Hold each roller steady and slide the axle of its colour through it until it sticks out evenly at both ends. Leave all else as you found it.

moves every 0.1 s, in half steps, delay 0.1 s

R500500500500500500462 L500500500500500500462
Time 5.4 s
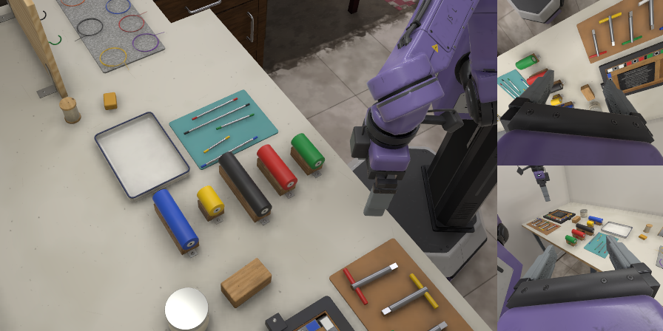C555 R542673503470525408405492529094e610679617 L551681368500600500497500400094e594624440

R495508491501504498500 L499502504501496498500
R486520479504510495500 L500508510505488497500
R475542457506520492500 L498516519509478495500
R465560439509528489500 L496522527515468491500
R463564434509530489500e458390454 L496524527516468492500
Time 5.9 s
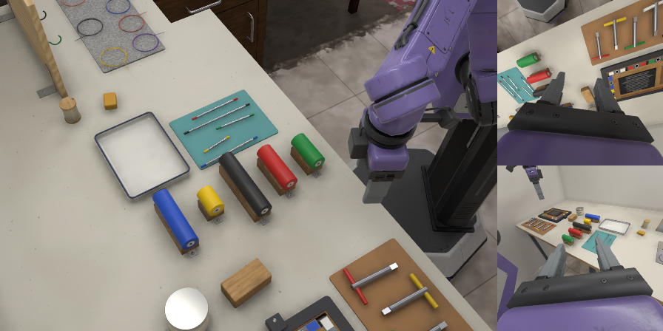C555 R540677499464528411407494536056e608676616 L551682370502600503505503400056e593624440

R468554444507526491500e471376444 L497520523513472493500
R477544459506522492500e483384441 L498516519512476494500
R481538467508518493500 L499512517509480495500
R481540467508518493500 L498512519509480495500
R471552454507524491500 L497518523513474493500
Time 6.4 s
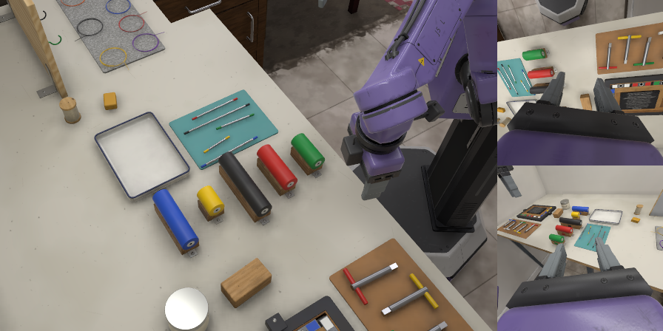C555 R533689488451536420414497551056e599653604 L550686375505599513526512404056e591625439

R460564438509532489500 L494524531517466491500
R453572424508538486500 L493528535519462489500
R454576417508540486500 L493528535519458489500e488504493
R455580415510542485500 L494528536520458491500e489504491
R456582417511542486500 L494528536522456489500
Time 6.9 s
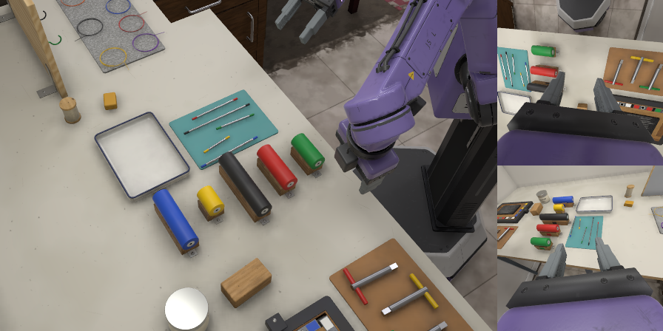C555 R524704473438547437429501571056e575654586 L549691382507596527551520416056e589626437

R457582420511540486500 L493528538522458489500
R459580424513538487500 L491528537522456489500
R464568436512534489500e459500365 L491528537522458489500
R475554452510526490500e475502390 L493528538522456489500
R485534470505518494500 L491526537519458489500
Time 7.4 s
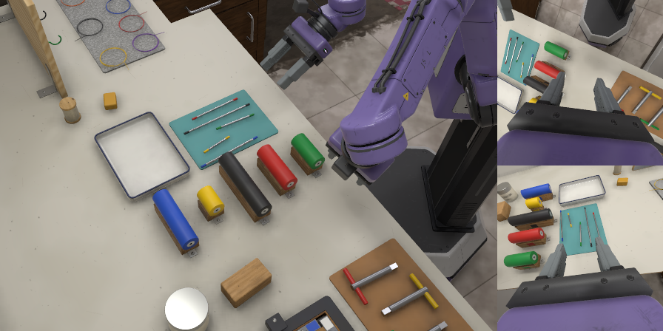C555 R516718459430556457448501585056e563653562 L548697389504591541574525437056e589625435

L490526538519458489500
L490526538519458489500e497502495
L490526538522456489500e497502495
L490526535522456489500
L490526535522456489500
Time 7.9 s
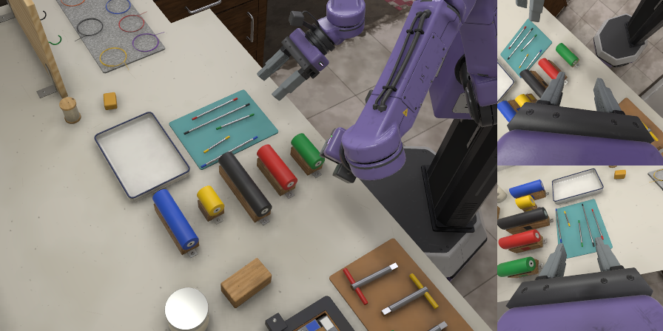C555 R515721457429559462453500588056e561653553 L546703396496584554591525467056e588625434

L490528535520456491500
L490526535519458489500
L488526534519458489500
L488526534519458489500e499500502
L488528534522456489500e498502503
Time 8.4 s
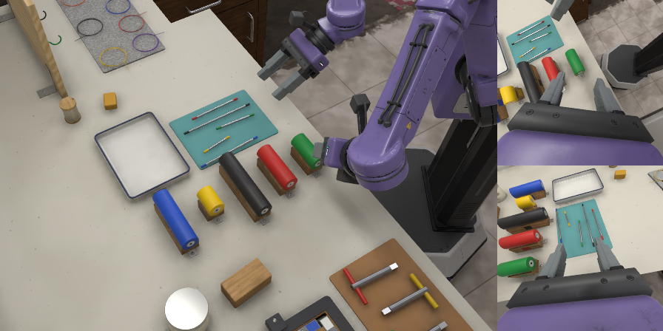C555 R515721457429559462453500588056e561653553 L543709404483576563598519503056e589625433

L489528533522456489500
L489528533520456488500
L488526531519458489500
L488526531519458489500
L488526531519458489500e502498504
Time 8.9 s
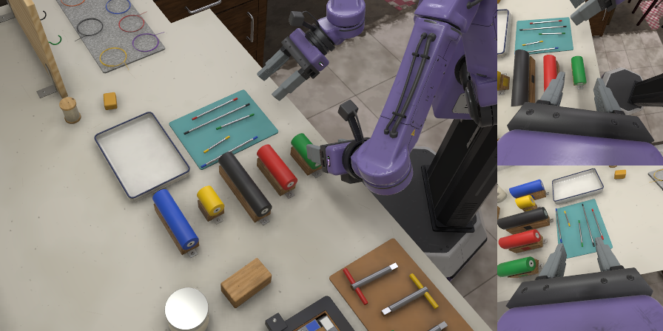C555 R515721456429559462453500588056e561654554 L541714411470569566594509532056e589625433

L490522525517464491500e501500506
L492518519513470493500e499500507
L496510512
hold
hold
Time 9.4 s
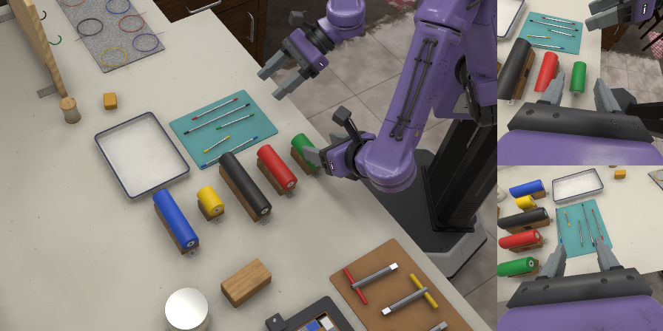C555 R515721457429559462453500588056e561653553 L539718415460564565585500553056e589625434

hold
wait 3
R486516492500500500460 L494514511
R470536484500500500460 L485528522
R452562474500500500460 L477550535
R445576469500500500486 L472562542e459524503
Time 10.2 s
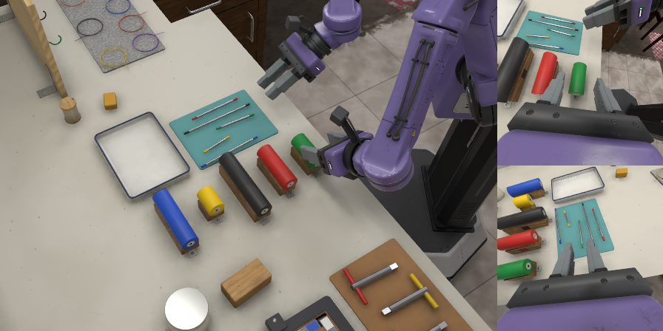C555 R512724455429559462453500588016e560655552 L538721417460564565585500553056e588626434

R456572475 L476562540e459526503
R472558483 L482550529e465522503
R488534493 L491530518
hold
hold
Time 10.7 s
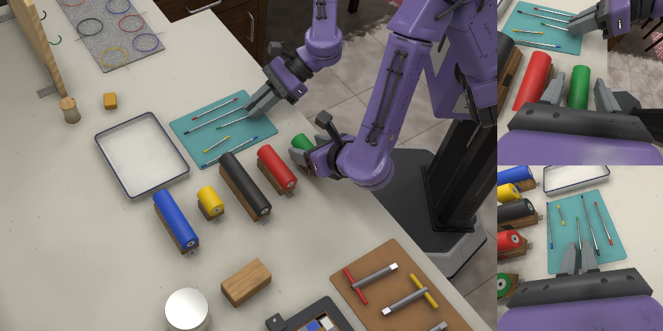C555 R505737451429559462453500588012e556665546 L534731424460564565585500553056e581630434

hold
hold
R500502500500500500488 L500500500500500500460
L500500500500500500460
L500500500500500500460
L500500500500500500490
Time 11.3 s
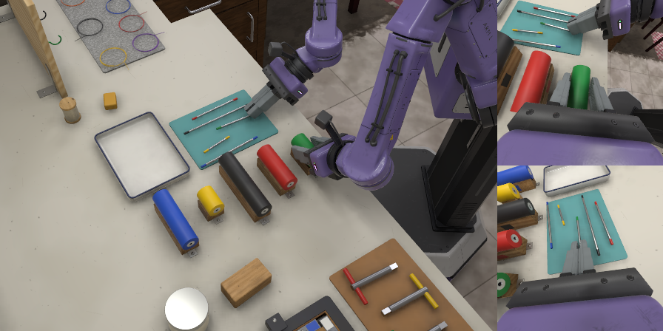C555 R505737451428559462453500588004e556665545 L534731424460564565585500553037e580630434

R499498502 L500500500500500500490
R500478500500498500500 L500500500500500500490
R500456500500494500500
R502450497500482500500
R507462495500468500500
R509480495500458500500
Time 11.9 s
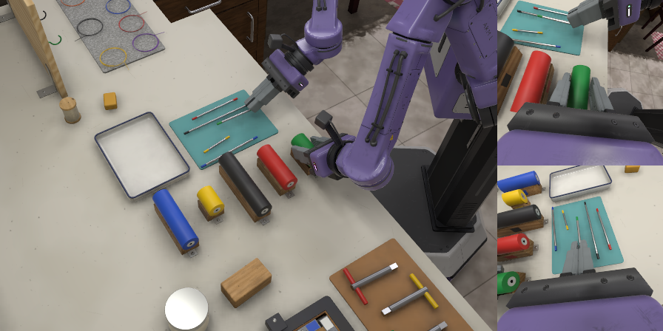C555 R505731451431559458448500586004e557663548 L534731424460564565585500553038e580630434

R511490493500452500500
R512496494500450500500
R512500494500450500500
R514500496500450500500
R514502496500450497500e521452493
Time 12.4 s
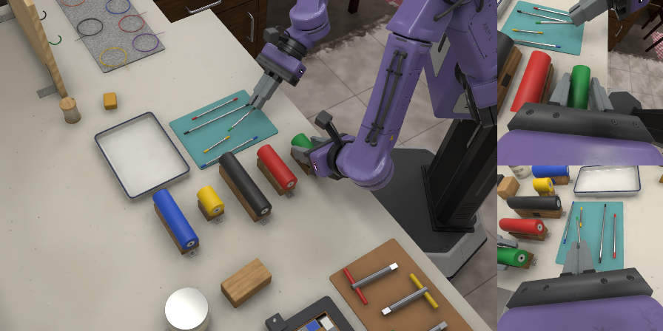C555 R508729450449559438423500563004e557663557 L534731424459564565585500553038e580630434

R515500494498450499500e539408444
R511496496497450500500e557390402
R510494500499452502500
R510494503500452500500
R513496503500450500500
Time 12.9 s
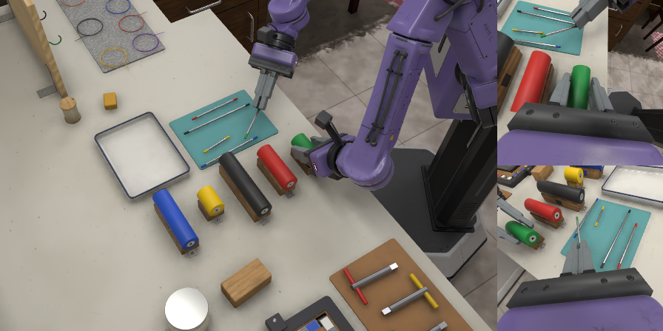C555 R510729448473558423405500533004e564648547 L534731424460564565585500553038e581630435

R516500502501450498500
R517502504501450498500
R517502504502450501500
R517502504500450500500
R516500505500450500500
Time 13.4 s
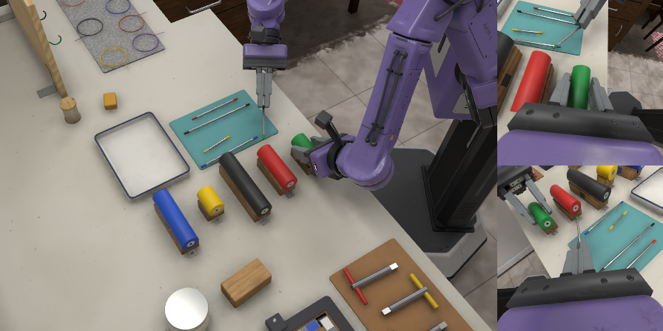C555 R513729449505559419400500494004e564649538 L534731424459564565585500553038e581630435

R516500505500450500500
R515500504500452500500
R515500504500452500500
R513500506500454500500
R512500504500460500500
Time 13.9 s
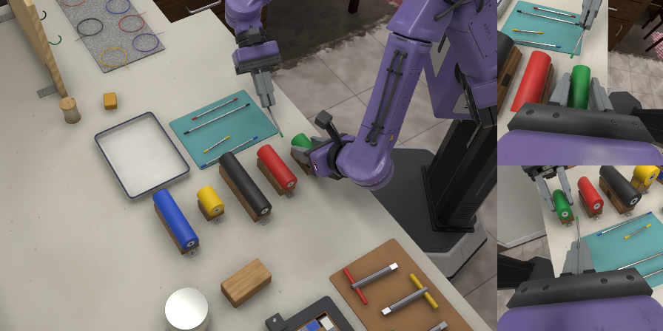C555 R516729450530559425407500463004e561656536 L534731424460564565585500553038e581630435

R509500505500468500500
R506500502500480500500
R503500502
hold
hold
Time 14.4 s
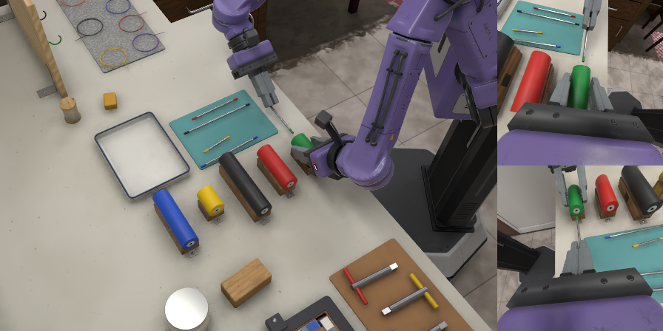C555 R518729451543559431415500447004e558664532 L534731424460564565585500553038e581630435

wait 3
L506486492500500500518
L512472482
L522452469
L528440461e537476499
L526442462e534478499
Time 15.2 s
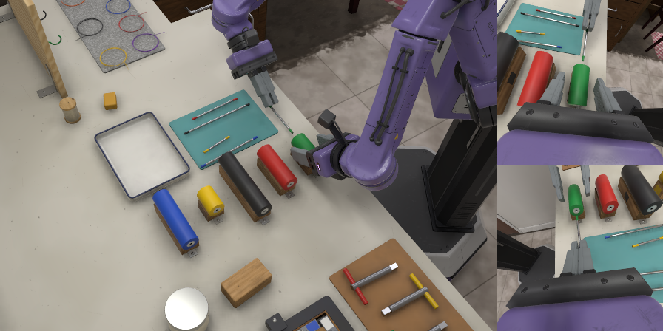C555 R518729451543559431415500447004e558664533 L536726421459564565585500553056e585627434

L519452469e528484500
R500500500 L512472482e517492498
hold
hold
L500498500
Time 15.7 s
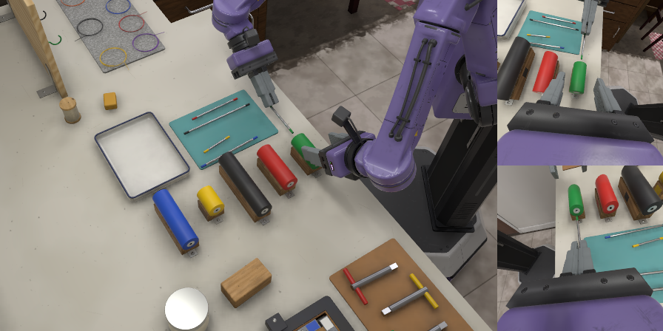C555 R518729451543559431415500447004e558664533 L539719416459564565585500553056e589625434

hold
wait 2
L494512511
L487526520
L478546534
L473558540e459522503
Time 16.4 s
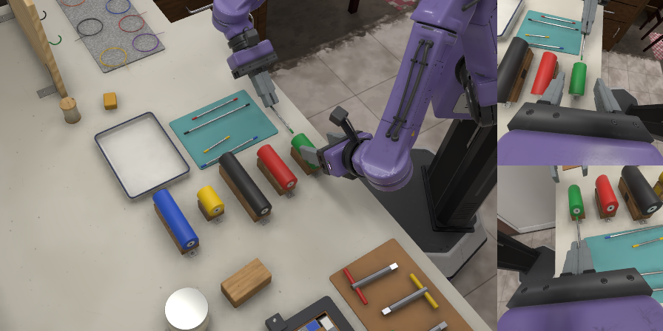C555 R518729451543559431415500447004e558663533 L537722418460564565585500553056e587626434

L476558537e459524503
L482548529e465522503
L490530515
hold
hold
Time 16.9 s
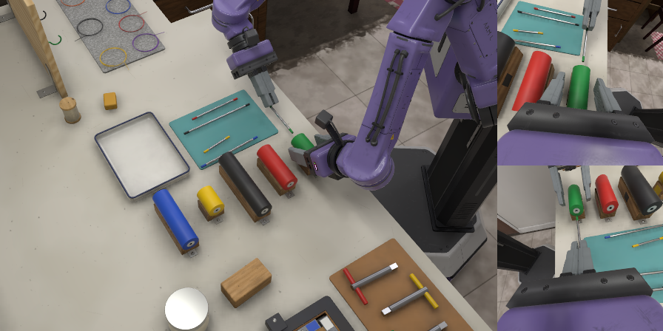C555 R518729451543559431415500447004e558663532 L534731424460564565585500553056e581630434

hold
L500500500500500500460
L500498500500500500460
L500498500500500500460
hold
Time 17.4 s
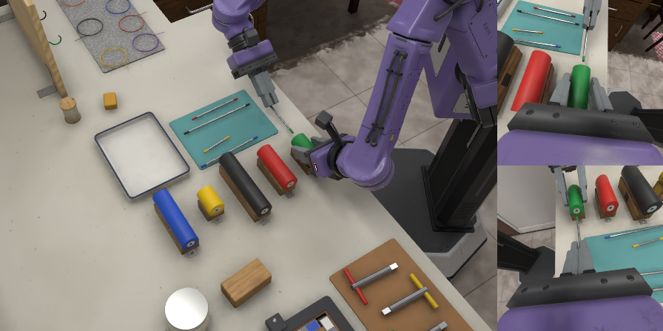C555 R518729450543559431415500447004e558663532 L534731424460564565585500553038e580630434

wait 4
R498500499
hold
R500500500
hold
hold
hold
L506486492500500500518
L511472483
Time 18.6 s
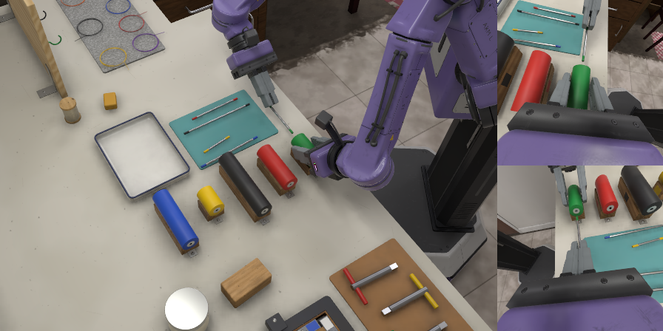C555 R517729450543559431415500447004e558664532 L534731424459564565585500553049e581630434

L522452469
L527442463e538478500
R500500500 L526442462e537480501
L521454471
L512472482
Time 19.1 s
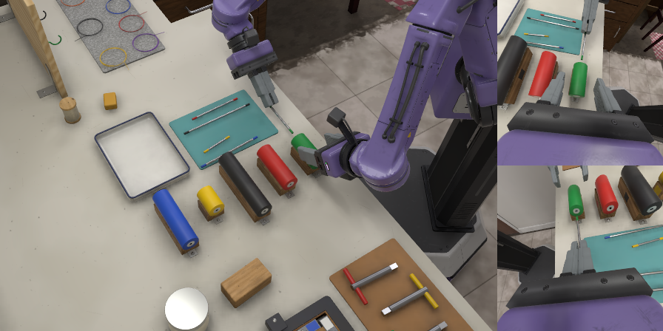C555 R518729450543559431415500447004e558664532 L538721417459564565585500553056e587626434

hold
hold
L500498500
hold
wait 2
L494512511
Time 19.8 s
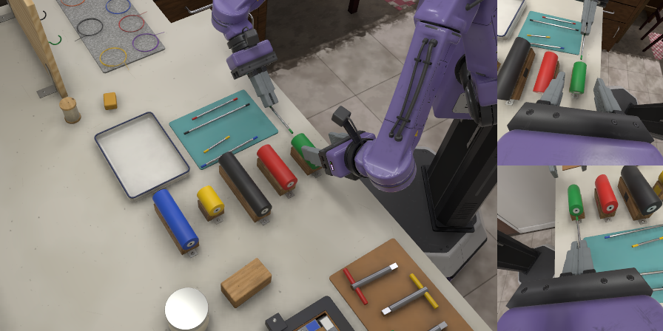C555 R517729450543559431415500447004e558664532 L539719416460564565585500553056e589625434

L487526523
L480546535
L475558541e461524504
L477558538e459526503
L482548529e465522503
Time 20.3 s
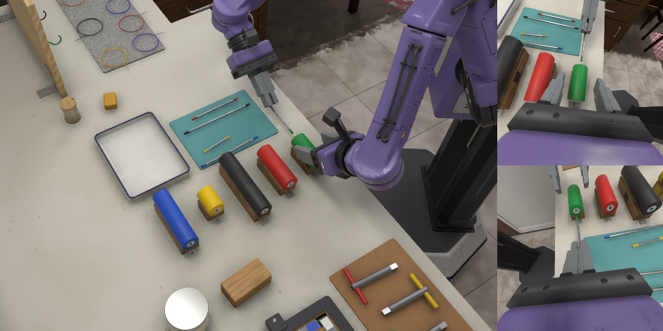C555 R517729450543559431415500447004e558664532 L535727422460564565585500553056e583628434

L490530515e479514501
L497514508
hold
hold
hold
L500500500500500500460
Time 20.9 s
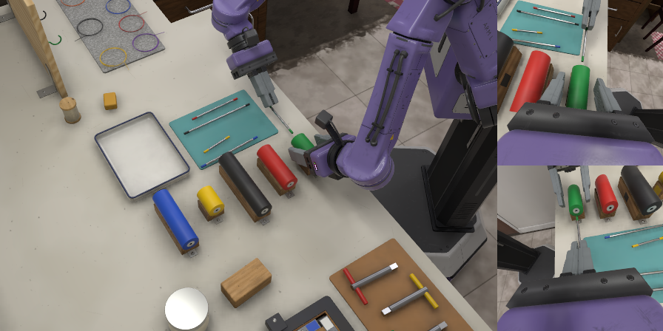C555 R517729450543559431415500447004e558664532 L534731424460564565585500553056e581630435

L500500500500500500460
L502500501500500500463
hold
hold
R502500501
hold
hold
R502498501
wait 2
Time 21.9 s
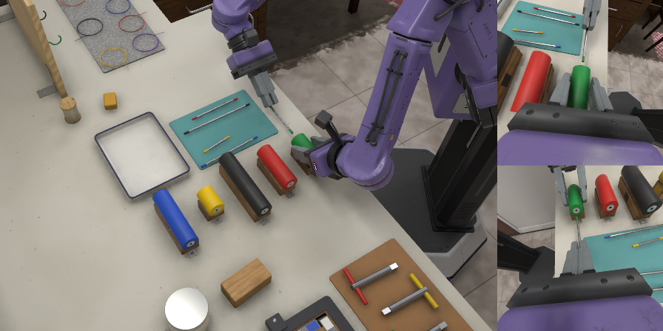C555 R518729451543559431415500447004e558663533 L534731424459564565585500553038e581630435

hold
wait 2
L506486492500500500518
L514472483
L522452469
L527440460e538478497
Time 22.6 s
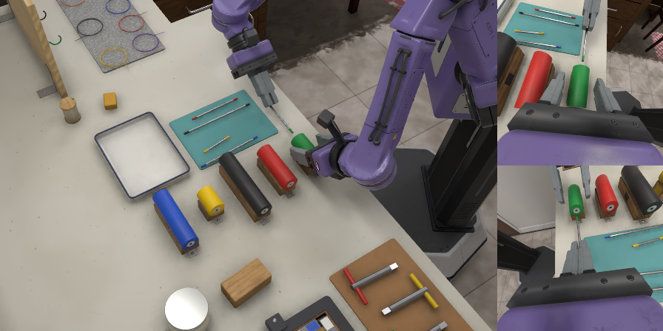C555 R518729451543559431415500447004e558663533 L535729422459564565585500553056e582629434

L524442460e535480497
L519452469e528484500
L512470482e517490498
Le508496499
hold
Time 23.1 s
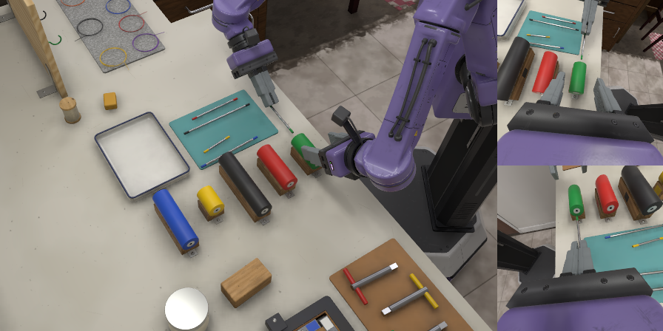C555 R518729451543559431415500447004e558663533 L539719416459564565585500553056e589625434

hold
L500500500
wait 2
L493512509
L485526522
L478546534
L473558540e459524503
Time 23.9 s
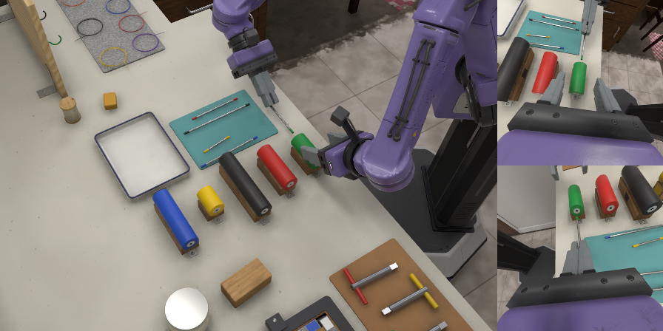C555 R518729451543559431415500447004e558663533 L538720417460564565585500553056e588625434

L477558535e458526502
L483548528e465524503
L490530515500500500500
hold
hold
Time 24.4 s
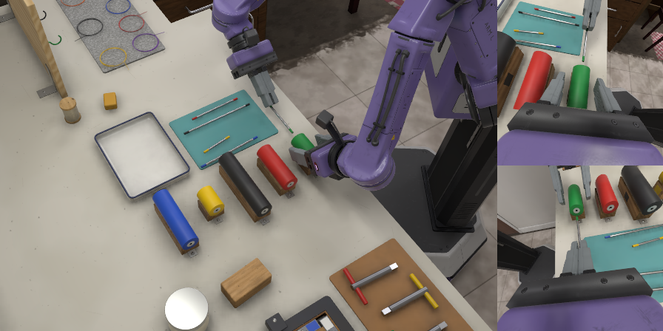C555 R518729451543559431415500447004e558663533 L534731423460564565585500553056e581630434

hold
hold
L500500500500500500460
L500500500500500500460
L500500500500500500460
L500500500500500500490
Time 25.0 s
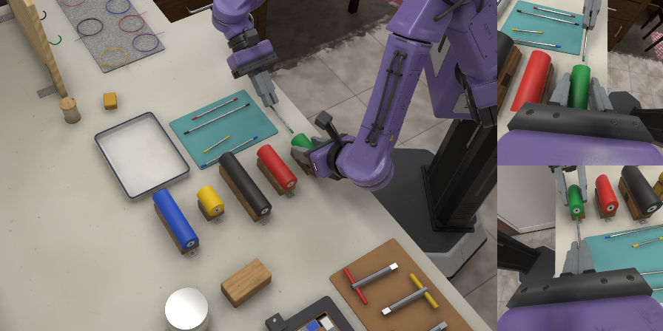C555 R518729451543559431415500447004e558663533 L534731424460564565585500553037e580630434

L500500500500500500490
L500500500500500500490
R498500499
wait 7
L500500500500500500510
L500500500500500500506
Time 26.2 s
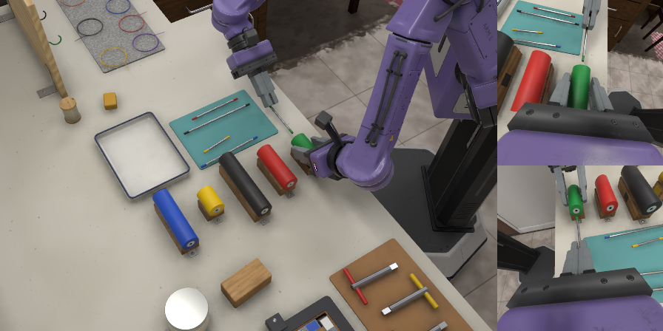C555 R518729450543559431415500447004e558664532 L534731424460564565585500553043e580630434

hold
hold
L500498500
L500496500
L500494500
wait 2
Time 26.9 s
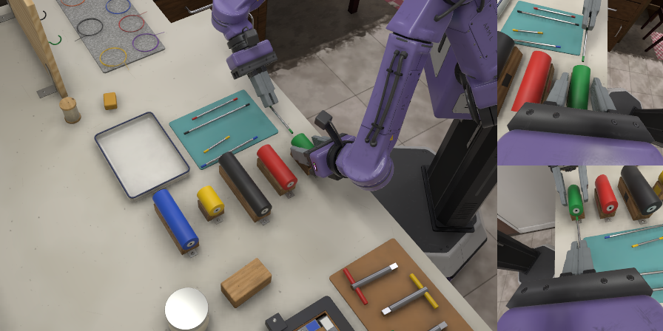C555 R517729450543559431415500447004e558664532 L534731424460564565585500553044e581630434

hold
L500500500500500500460
L500500500500500500460
L500500500500500500465
hold
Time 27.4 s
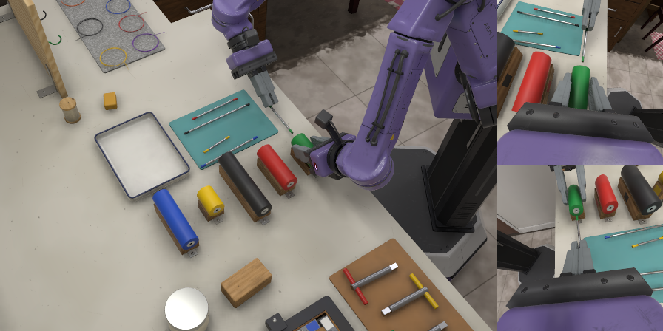C555 R517729450543559431415500447004e558664532 L534730424460564565585500553034e581630434

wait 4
R507500491
R513498480
R516498477
R512498482
R507500488
R503500492
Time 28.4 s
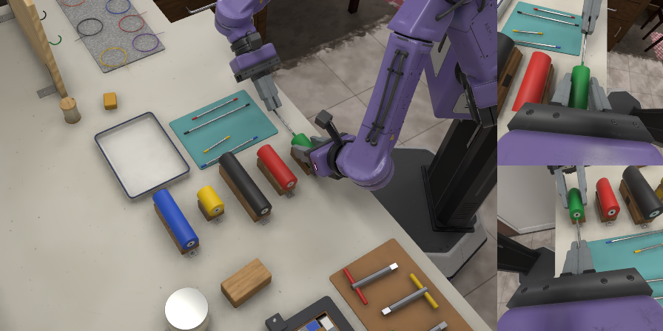C555 R520729447543559431415500447004e558663531 L534730424460564565585500553034e581630434

R502500494
R504500495
R504500495
R504500495
hold
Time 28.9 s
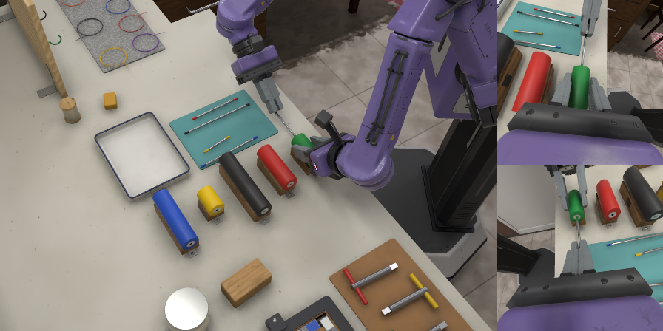C555 R520729446543559431415500447004e558663530 L534730424460564565585500553034e581630434

hold
hold
hold
R507500491498500499500
R515500478
R524500463
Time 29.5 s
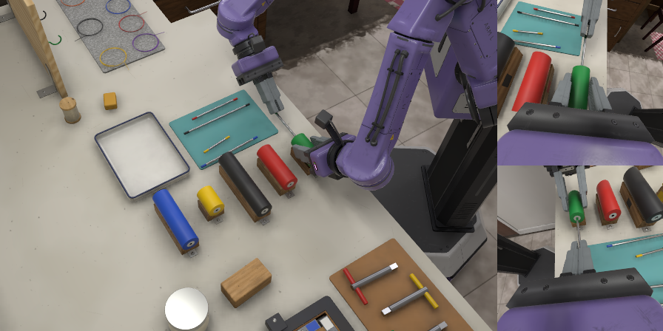C555 R521729445543559431415500447004e559663530 L534730424460564565585500553034e581630434

R529500454
R535500446
R538500443e506502477
R533500449e504506483
R526500462e499508492
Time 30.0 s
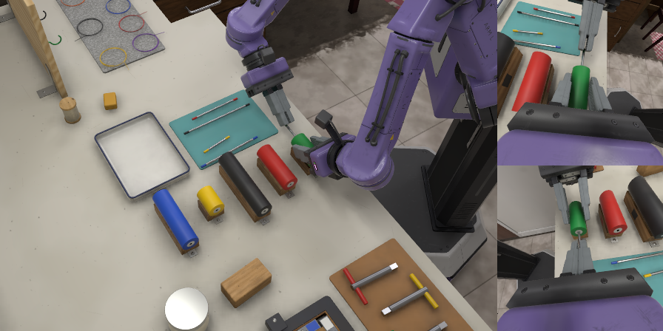C555 R526729436543558431415500447004e560663525 L534730424460564565585500553034e581630434

R515500478e499504494
R507500491
hold
hold
hold
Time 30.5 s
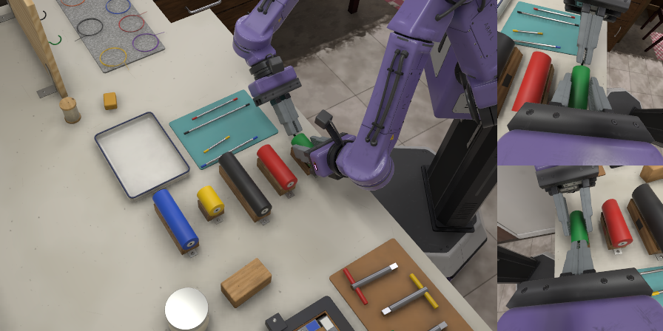C555 R530729431543558431415500447004e560663524 L534730424460564565585499553034e581630434

R500500500500500500510
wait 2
R500500500
R495506509
R484516526
R479520532
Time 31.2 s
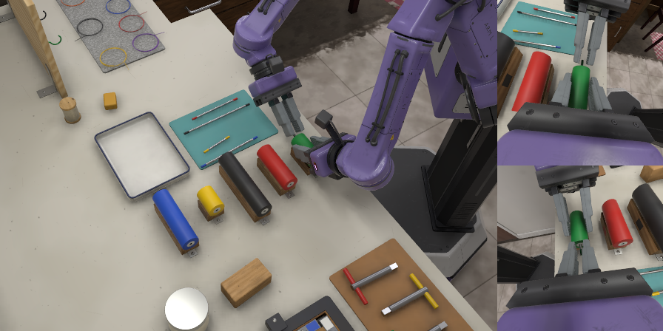C555 R530729431543558431415500447014e560664524 L534730424460564565585500553034e581630434

R483516525
hold
hold
hold
R500500500500500500486
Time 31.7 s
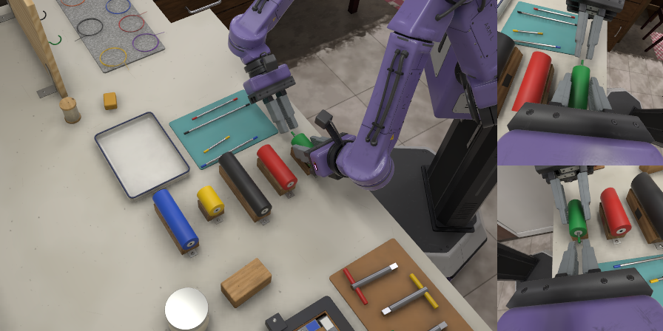C555 R527732435543558431415500447014e559665526 L534730424460564565585500553034e581630434

hold
hold
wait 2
R505500494
R509500489
R510500485
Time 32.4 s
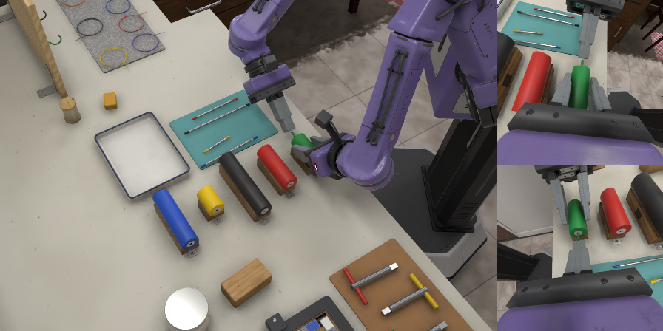C555 R527732435543558431415500447000e559665526 L534730424460564565585500553034e581630434

R510498485
R508498486
R506500489
R505500494
hold
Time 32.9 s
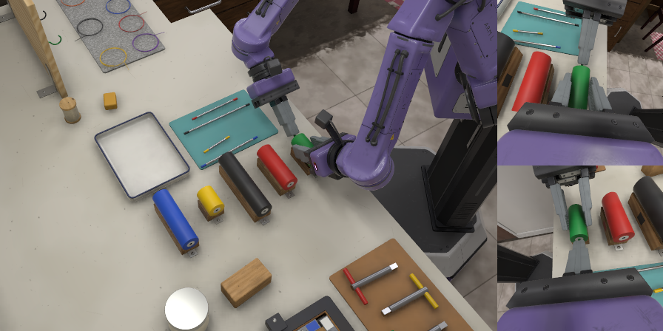C555 R529732432543558431415500447000e559665524 L534730424460564565585500553034e581630434

hold
hold
R488486518500502500500 L500500500500500500522
R477474533500508500500 L500498500
R469472542500522500500 L500480500
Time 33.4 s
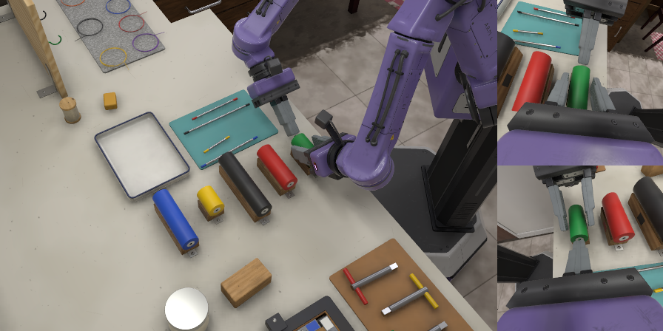C555 R528731433542558431415500448000e559665525 L534731424460564565585499553055e581630434

R470480540500534500534 L497460498
R474488536500544500500 L486442476e529484502
R475492534500548500500 L471438449e517488485
R474496533501550498500 L456450424e494498459
R474496533501550498500 L447468409e476508440
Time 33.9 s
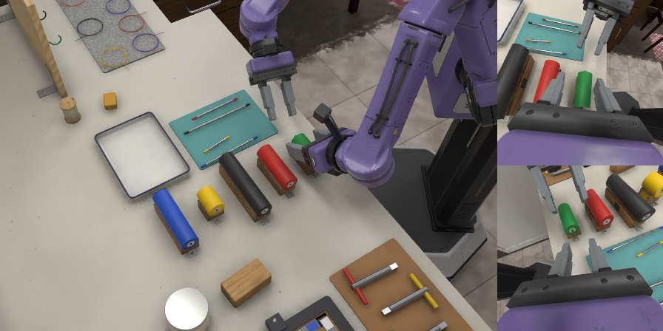C555 R522727442520558421403500476034e562653536 L530720417460564565585500553056e585627433

R474496533501550498500 L451484417
R475496534500550500500 L463492434
R477496535502550501500 L479494463
R476494537502550501500 L491498483499498502500
R476494537502550501500 L497498495
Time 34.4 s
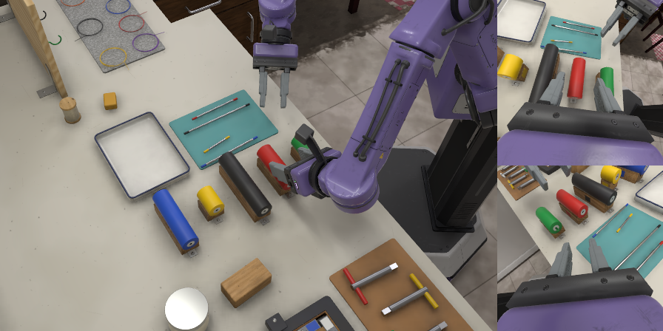C555 R517726448494558419400500508034e565647544 L523718405460564566585499552056e581629423

R474496538500550500500
R476496537500550500500
R474496538501550498500
R476496540501550498500
R476496543501552498500
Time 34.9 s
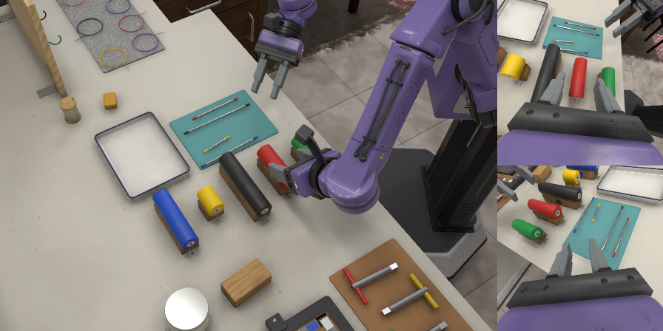C555 R512725455466558426410500543034e566647556 L523718405459564565585500553056e581629423

R476496543500552500500
R474494543502552501500
R475492541500552503500
R478494541502550501500
R483494535500542500500
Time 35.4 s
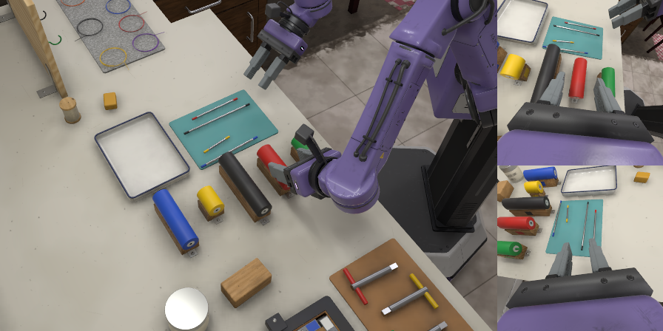C555 R507724464442559444431500572034e563657568 L523718405459564565585500553056e581629423

R486496527500532500500 L500500500
R492498517500520500500
hold
hold
hold
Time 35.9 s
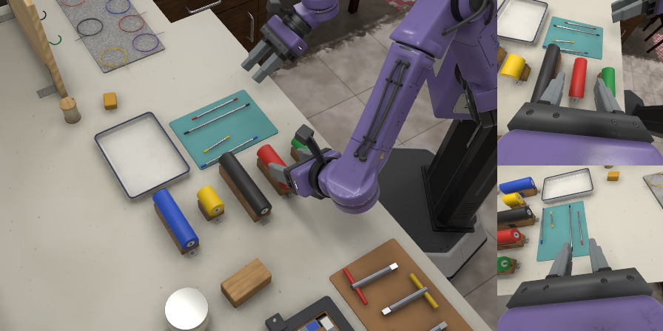C555 R505724469432559456445500584034e563656566 L523718405459564565585500553056e581629423

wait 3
R485514490500500500478 L494512511
R469528481 L488526521
R454550471 L478546534e471520510
R448562466 L474558538e463526511
R458560472 L476558537e464526510
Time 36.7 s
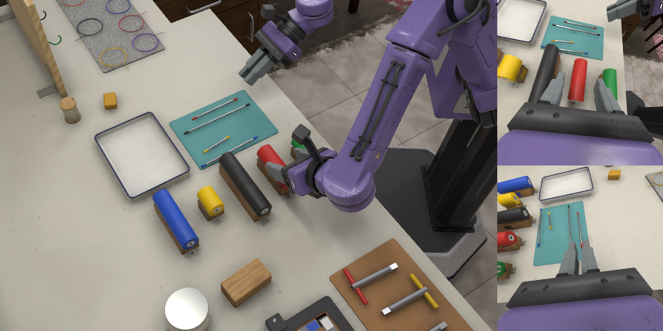C555 R500729466432559456445500584012e559661561 L520723408459564565585500553056e577632424

R474550482 L482548529e472522506
R489530491 L492528517e482514503
L497512508e492508501
hold
hold
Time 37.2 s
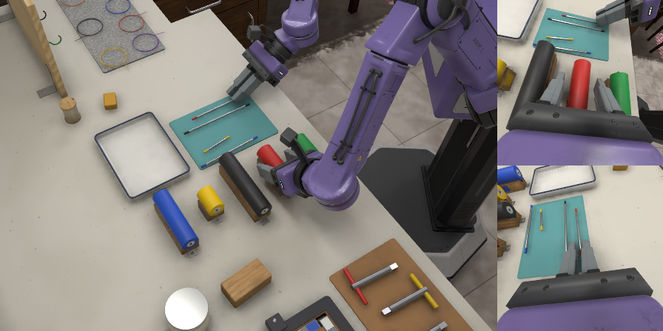C555 R496737463432559456445500584012e556666558 L518730413459564565585500553056e573635425

hold
R500502500500500500488 L500500500500500500460
L500500500500500500460
L500500500500500500460
L500500500500502500490
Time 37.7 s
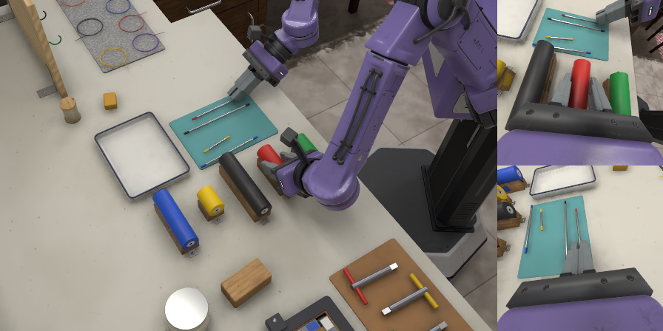C555 R496737463432559456445500584004e556666558 L518730413459564565585500553034e573635425

R498498499 L500500500500502500490
R498478499 L500500500500500500490
R500458497500496503500
R499450492502484507500
R500462487503470512500
R498478483503460515500
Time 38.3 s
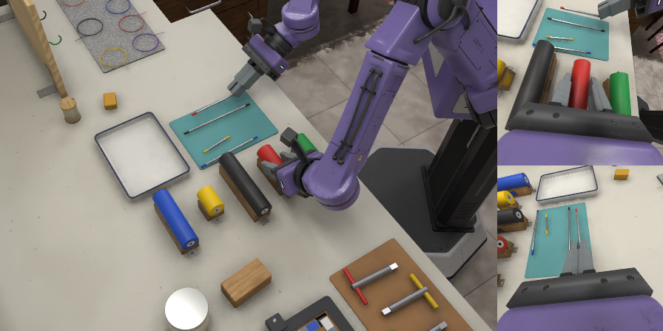C555 R495731462433558453442498581004e557663559 L518730413459564565585500553034e573635425

R498490483503454515500
R500496484502454517500
R501496483502454517500
R501498483502454517500
R501498483503454518500
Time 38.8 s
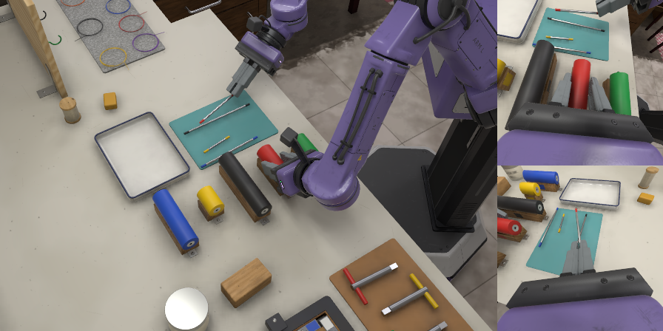C555 R495729458445552435420489559004e558664563 L518730413459564565585500553034e573635425

R502500484505454517500
R502498484505454517500
R502498484503454515500
R502498484502454517500
R504500485502454517500
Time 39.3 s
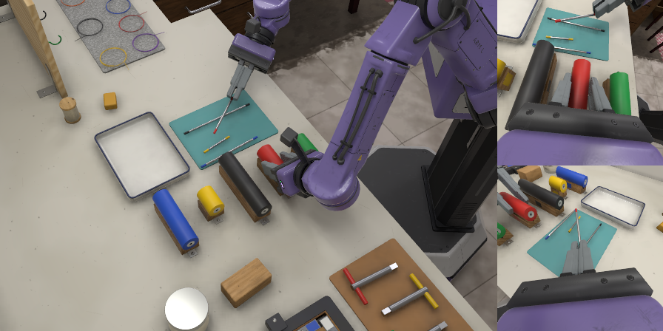C555 R495728454465548420407476526004e557664560 L518730413459564565585500553034e573635425

R503502487503456518500
R504500485505456517500
R504500485505456517500
R504500488505454517500
R504502488502454517500
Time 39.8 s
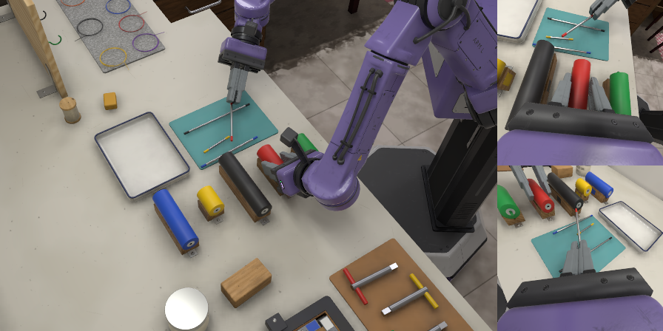C555 R496729451484548414406465498004e556665555 L518730413459564565585500553034e573635425

R504502488502454517500
R504502488502456517500
R504500488505456517500
R503500490505456517500
R502500491504462514500
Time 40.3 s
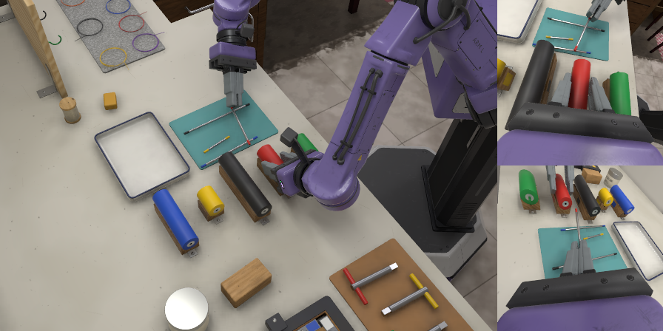C555 R497729449509550414419453465004e553673546 L518730413459564565585500553034e573635425

R502502494501472511500
R502502497501484506500
hold
hold
hold
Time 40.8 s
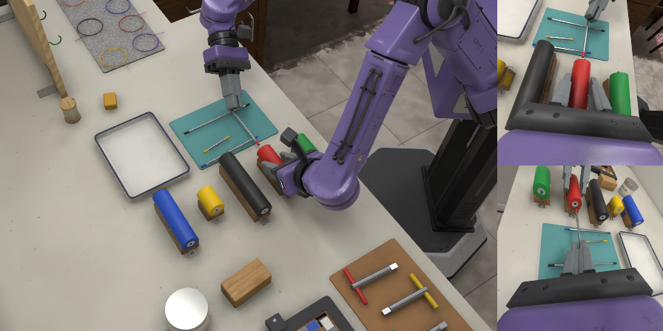C555 R497729448518551416426450454004e553677542 L518730413459564565585500553034e573635425

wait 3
R506500492
R511500486
R512500482
R510500485
R506500489
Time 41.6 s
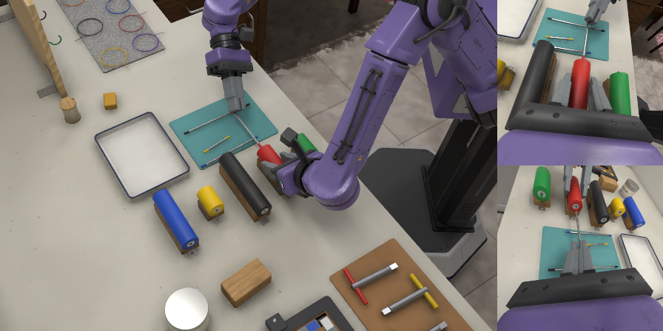C555 R499729446518551416426450454004e553676541 L518730413459564565585500553034e573635425

R505498494
R504498495
R504498495
R504500495
R504500495
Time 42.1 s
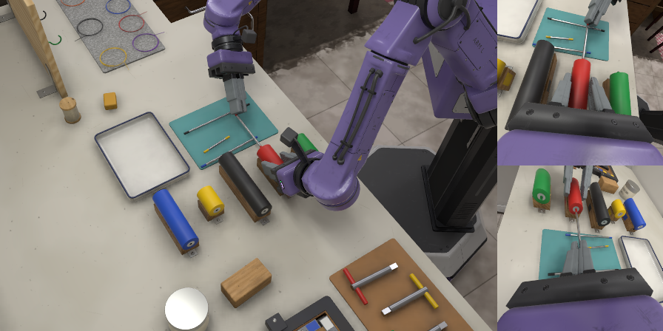C555 R500729444518551416426450454004e553676540 L518730413459564565585500553034e573635425

hold
hold
hold
R508500486500498500500
R518500471
R530500450
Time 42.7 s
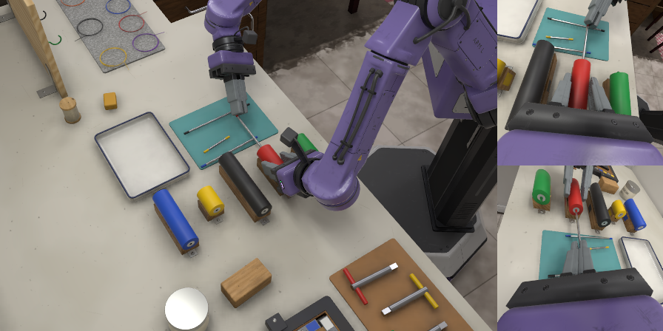C555 R500729444518551416426450454004e553676540 L518730413459564565585500553034e573635425

R540500437500498500500
R547500425
R551500423
R544498432
R534500448
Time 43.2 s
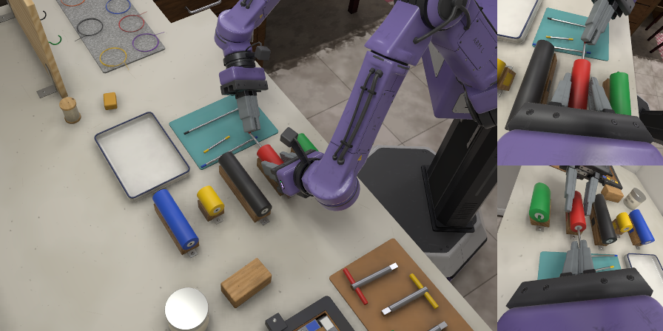C555 R509729429519551416427450453004e555675531 L518730413459564565585500553034e573635425

R519500469
hold
hold
hold
hold
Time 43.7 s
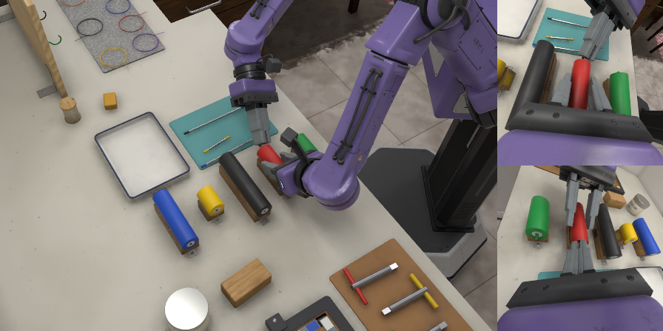C555 R512729424519551416427450453004e555674529 L518730413459564565585500553034e573635425

R500500500500500500510
hold
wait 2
R494504508
R478514521
R472518526
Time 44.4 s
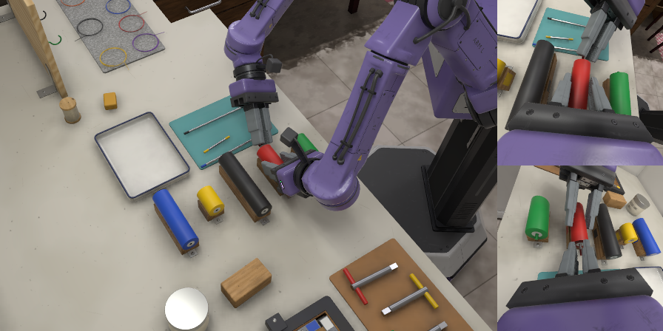C555 R512729424519551416427450453014e555675530 L518730413459564565585500553034e573635425

R478514521
R490506510
hold
hold
hold
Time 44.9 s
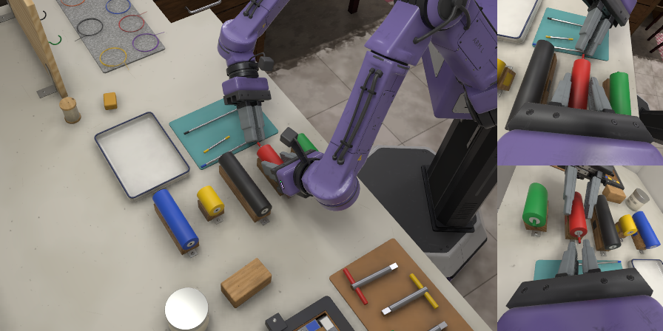C555 R508732428519551416427450453014e554677530 L518730413459564565585500553034e573635425

R500500500500500500486
hold
hold
hold
R502498497
R506498492
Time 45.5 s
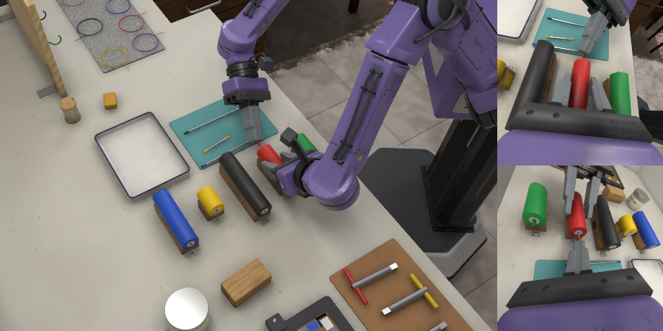C555 R508732427519551416427450453000e554677530 L518730413459564565585500553034e573635425

R508498486
R511500483
R510500485
R508500486
R506500492
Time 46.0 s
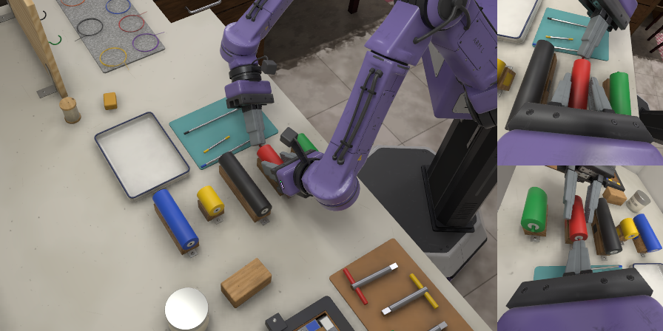C555 R510731425519551416427450453000e555677529 L518730413459564565585500553034e573635425

hold
hold
R500500500
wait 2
R497488520500502500500 L500500500500500500522
R493478538498506499500 L500496500
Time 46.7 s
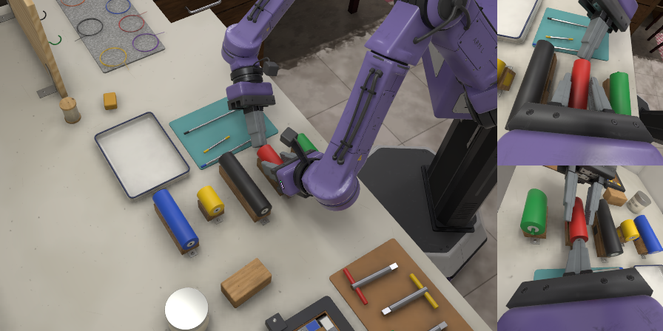C555 R511731424519551416427450453000e555676529 L518730413459564565585500553039e573635425

R490474548498520493500 L500480500
R495480545496532489534 L497460498
R500488541497540485500 L485444478498500499500e520484501
R503492538497544485500 L472436452497500498500e511490486
R503494535497544482500 L456448427495500496500e493506467
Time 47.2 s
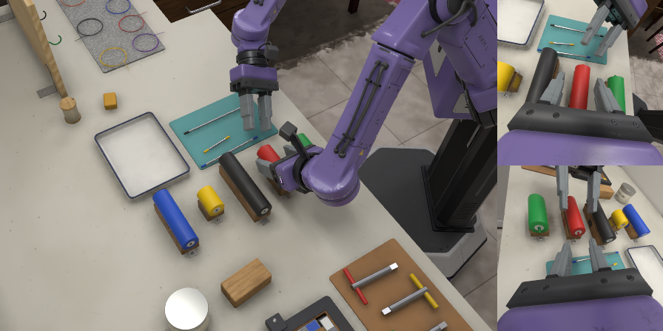C555 R510727434504548412415455471034e555667542 L516723410460565564585500553056e576632425

R499494533497546482500 L446466414495500496500e480518451
R499494533495546483500 L450482419494500498500
R501494534495546483500 L460490435
R503494535495544483500 L477494461496500499500
R503494538495544483500
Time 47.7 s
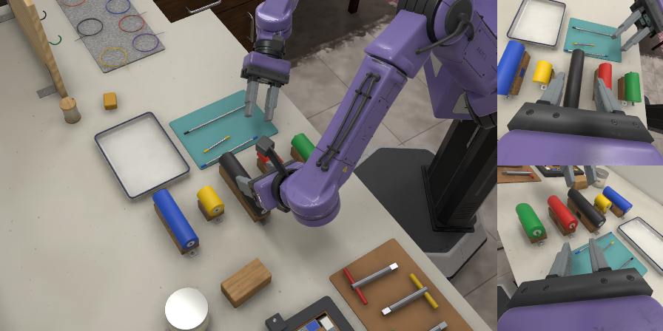C555 R510726440483546413406465500034e556664552 L507718396461568563585500553056e573635417

R501494537495544483500
R501496537497546482500
R501496537498546483500e504510539
R504496537498546483500e505508535
R503496538495546483500e505508529
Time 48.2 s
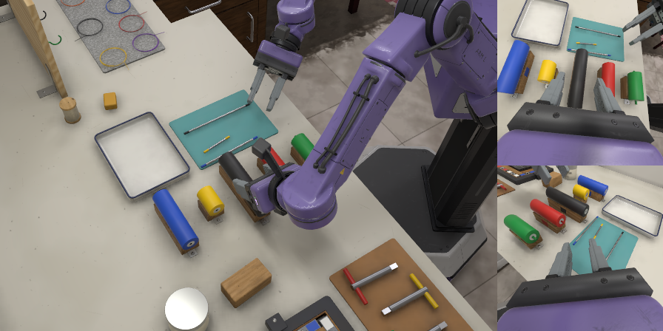C555 R510725447461547421408477531034e557665562 L506718395462568562585500553056e572636416

R503496538495546483500e504506524
R503496538495546483500e505500517
R503496541495546483500
R504496539495546483500
R504496539495546483500
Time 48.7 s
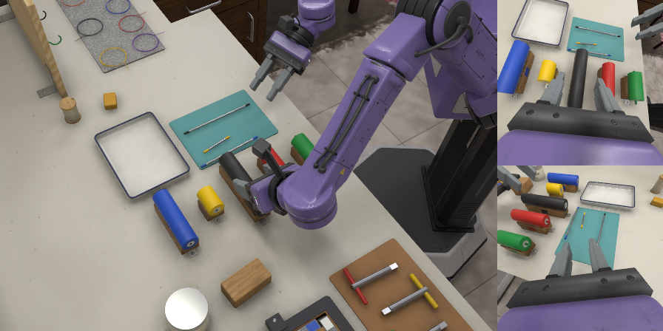C555 R511725456443551435421489560034e559666567 L506718395461568562585500553056e572636416

R504496539497546485500
R504498539497544485500
R505500535498538486500
R504498527499530489500
R503498515
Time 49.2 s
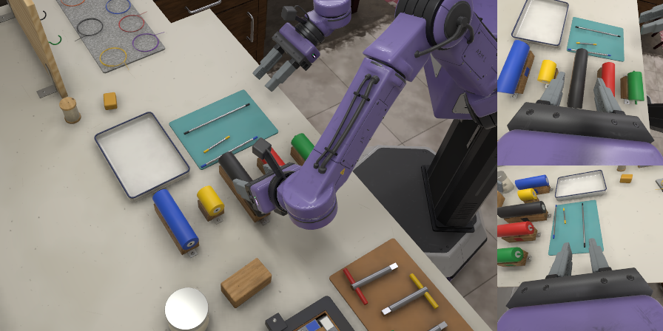C555 R512724463432556453442499582034e560663567 L506718395461568562585500553056e572636416

hold
hold
R500500500500502500500
hold
hold
hold
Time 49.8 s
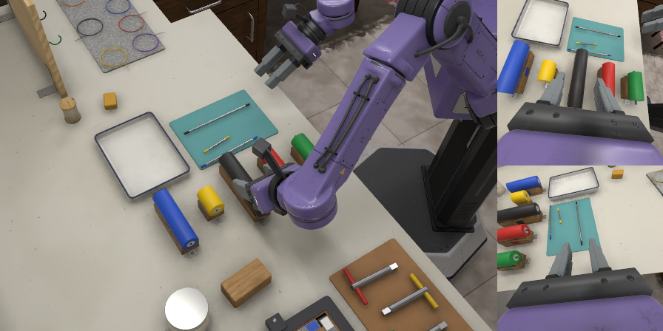C555 R512724465430557457447500585034e560662566 L506718395461568562585500553056e572636416

R485514490500500500478 L497500500
R469528481
R454550471
R448560466
R457560474 L498500499
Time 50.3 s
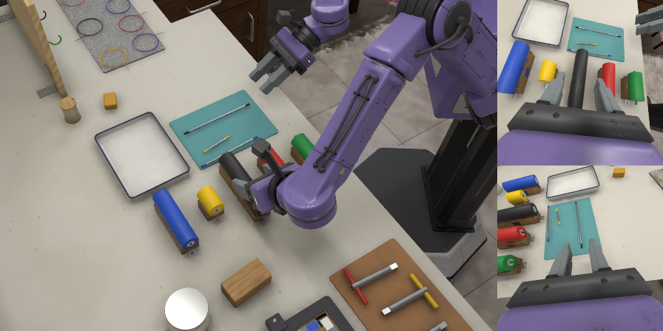C555 R508727462430557457447500585032e558665563 L506718395461568562585500553056e572636416

R474548482
R488530493
hold
hold
hold
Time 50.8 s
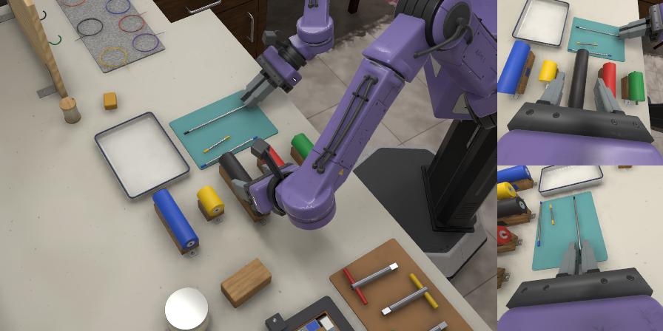C555 R502737459430557457447500585012e555672558 L505718395461568562585500553056e572636416

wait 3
L494512511
L489528520
L483548535e474520513
L479560539e469526516
L480560535e469528513
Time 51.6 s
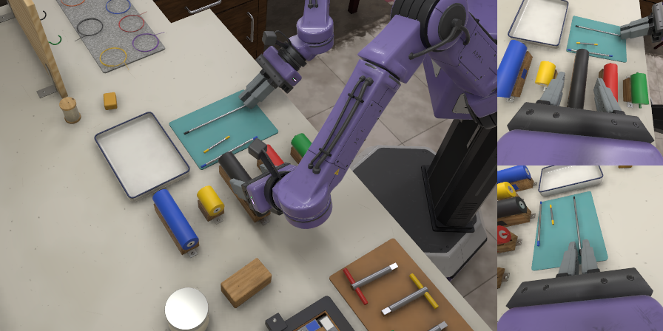C555 R502737459430557457447500585012e555672558 L504722397462568562585500553056e571638417

L484550526e475524508
L490530515
hold
hold
hold
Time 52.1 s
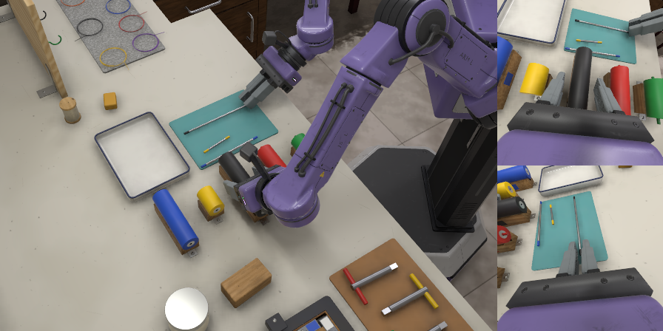C555 R502737459430557457447500585012e555671558 L501731403462568562585500553056e566642419

hold
R500502500500500500488 L500500500500500500460
L500500500500500500460
L500500500500500500460
hold
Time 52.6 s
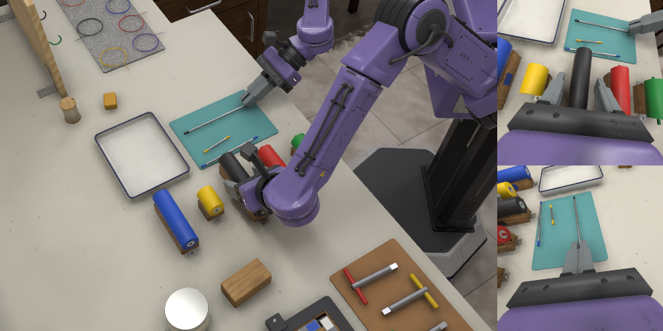C555 R502737459430557457447500585004e554672558 L501731403461568562585500553056e566642419

hold
L500500500500500500466
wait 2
R500488500 L500488500
R500468500 L500470500
R497450500500490500500 L511444506500506500500
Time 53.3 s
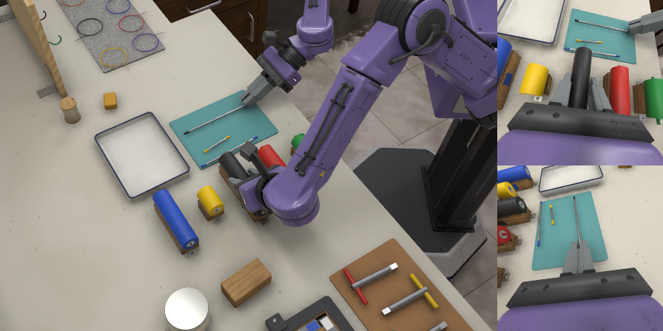C555 R502735459430557457447500585004e555671558 L501730403462568562585500553034e567641419

R498444503500476500500 L530424514500514500500e537462514
R498452506500462500500 L554424525500524500500e543460516
R497464508500456500500 L569444535502534501500e539464516
R497476508498452499500 L573466537502536501500e531474512
R495480506498452499500 L563482530501532498500
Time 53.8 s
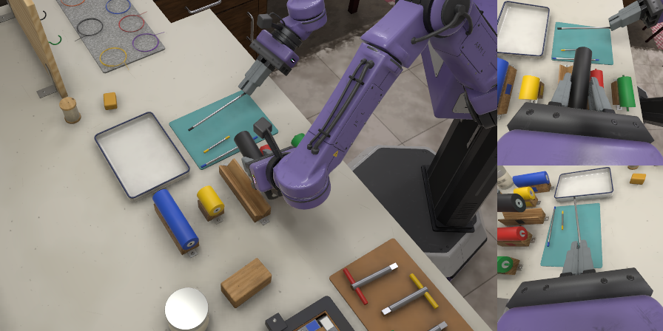C555 R502727459443558442429500570004e558666566 L511717407472568567592501538034e574634422

R497482508498454499500 L545492521501522498500
R495480506499460502500e520452498 L527496511
R494480508499466502500e508486506
R493480505499466502500e492544529
R495482506500460500500e483596550
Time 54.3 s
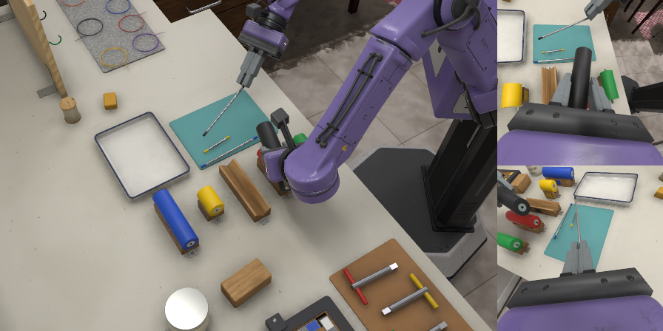C555 R501723461460558429413500549004e561660568 L517716410479568570596500529034e576632423

R497482510498454499500 L499498502
R499482514498452499500
R499480514497450500500
R500480513499450502500
R500480513499450502500
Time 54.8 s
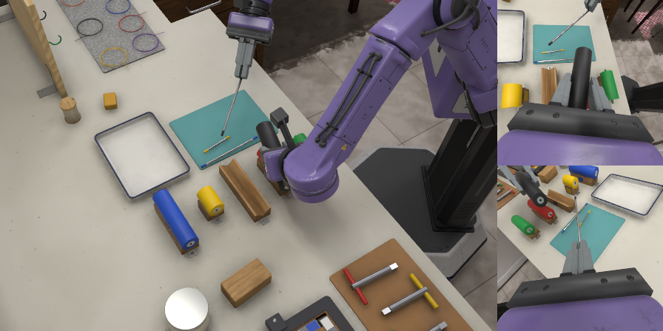C555 R500720463485558420402501519004e558679575 L517716410479568570596500529034e576632423

R500480513499450502500
R500480513497452500500
R500480513500452500500
R498482512500458500500
R498486512500464500500
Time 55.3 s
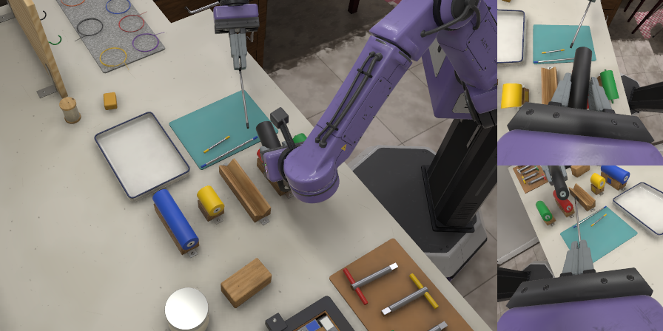C555 R500716466513558419401500485004e555685568 L517716410479568570596500529034e576632423

R501490508500476500500
R501494506500486500500
hold
hold
hold
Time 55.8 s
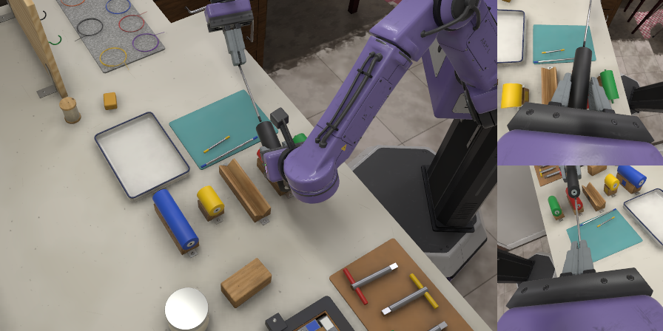C555 R500714467524558422404501471004e553685561 L517716410479568570596500529034e576632423

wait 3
R506496489
R508494481
R510494477
R507496482
R504498488
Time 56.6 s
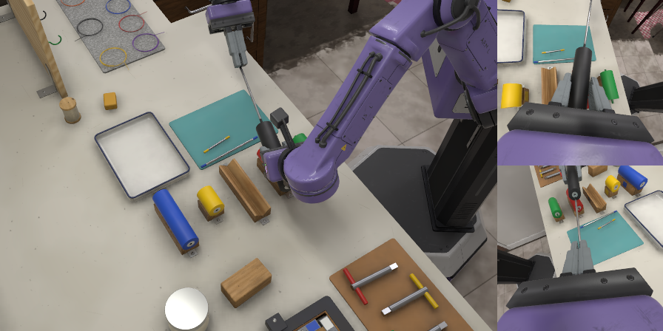C555 R501714465524558422404501471004e553684560 L517716410479568570596500529034e576632423

R503498492
R502498494
R504498495
R502500494
hold
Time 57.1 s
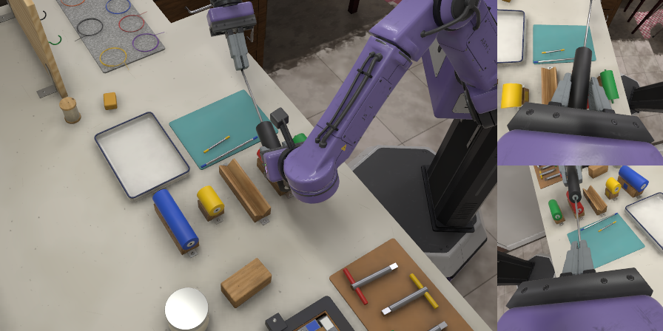C555 R501713462524558422404501471004e553684559 L517716410479568570596500529034e576632423

R502500497
hold
hold
hold
R503500487497498500500
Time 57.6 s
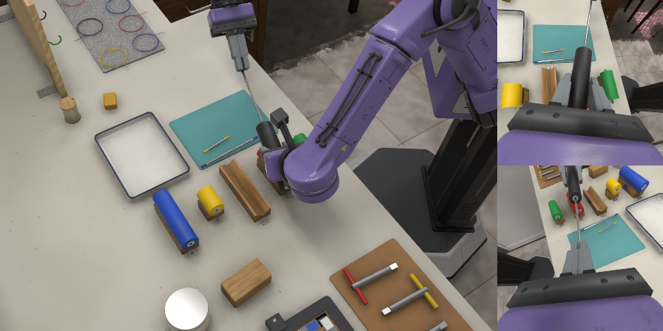C555 R501713462524558422404500471004e553684559 L517716410479568570596500529034e576632423

R505504471496498499500
R513504452
R519502438
R524500425
R527500414
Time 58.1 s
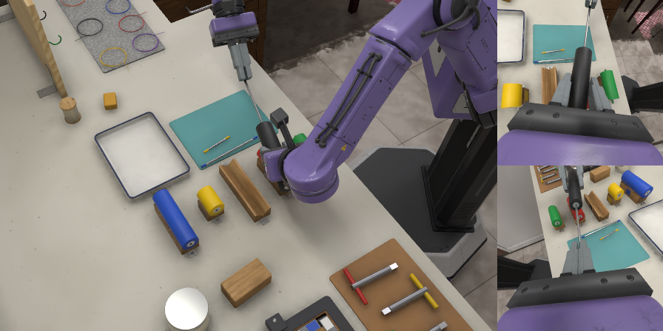C555 R503714454525556421405500470004e552685555 L517716410479568570596500529034e576632423

R530500411
R529500408
R530500411
R528500417
R524500432
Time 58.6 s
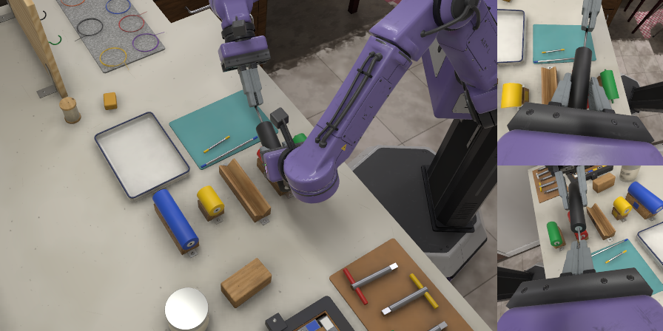C555 R509714435525556421405501470004e552686542 L517716410479568570596500529034e576632423

R517500450
R511498470
hold
hold
hold
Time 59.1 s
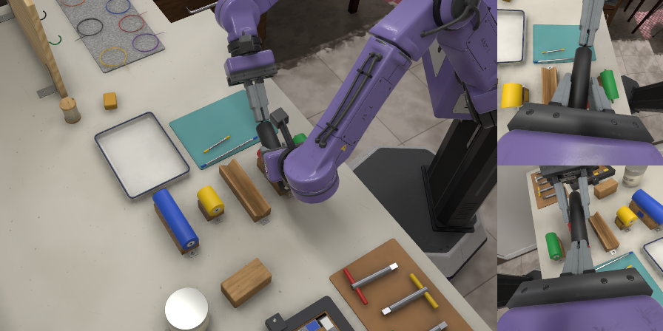C555 R512714427525556421405500470004e552686534 L517716410479568570596500529034e576632423

hold
R500500500500498500510
hold
hold
hold
R497506513
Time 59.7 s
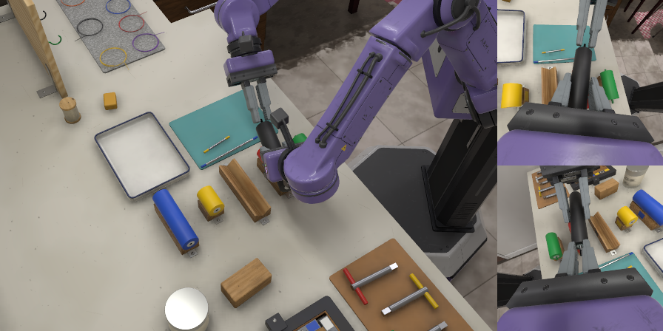C555 R512714427526556421405500469014e553686534 L517716410479568570596500529034e576632423

R491516531e496502527
R489520537
R492516527
hold
R500502503
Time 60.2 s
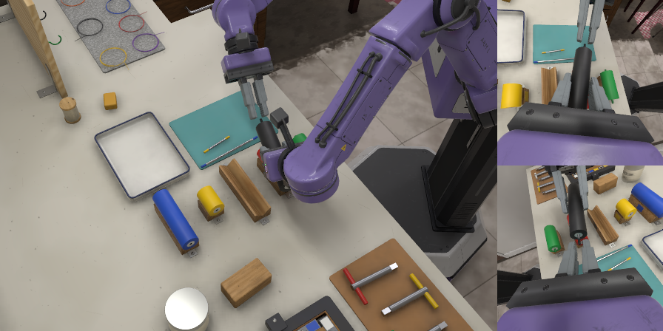C555 R510717432525556421405500470014e552687538 L517716410479568570596500529034e576632423

hold
R500500503500500500486
hold
hold
hold
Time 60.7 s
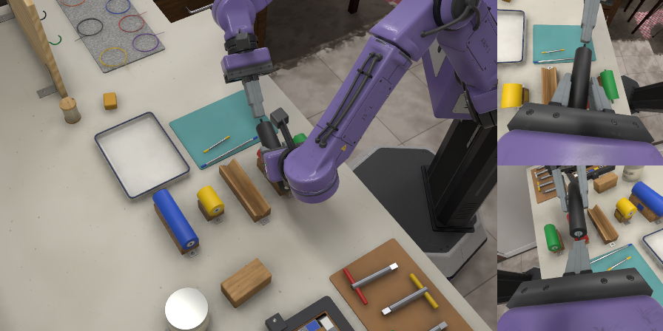C555 R510717432526556421405500469000e552687538 L517716410479568570596500529034e576632423

R501498498
R502498494
R504498488
R505500484
R505500484
R506500487
R505500491
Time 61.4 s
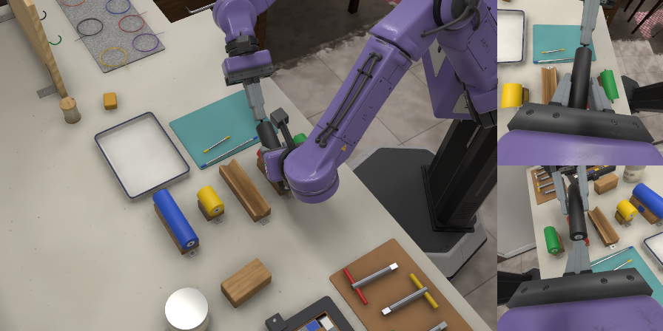C555 R511717429526556421405500469000e552687536 L517716410479568570596500529034e576632423

hold
hold
R501500498
hold
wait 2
R493498522500502500500 L485502493500494500500
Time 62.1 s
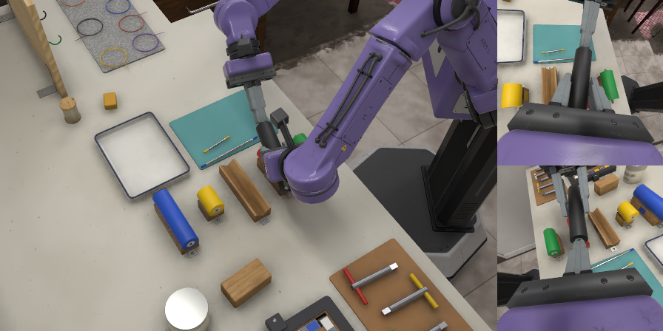C555 R511717428526556421405500469000e552687535 L517716410479568570596500529034e576632423

R486500543500504500500 L467506484500484500500
R480502548500518500500 L440512473500472500500
R481506536500532500500 L425520466500464500500e470524489
R484508520501542498500 L428542465500464500500e460534489
R487508510503546500500 L442564470499470502500e456542491
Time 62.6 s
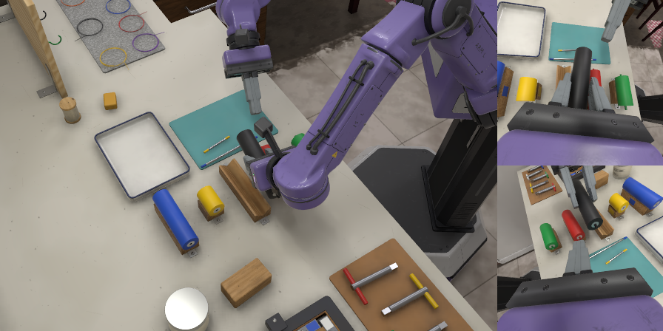C555 R508718435516556419402500481000e551687544 L507719406469568566590499543034e573634421

R488508506503548500500 L465570480e462540490
R488508506502548501500 L485560490
R488506508500548500500 L497538498500496500500
R490506510500546500500
R495504506498532499500
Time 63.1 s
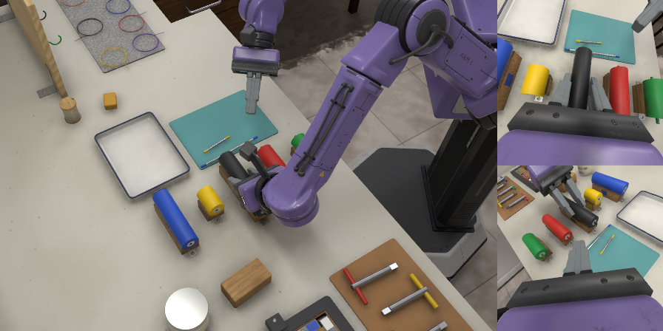C555 R505720437488558419401500515000e552681554 L501730403462568562585500553034e566642419

Re502492507
Re497526510
R499502502500504500534e494542511
R495502503502516501500e499506504
R492506507503532500500
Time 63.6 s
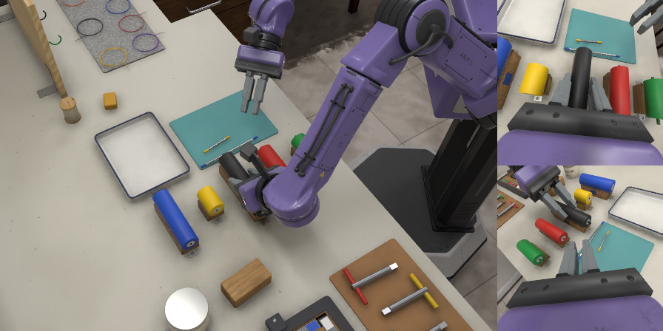C555 R504720437478557421404501527034e553679556 L501731403462568562585499553034e566642419

R490506510503542500500
R490508510501546498500
R490510513501548498500
R489510514500550500500
R489508514500550500500
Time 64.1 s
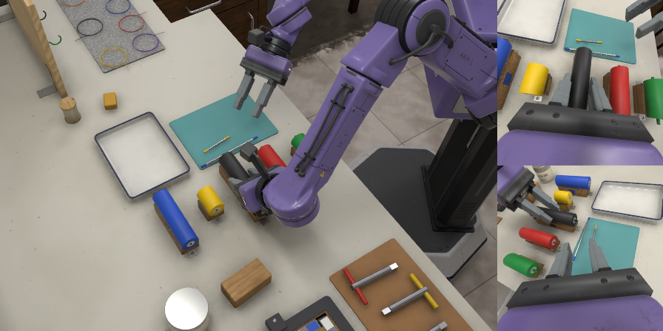C555 R503722439458559431415500553034e555667553 L501731403462568562585500553034e566642419

R487506513500548500500
R490504510500540500500
R492502507500532500500
R496502505500520500500
hold
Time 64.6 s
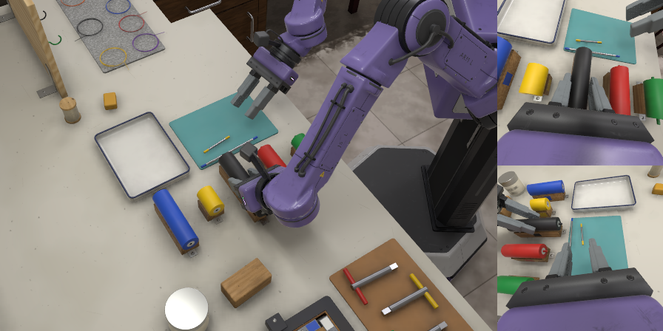C555 R501724441440559446434500575034e556664548 L501731403462568562585500553034e566642419

hold
hold
hold
L500500500500500500521
hold
hold
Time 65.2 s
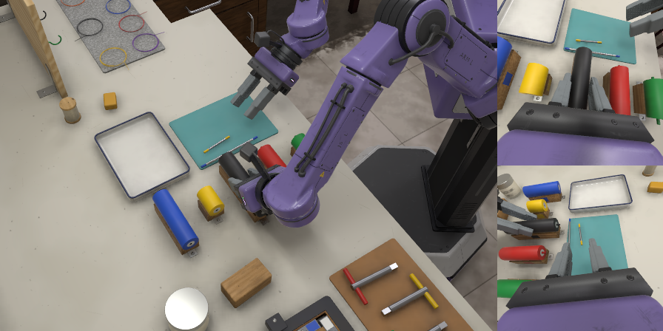C555 R500724442438559448436500577034e556664547 L501731403462568562585500553036e566642419

hold
L500488500
L500468500
L493442487502500501500
L482424465e517484478
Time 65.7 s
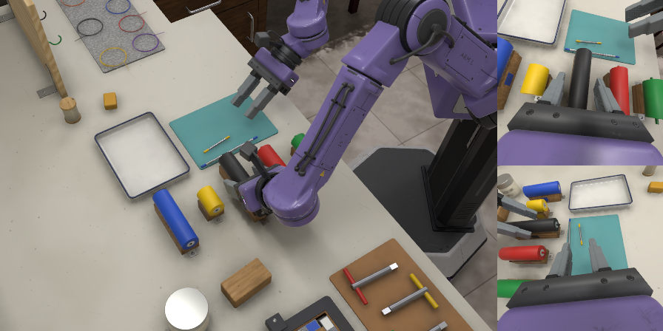C555 R500724442438559448436500577034e556664547 L501728403462568562585500553055e568640418

L467432435505502504500e506502451
L455458413505502504500e489530424
L452484406506502505500e483546412
L458498415e484550421
L471502441503500502500e489540443
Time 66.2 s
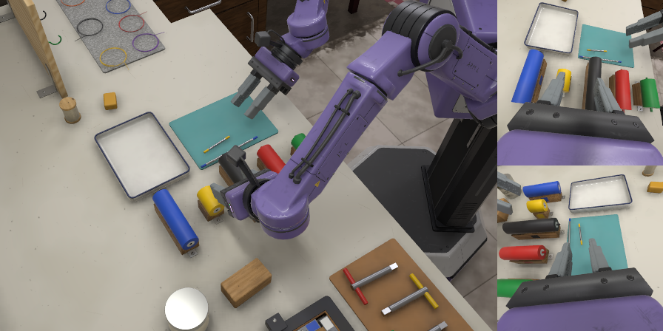C555 R500724442438559448436500577034e556664547 L494718390461566564586500552055e567643408

L485502468e494524469
hold
hold
hold
hold
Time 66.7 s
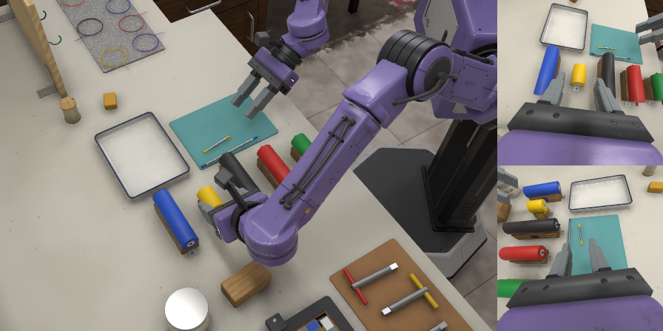C555 R500724442438559448436500577034e556664547 L490718382461565565586500552055e566648401

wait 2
R489514488500500500478 L493510512
R475528477 L487524523500498500500
R460550463 L480544535
R453562460 L476558540
R461562466 L476558537500498500500
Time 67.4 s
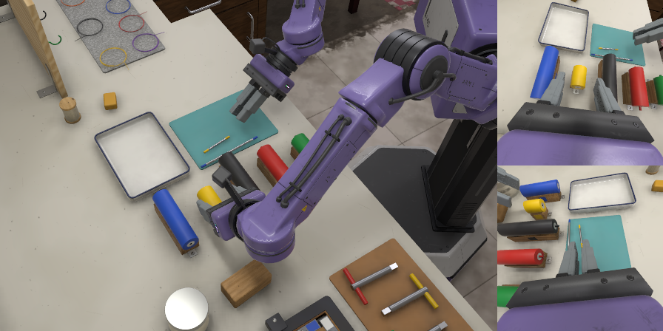C555 R497727439438559448436501577012e555667543 L489721385460564565585500552055e564649402

R475550477 L482548529e478524515
R489530491 L491528518
R497514498 L498514509
hold
hold
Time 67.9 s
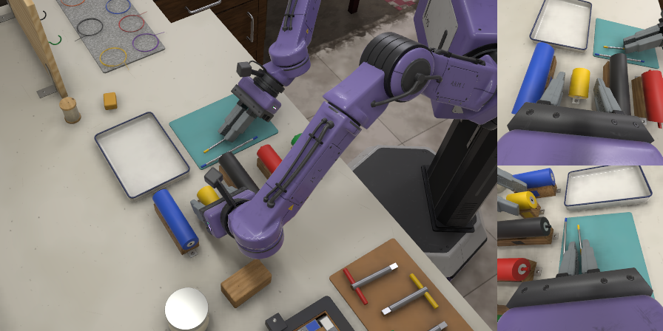C555 R492737434438559448436501577012e554675536 L485730391460564565585500553055e561653405

hold
R500502500500500500488 L500500500500500500460
L500500500500500500460
L500500500500500500460
L500500500
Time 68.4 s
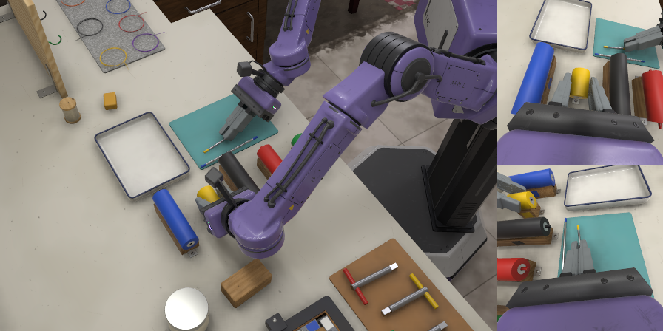C555 R492737434438559448436500577004e554675536 L486730391459564565585500553034e561653405

R500498500 L500496500
R500480500 L500476500
R503456500500496500500 L505454504500502500500
R508432499500486500500 L525430517500512500500
R518422497500474500500 L551424535500524500500e531448519
R524436496500462500500 L574438551500534500500e533448526
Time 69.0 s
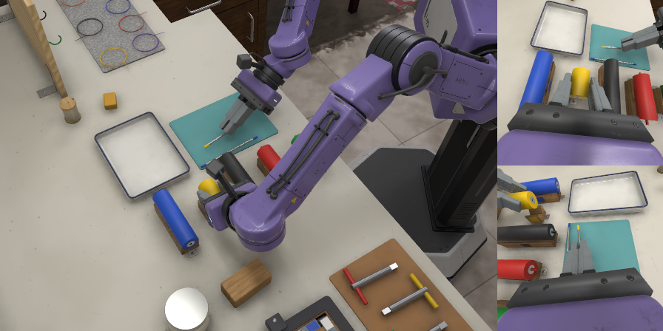C555 R492730434440559446433500574004e554672538 L487723392461565566586500550034e563649406

R527456496500456500500 L590462564500542500500e530454529
R528474494500454500500 L599482569501546498500e529460528
R529478495500452500500 L597490567501548498500e526464528
R528480497500452500500 L585492557501542498500e521472525
R531480496498452499500 L566494545500532500500e517480521
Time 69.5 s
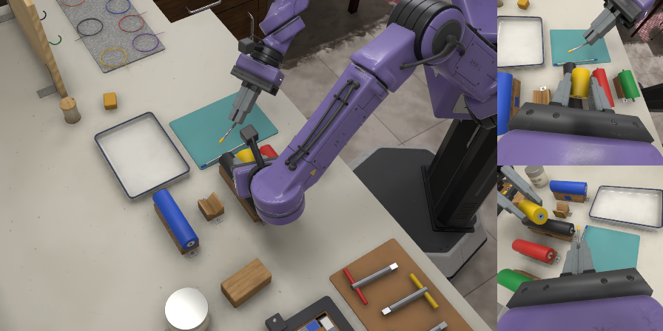C555 R498722433459560431414500550004e554669545 L506716405482565574597500524034e569639412

R530482498498452499500 L542496528500520500500e510488513
R530482498499452502500 Le505494507
R532482498499450502500 L508500503
R531482499499450502500
R531482499500452500500
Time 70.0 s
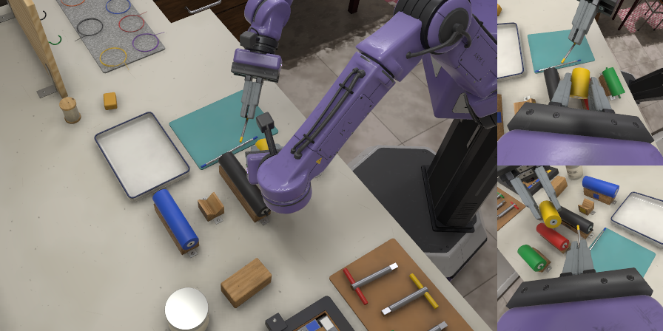C555 R504718432485559421402500519004e552680550 L513716409490565576599500512034e572636415

R530482501500454500500
R527484501500460500500
R521486499500468500500
R513492500
hold
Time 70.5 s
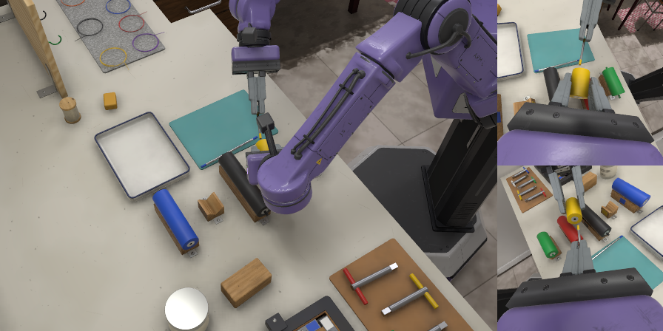C555 R510714432509559420401500489004e551686546 L513716409490565576599500512034e572637415

hold
hold
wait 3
R503498490
R504498483
R505498478
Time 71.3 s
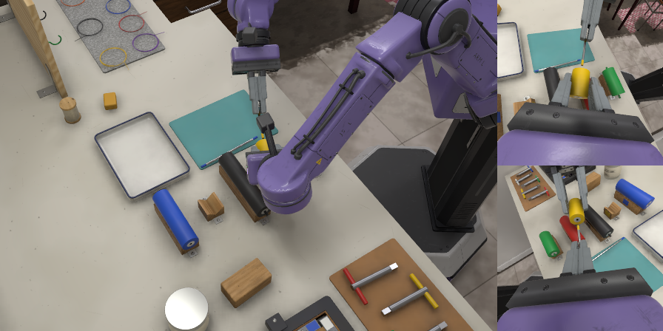C555 R510714432510559420401500488004e551686546 L513716409490565576599500512034e572637415

R502498481
R503498487
R501498493497500500500
R499498494
R501500496
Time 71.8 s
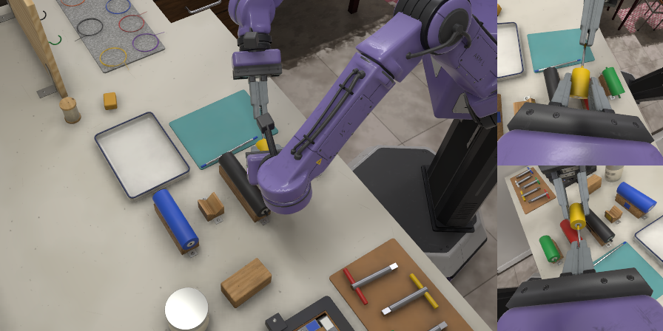C555 R511714428510559420401500488004e551686542 L513716409490565576599500512034e572637415

R501500496500500500500
R502500494
hold
hold
hold
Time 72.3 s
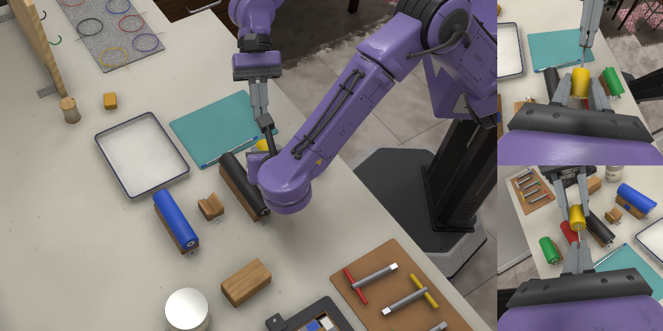C555 R511714427510559420401500488004e552686541 L513716409491565576599500512034e572637415

hold
R502500488
R503502474497498500500
R505502458
R507502449
R507500452
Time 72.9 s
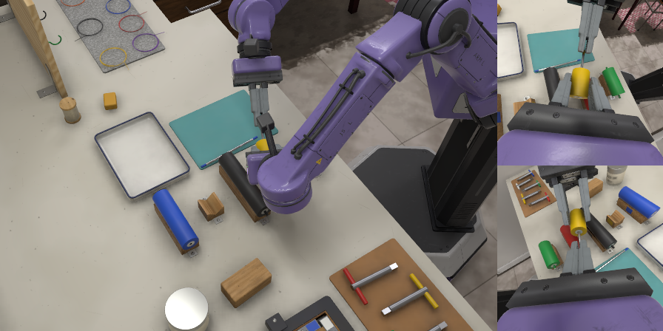C555 R511714422511558419401500487004e552687536 L513716409490565576599500512034e572637415

R507500459
R504500475
hold
hold
hold
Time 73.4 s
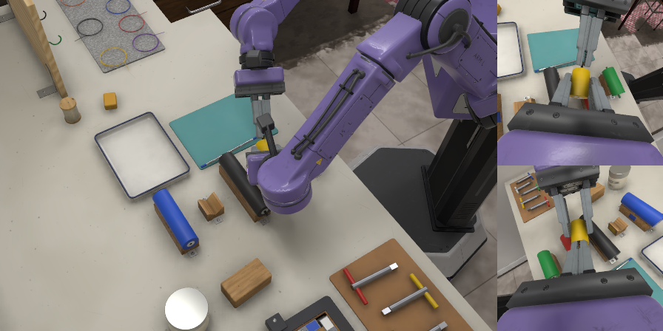C555 R512714416510558419401500487004e553687530 L513716409491565576599500512034e572637415

R500500500500500500510 L500498500503500500500
hold
hold
L502500501500500500500
R502500504
R498510522
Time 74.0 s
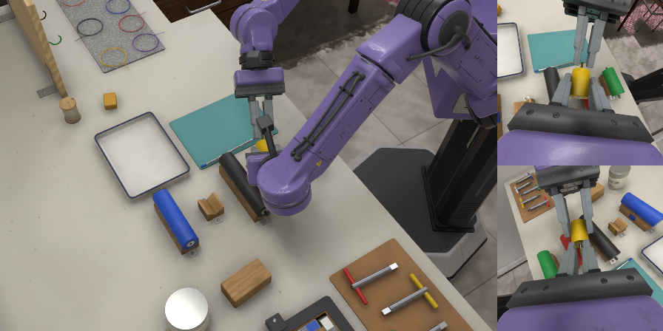C555 R512714416510558419401500487014e553687530 L513716409491564576599500512034e572637414

R496518537
R495520535
R498512522
R499504507
hold
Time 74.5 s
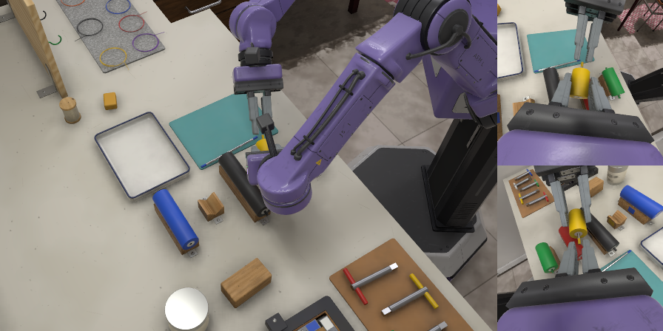C555 R511717421510558419401500487014e552689536 L513716409491564576599500512034e572637414

hold
R500498500500500500486
hold
hold
hold
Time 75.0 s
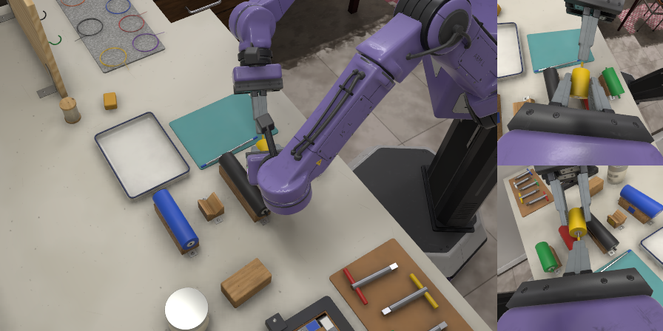C555 R511717421510558419401500487000e552688536 L513716409491564576599500512034e572637414

hold
R502500494
R503500487
R504500483
R502500481
R502500484
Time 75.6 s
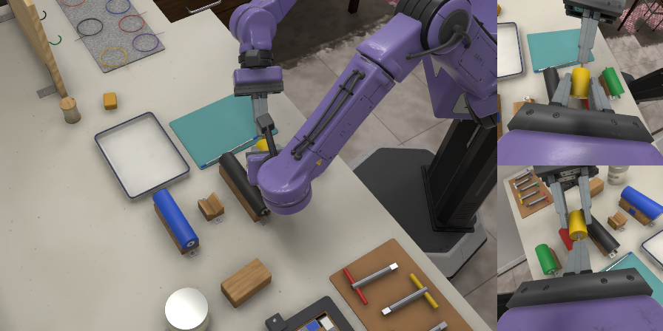C555 R512717419510558419401500487000e552688534 L513716409491564576599500512034e572637415

R502500488
hold
hold
hold
hold
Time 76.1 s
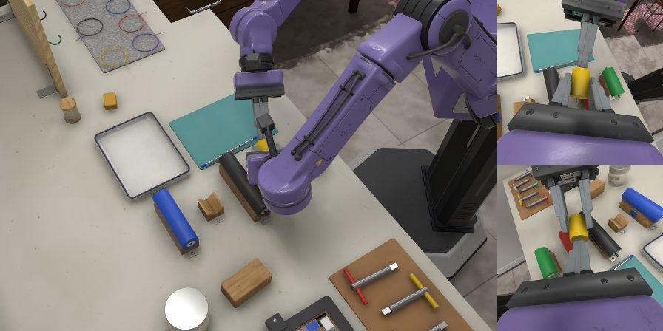C555 R512717417510558419401500487000e553689532 L513716409491564576599500512034e572637414

R497500523500502500500 L482500488504492501500
R495500545500506500500 L462502474507482501500
R495504555500520500500e489486578 L434506455506470502500e481528467
R498506547500532500500 L411510442502460501500e474534472
R504510537501542498500 L398512432497452500500e471538479
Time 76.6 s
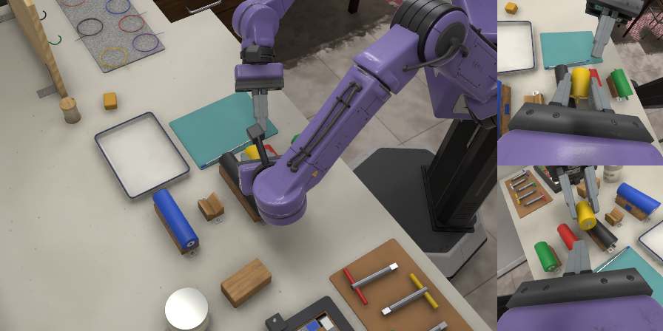C555 R511718425503558419400499496000e551687542 L504717403480562576597499525034e569640410

R508510529501548498500 L398518429494450498500
R510510526500550500500 L410538436494456498500
R510508523498550499534 L429560448496464499500
R510510526498550499500e526392503 L454568468
R509510527500550497500e530398491 L478562483499488502500
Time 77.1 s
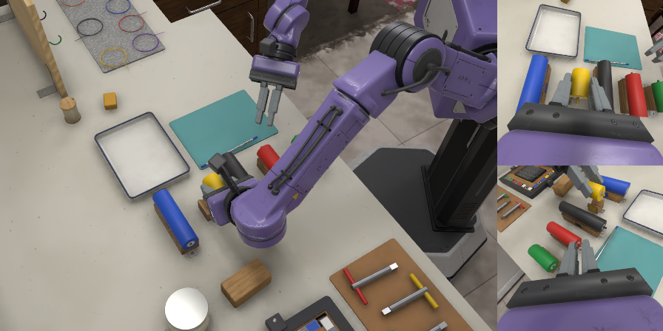C555 R512720430474558423405499531034e554671550 L486725392461564566586499551034e562650405

R510512529500550497500e526424487 L492538494
R510510529500550497500 L500518500
R509508527498550499500
R509506527500550500500
R509506527499550502500 L500500500
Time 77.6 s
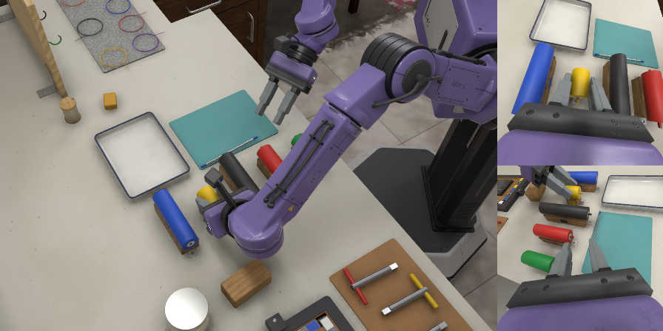C555 R514722436450559436421500562034e557661549 L485730391460564565585500553034e561653405

R509508527500550500500
R508508525500544500500
R507506521500534500500
hold
R502502507500510500500
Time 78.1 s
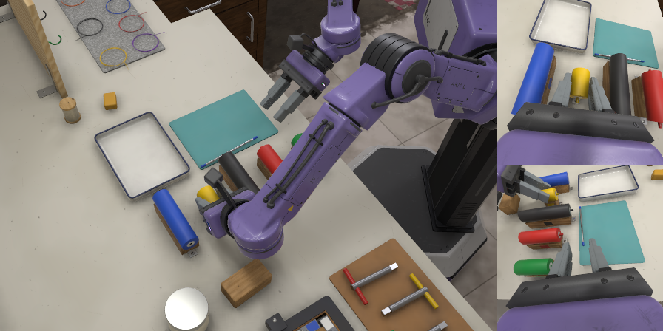C555 R516724440435559452441500580034e558659545 L485730391460564565585500553034e561653404

R500500503
hold
hold
L500500500500500500522
hold
hold
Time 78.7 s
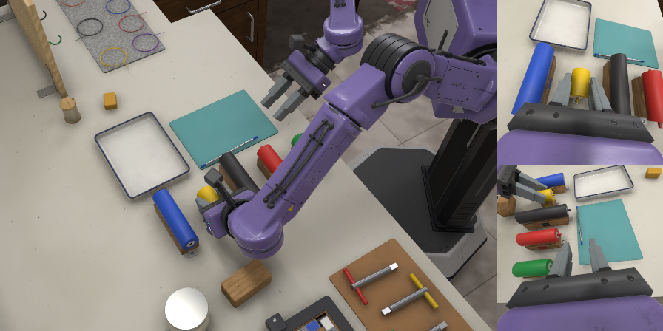C555 R516724441434559453443500582034e558658544 L485730391460564565585500553042e561653404

hold
L500490500
L500472500
L493452489499500502500e509486502
L480438471498500503500e509494489
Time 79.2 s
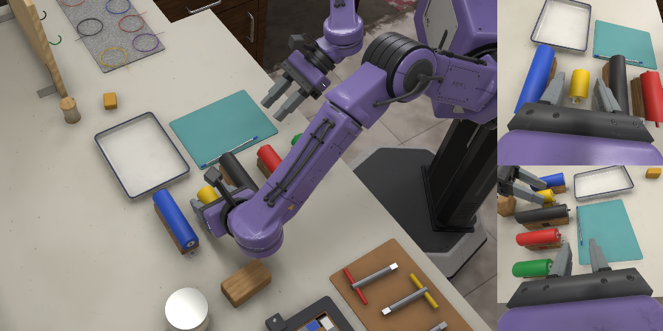C555 R516724441434559453443500582034e558658544 L485727390460564565585500553056e562651404

L464442446495500506500e502516468
L449456423495500509500e495544445
L447476419495500509500
L452486431
L468492454496498505500
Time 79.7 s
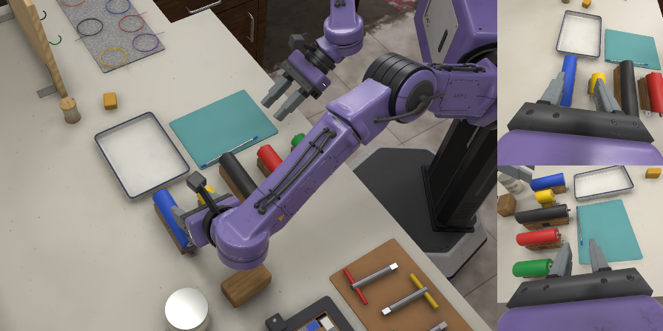C555 R516724441434559453443500582034e558658544 L477719379457564564585505552056e561657397

L483494476
hold
hold
hold
hold
hold
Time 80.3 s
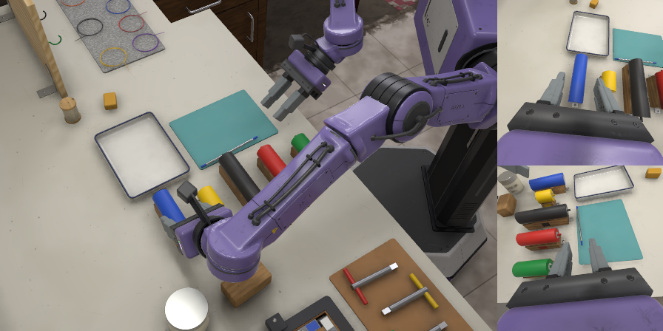C555 R516724441434559453443500582034e558658544 L474718374456564562585507553056e561663393

hold
R487514490500500500478 L493512509
R473530479 L484528520
R457552468 L475548531
R450562463 L470560538
R458560469 L473558534
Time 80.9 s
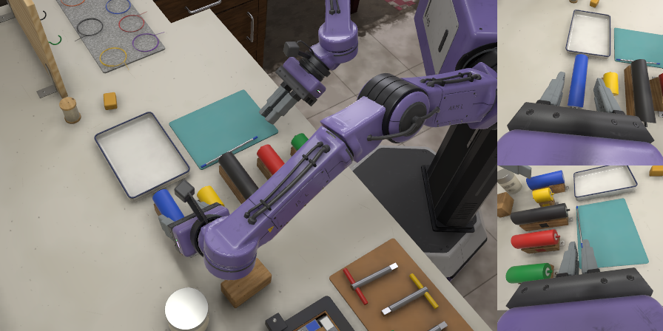C555 R513728438434559454443500582012e557662541 L472721377456564562585507553056e559664394

R475550480 L479548527
R489530491 L489530517
hold
hold
hold
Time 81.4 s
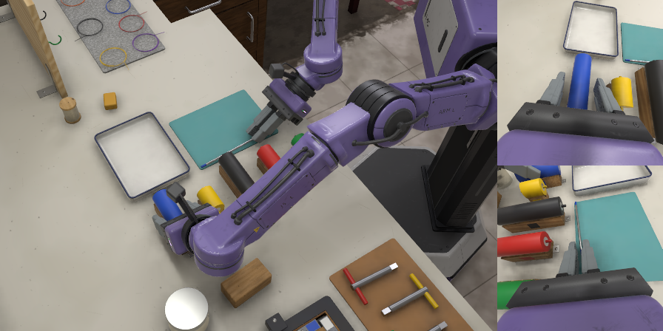C555 R507737434434559453443500582012e555670535 L468730382456564562585507553056e557669395

hold
R500502500500500500488 L498500499502500501460
L500500500502500501460
L500500500500500500460
L498500499500500500490
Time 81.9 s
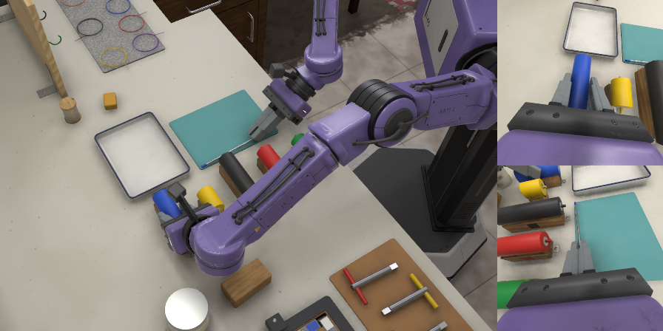C555 R507737434433558453443500582004e555670535 L468730382455564563585507553034e557670395

R500490500 L498500499500500500490
R500470503501498498500 L497500500500500500490
R500446513500490500500
R502430532500478500500
R503426551500466500500 L500490500
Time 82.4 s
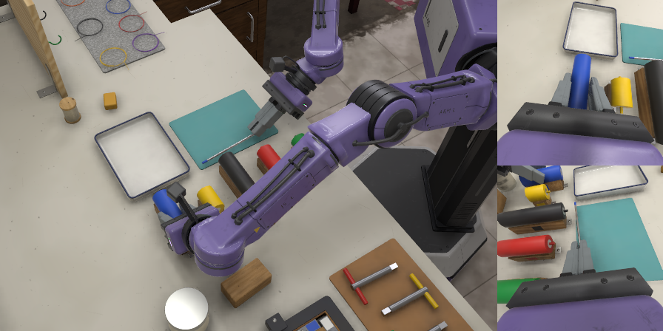C555 R507732435435559452441500580004e555667537 L468730382456564563585507553034e557670395

R504432562500458500500 L500470500e502486507
R505440565500454500500 L513446510500504500500e506464512
R504448562500454500500 L534424527500514500500e515438522
R502454555500454500500 L559426545500524500500
R497462546500454500500 L581446559500534500500
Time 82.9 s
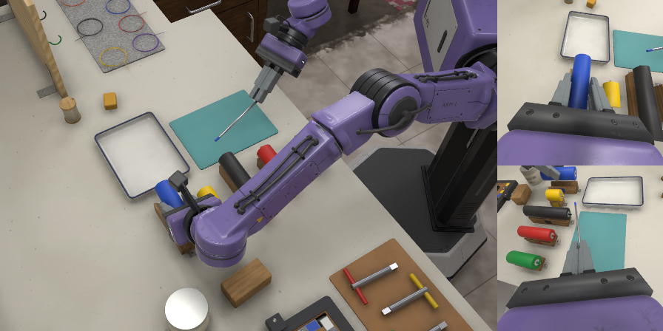C555 R508719447452559435420500560004e558660557 L471722384458564564586507550034e558665397

R490472535497454500500 L594472568500540500500
R484482526497454500500 L601486575501544498500e526436538
R483490522498452499500 L604492578501546498500e523444541
R482494519500452500500 L604492578501546498500
R483498518499452502500 L598492570500544500500
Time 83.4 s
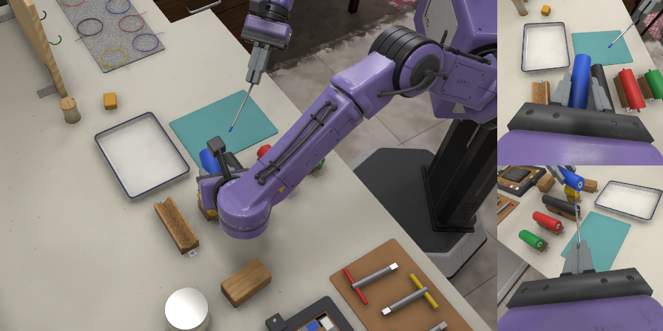C555 R506714454476560424405500531004e558668569 L490717398477564573597507524034e563649405

R485500516499452502500 L582494555500536500500
R484500513497456500500 L558496539501526498500
R486500512497464500500 L533498523
R491498508497474500500
hold
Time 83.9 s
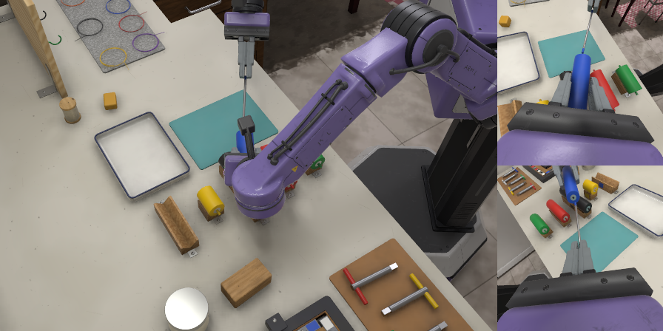C555 R502714457500559419400501501004e555682568 L503716408492564576600507505034e567642410

L503498500500502500500
hold
R500500500
hold
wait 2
R500498490
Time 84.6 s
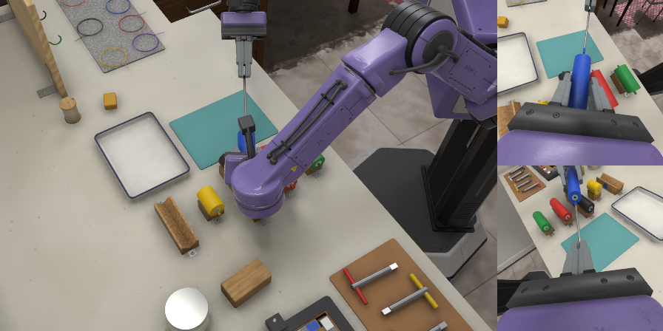C555 R502714457503558419400500496004e554684567 L504716408493564577600507503034e567642410

R501496480
R500496477
R499498482
R500498487
hold
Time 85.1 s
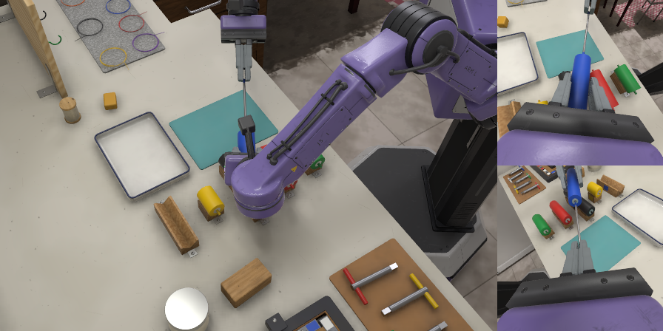C555 R502714454503558419400500496004e553683563 L504716408493564577600507503034e567642410

R501498496
R501500496
R501500496
R501500496
hold
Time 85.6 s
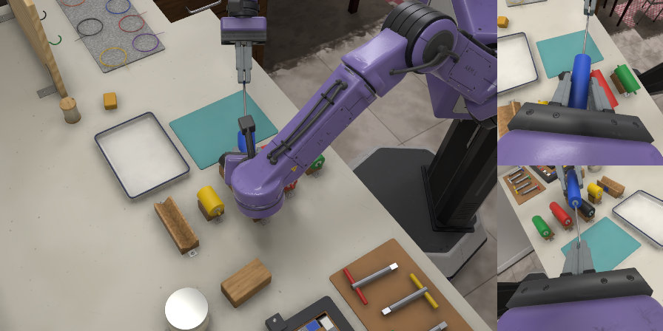C555 R502714453503558419400500497004e553683563 L504716408493564577600507503034e567642410

hold
hold
R500500484
R502500468
R502500446
R504500431
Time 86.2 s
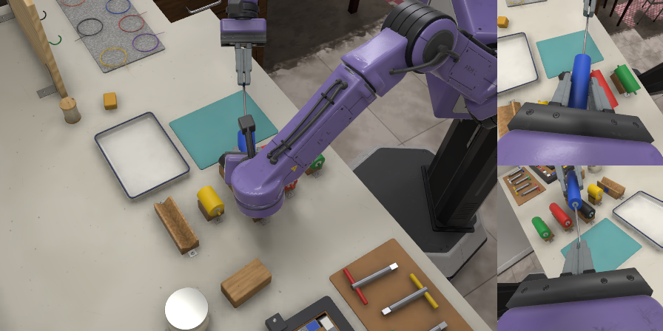C555 R502714450503558419400501496004e553684559 L504716408493564577600507503034e567642410

R505500417
R505498407
R505498404
R505498407
R504500424
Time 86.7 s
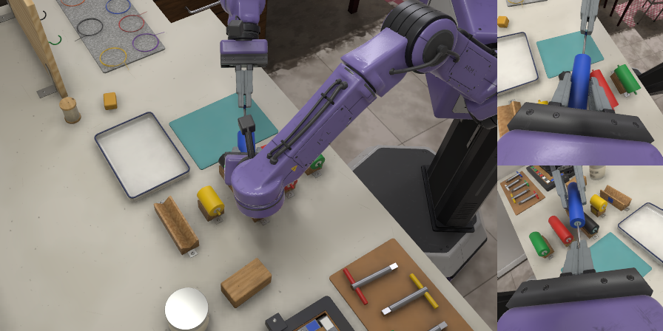C555 R502714434503559419400501496004e552684545 L503716408493564576600507504034e567642410

R504500444
R502500468
hold
hold
hold
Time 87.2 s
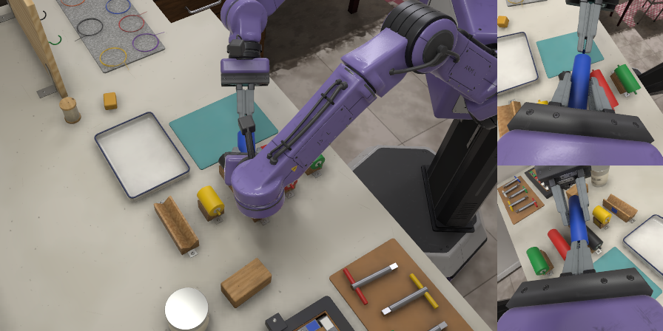C555 R503714423503559419400500496004e553684534 L503716408493564576600507504034e567642410

R500498500500500500510
hold
hold
hold
R502502504
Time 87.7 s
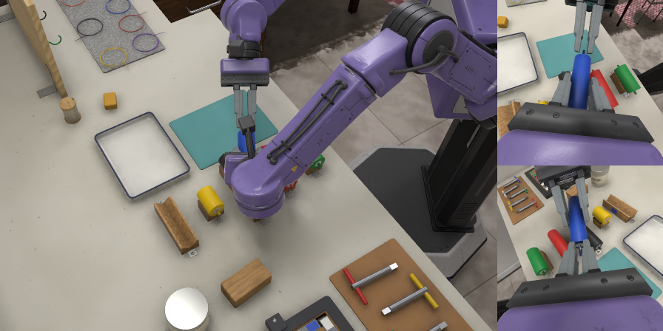C555 R503714422503558419400501496014e553684533 L504716408493564577600507503034e567642410

R500510523e496496525
R497520539
R499518537
R500512523
hold
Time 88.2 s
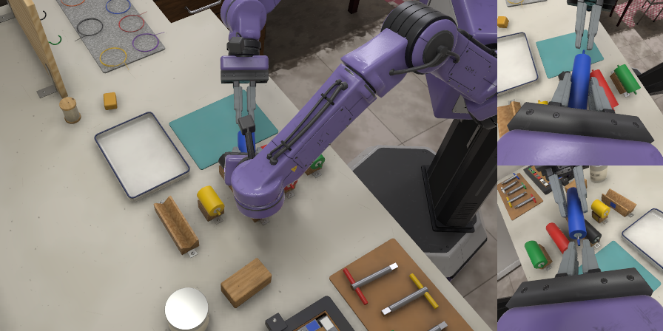C555 R503716427503558419400500497014e552684538 L503716408493564577600507503034e567642410

hold
hold
R500500500500500500486
hold
hold
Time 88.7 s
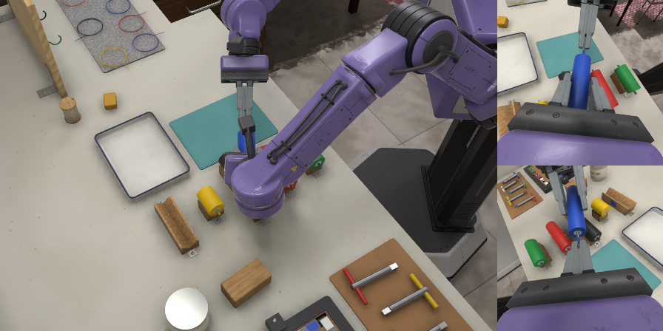C555 R503717428503558419400500497000e552685539 L504716408493564577600507503034e567642410

hold
R501498498
R502498491
R501498486
R502500481
R501500483
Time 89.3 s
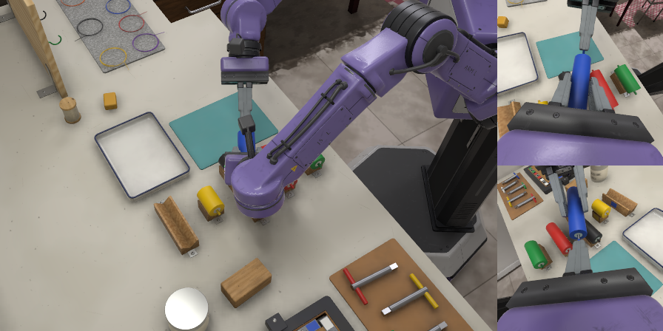C555 R503717426503558419400501497000e552685537 L504716408493564577600507503034e567642410

R501500486
R500498490
hold
hold
hold
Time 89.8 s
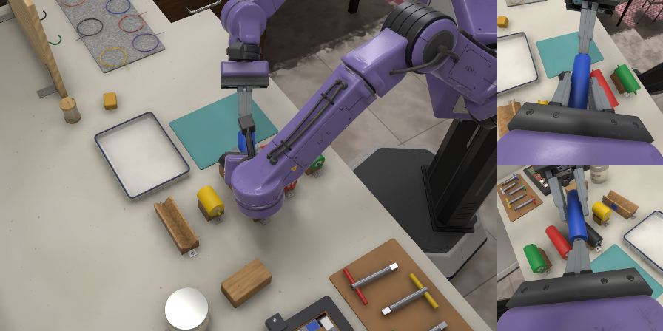C555 R503717424503558419400501497000e552685535 L504716408493564577600507503034e567642410

R499500514 L483496489507492501500
R500500528 L463494473514484501500
R499500540 L435498450513472503500e483538453
R497500539 L413504436506462502500
R499500527 L399512427497456500500
L393514422493452499500
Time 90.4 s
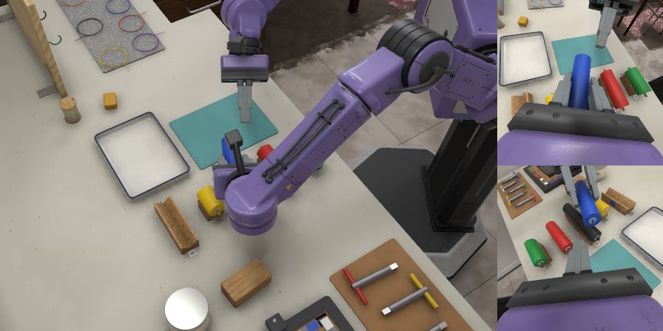C555 R502717429503558419400500497000e552685542 L493716400481559578598506519034e564649402

L391516421491452498500
L394520421491452498500e469570478
L410540433494460498500e469578481
L432560451496470499500
R500498503 L460566470499482502500
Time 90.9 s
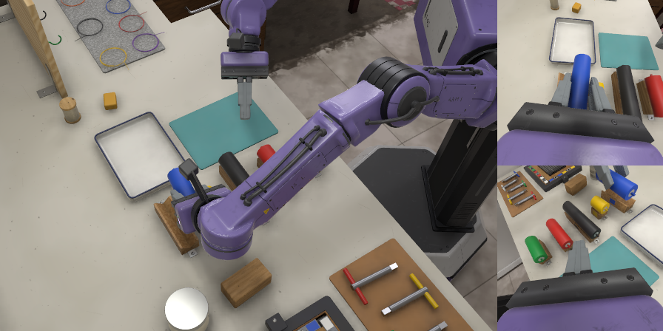C555 R503717430503558419400500497000e552685542 L472721385460564566588506548034e558665397

L481558485499490502500
L494536495
hold
hold
hold
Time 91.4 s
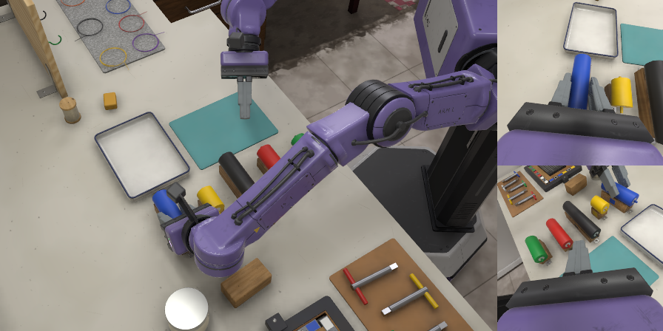C555 R503717431503558419400500497000e552685542 L468730382456564563584507553034e556670396

hold
L498502499500500500522
hold
hold
hold
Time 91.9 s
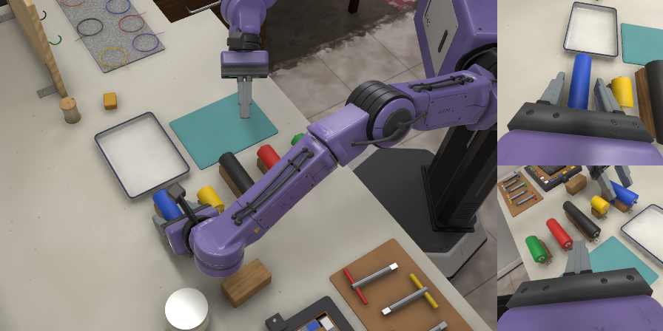C555 R503717431503558419400500497000e552685542 L468731382456564563585507553056e556670396

L502496501
L504482498
R500500500 L507462495
L514436488
L521418481
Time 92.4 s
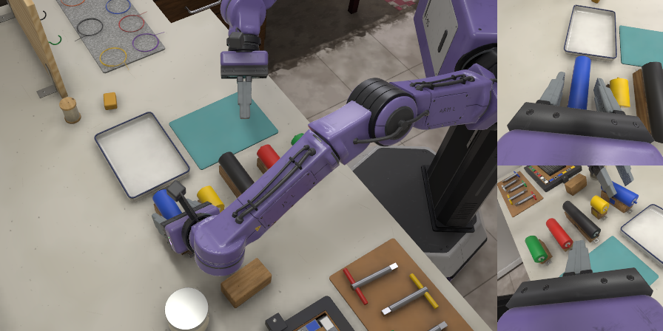C555 R502717431503558419400500497000e552685542 L469726381455564563585507553056e558667395

L529408470e525452492
L533410462e526460487
L531426464
L524446470
L515468481
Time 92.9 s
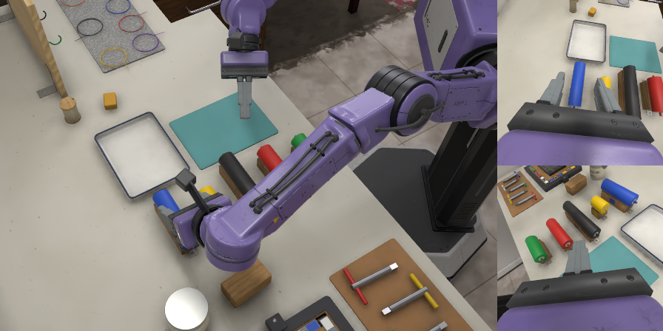C555 R503717431503558419400500497000e552685542 L474710375455564563584507553056e562660394

hold
hold
hold
hold
R500500500500500500540
R500500500500500500540
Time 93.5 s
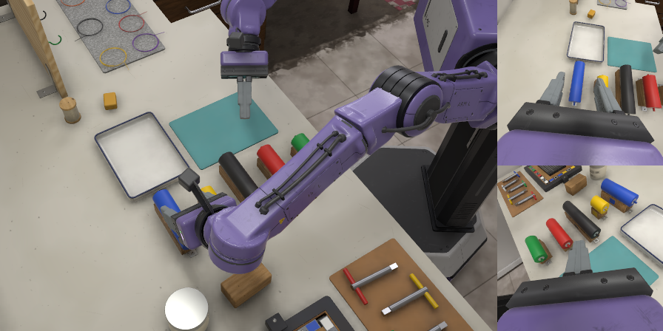C555 R503717431503558419400500497003e552685542 L475707373455564563585507553056e563658392

R500500500500500500532
hold
hold
hold
hold
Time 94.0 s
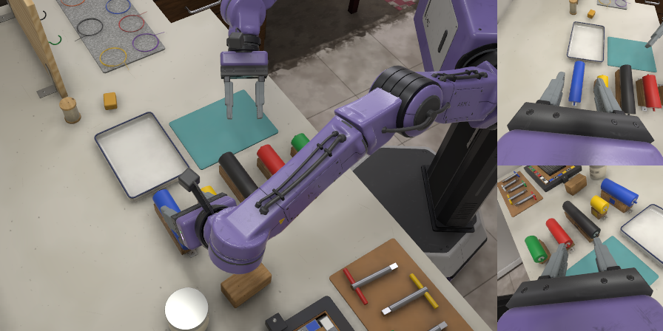C555 R502717431503558419400500497050e552685542 L475707373456564563585507553056e563658392

hold
hold
hold
hold
hold
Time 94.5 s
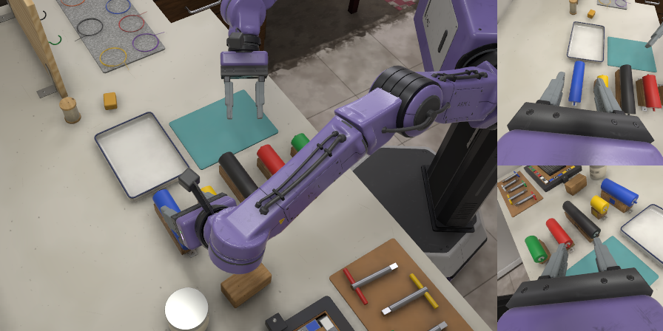C555 R502717431503558419400500497050e552685542 L475707373456564563585507553056e563658392

done
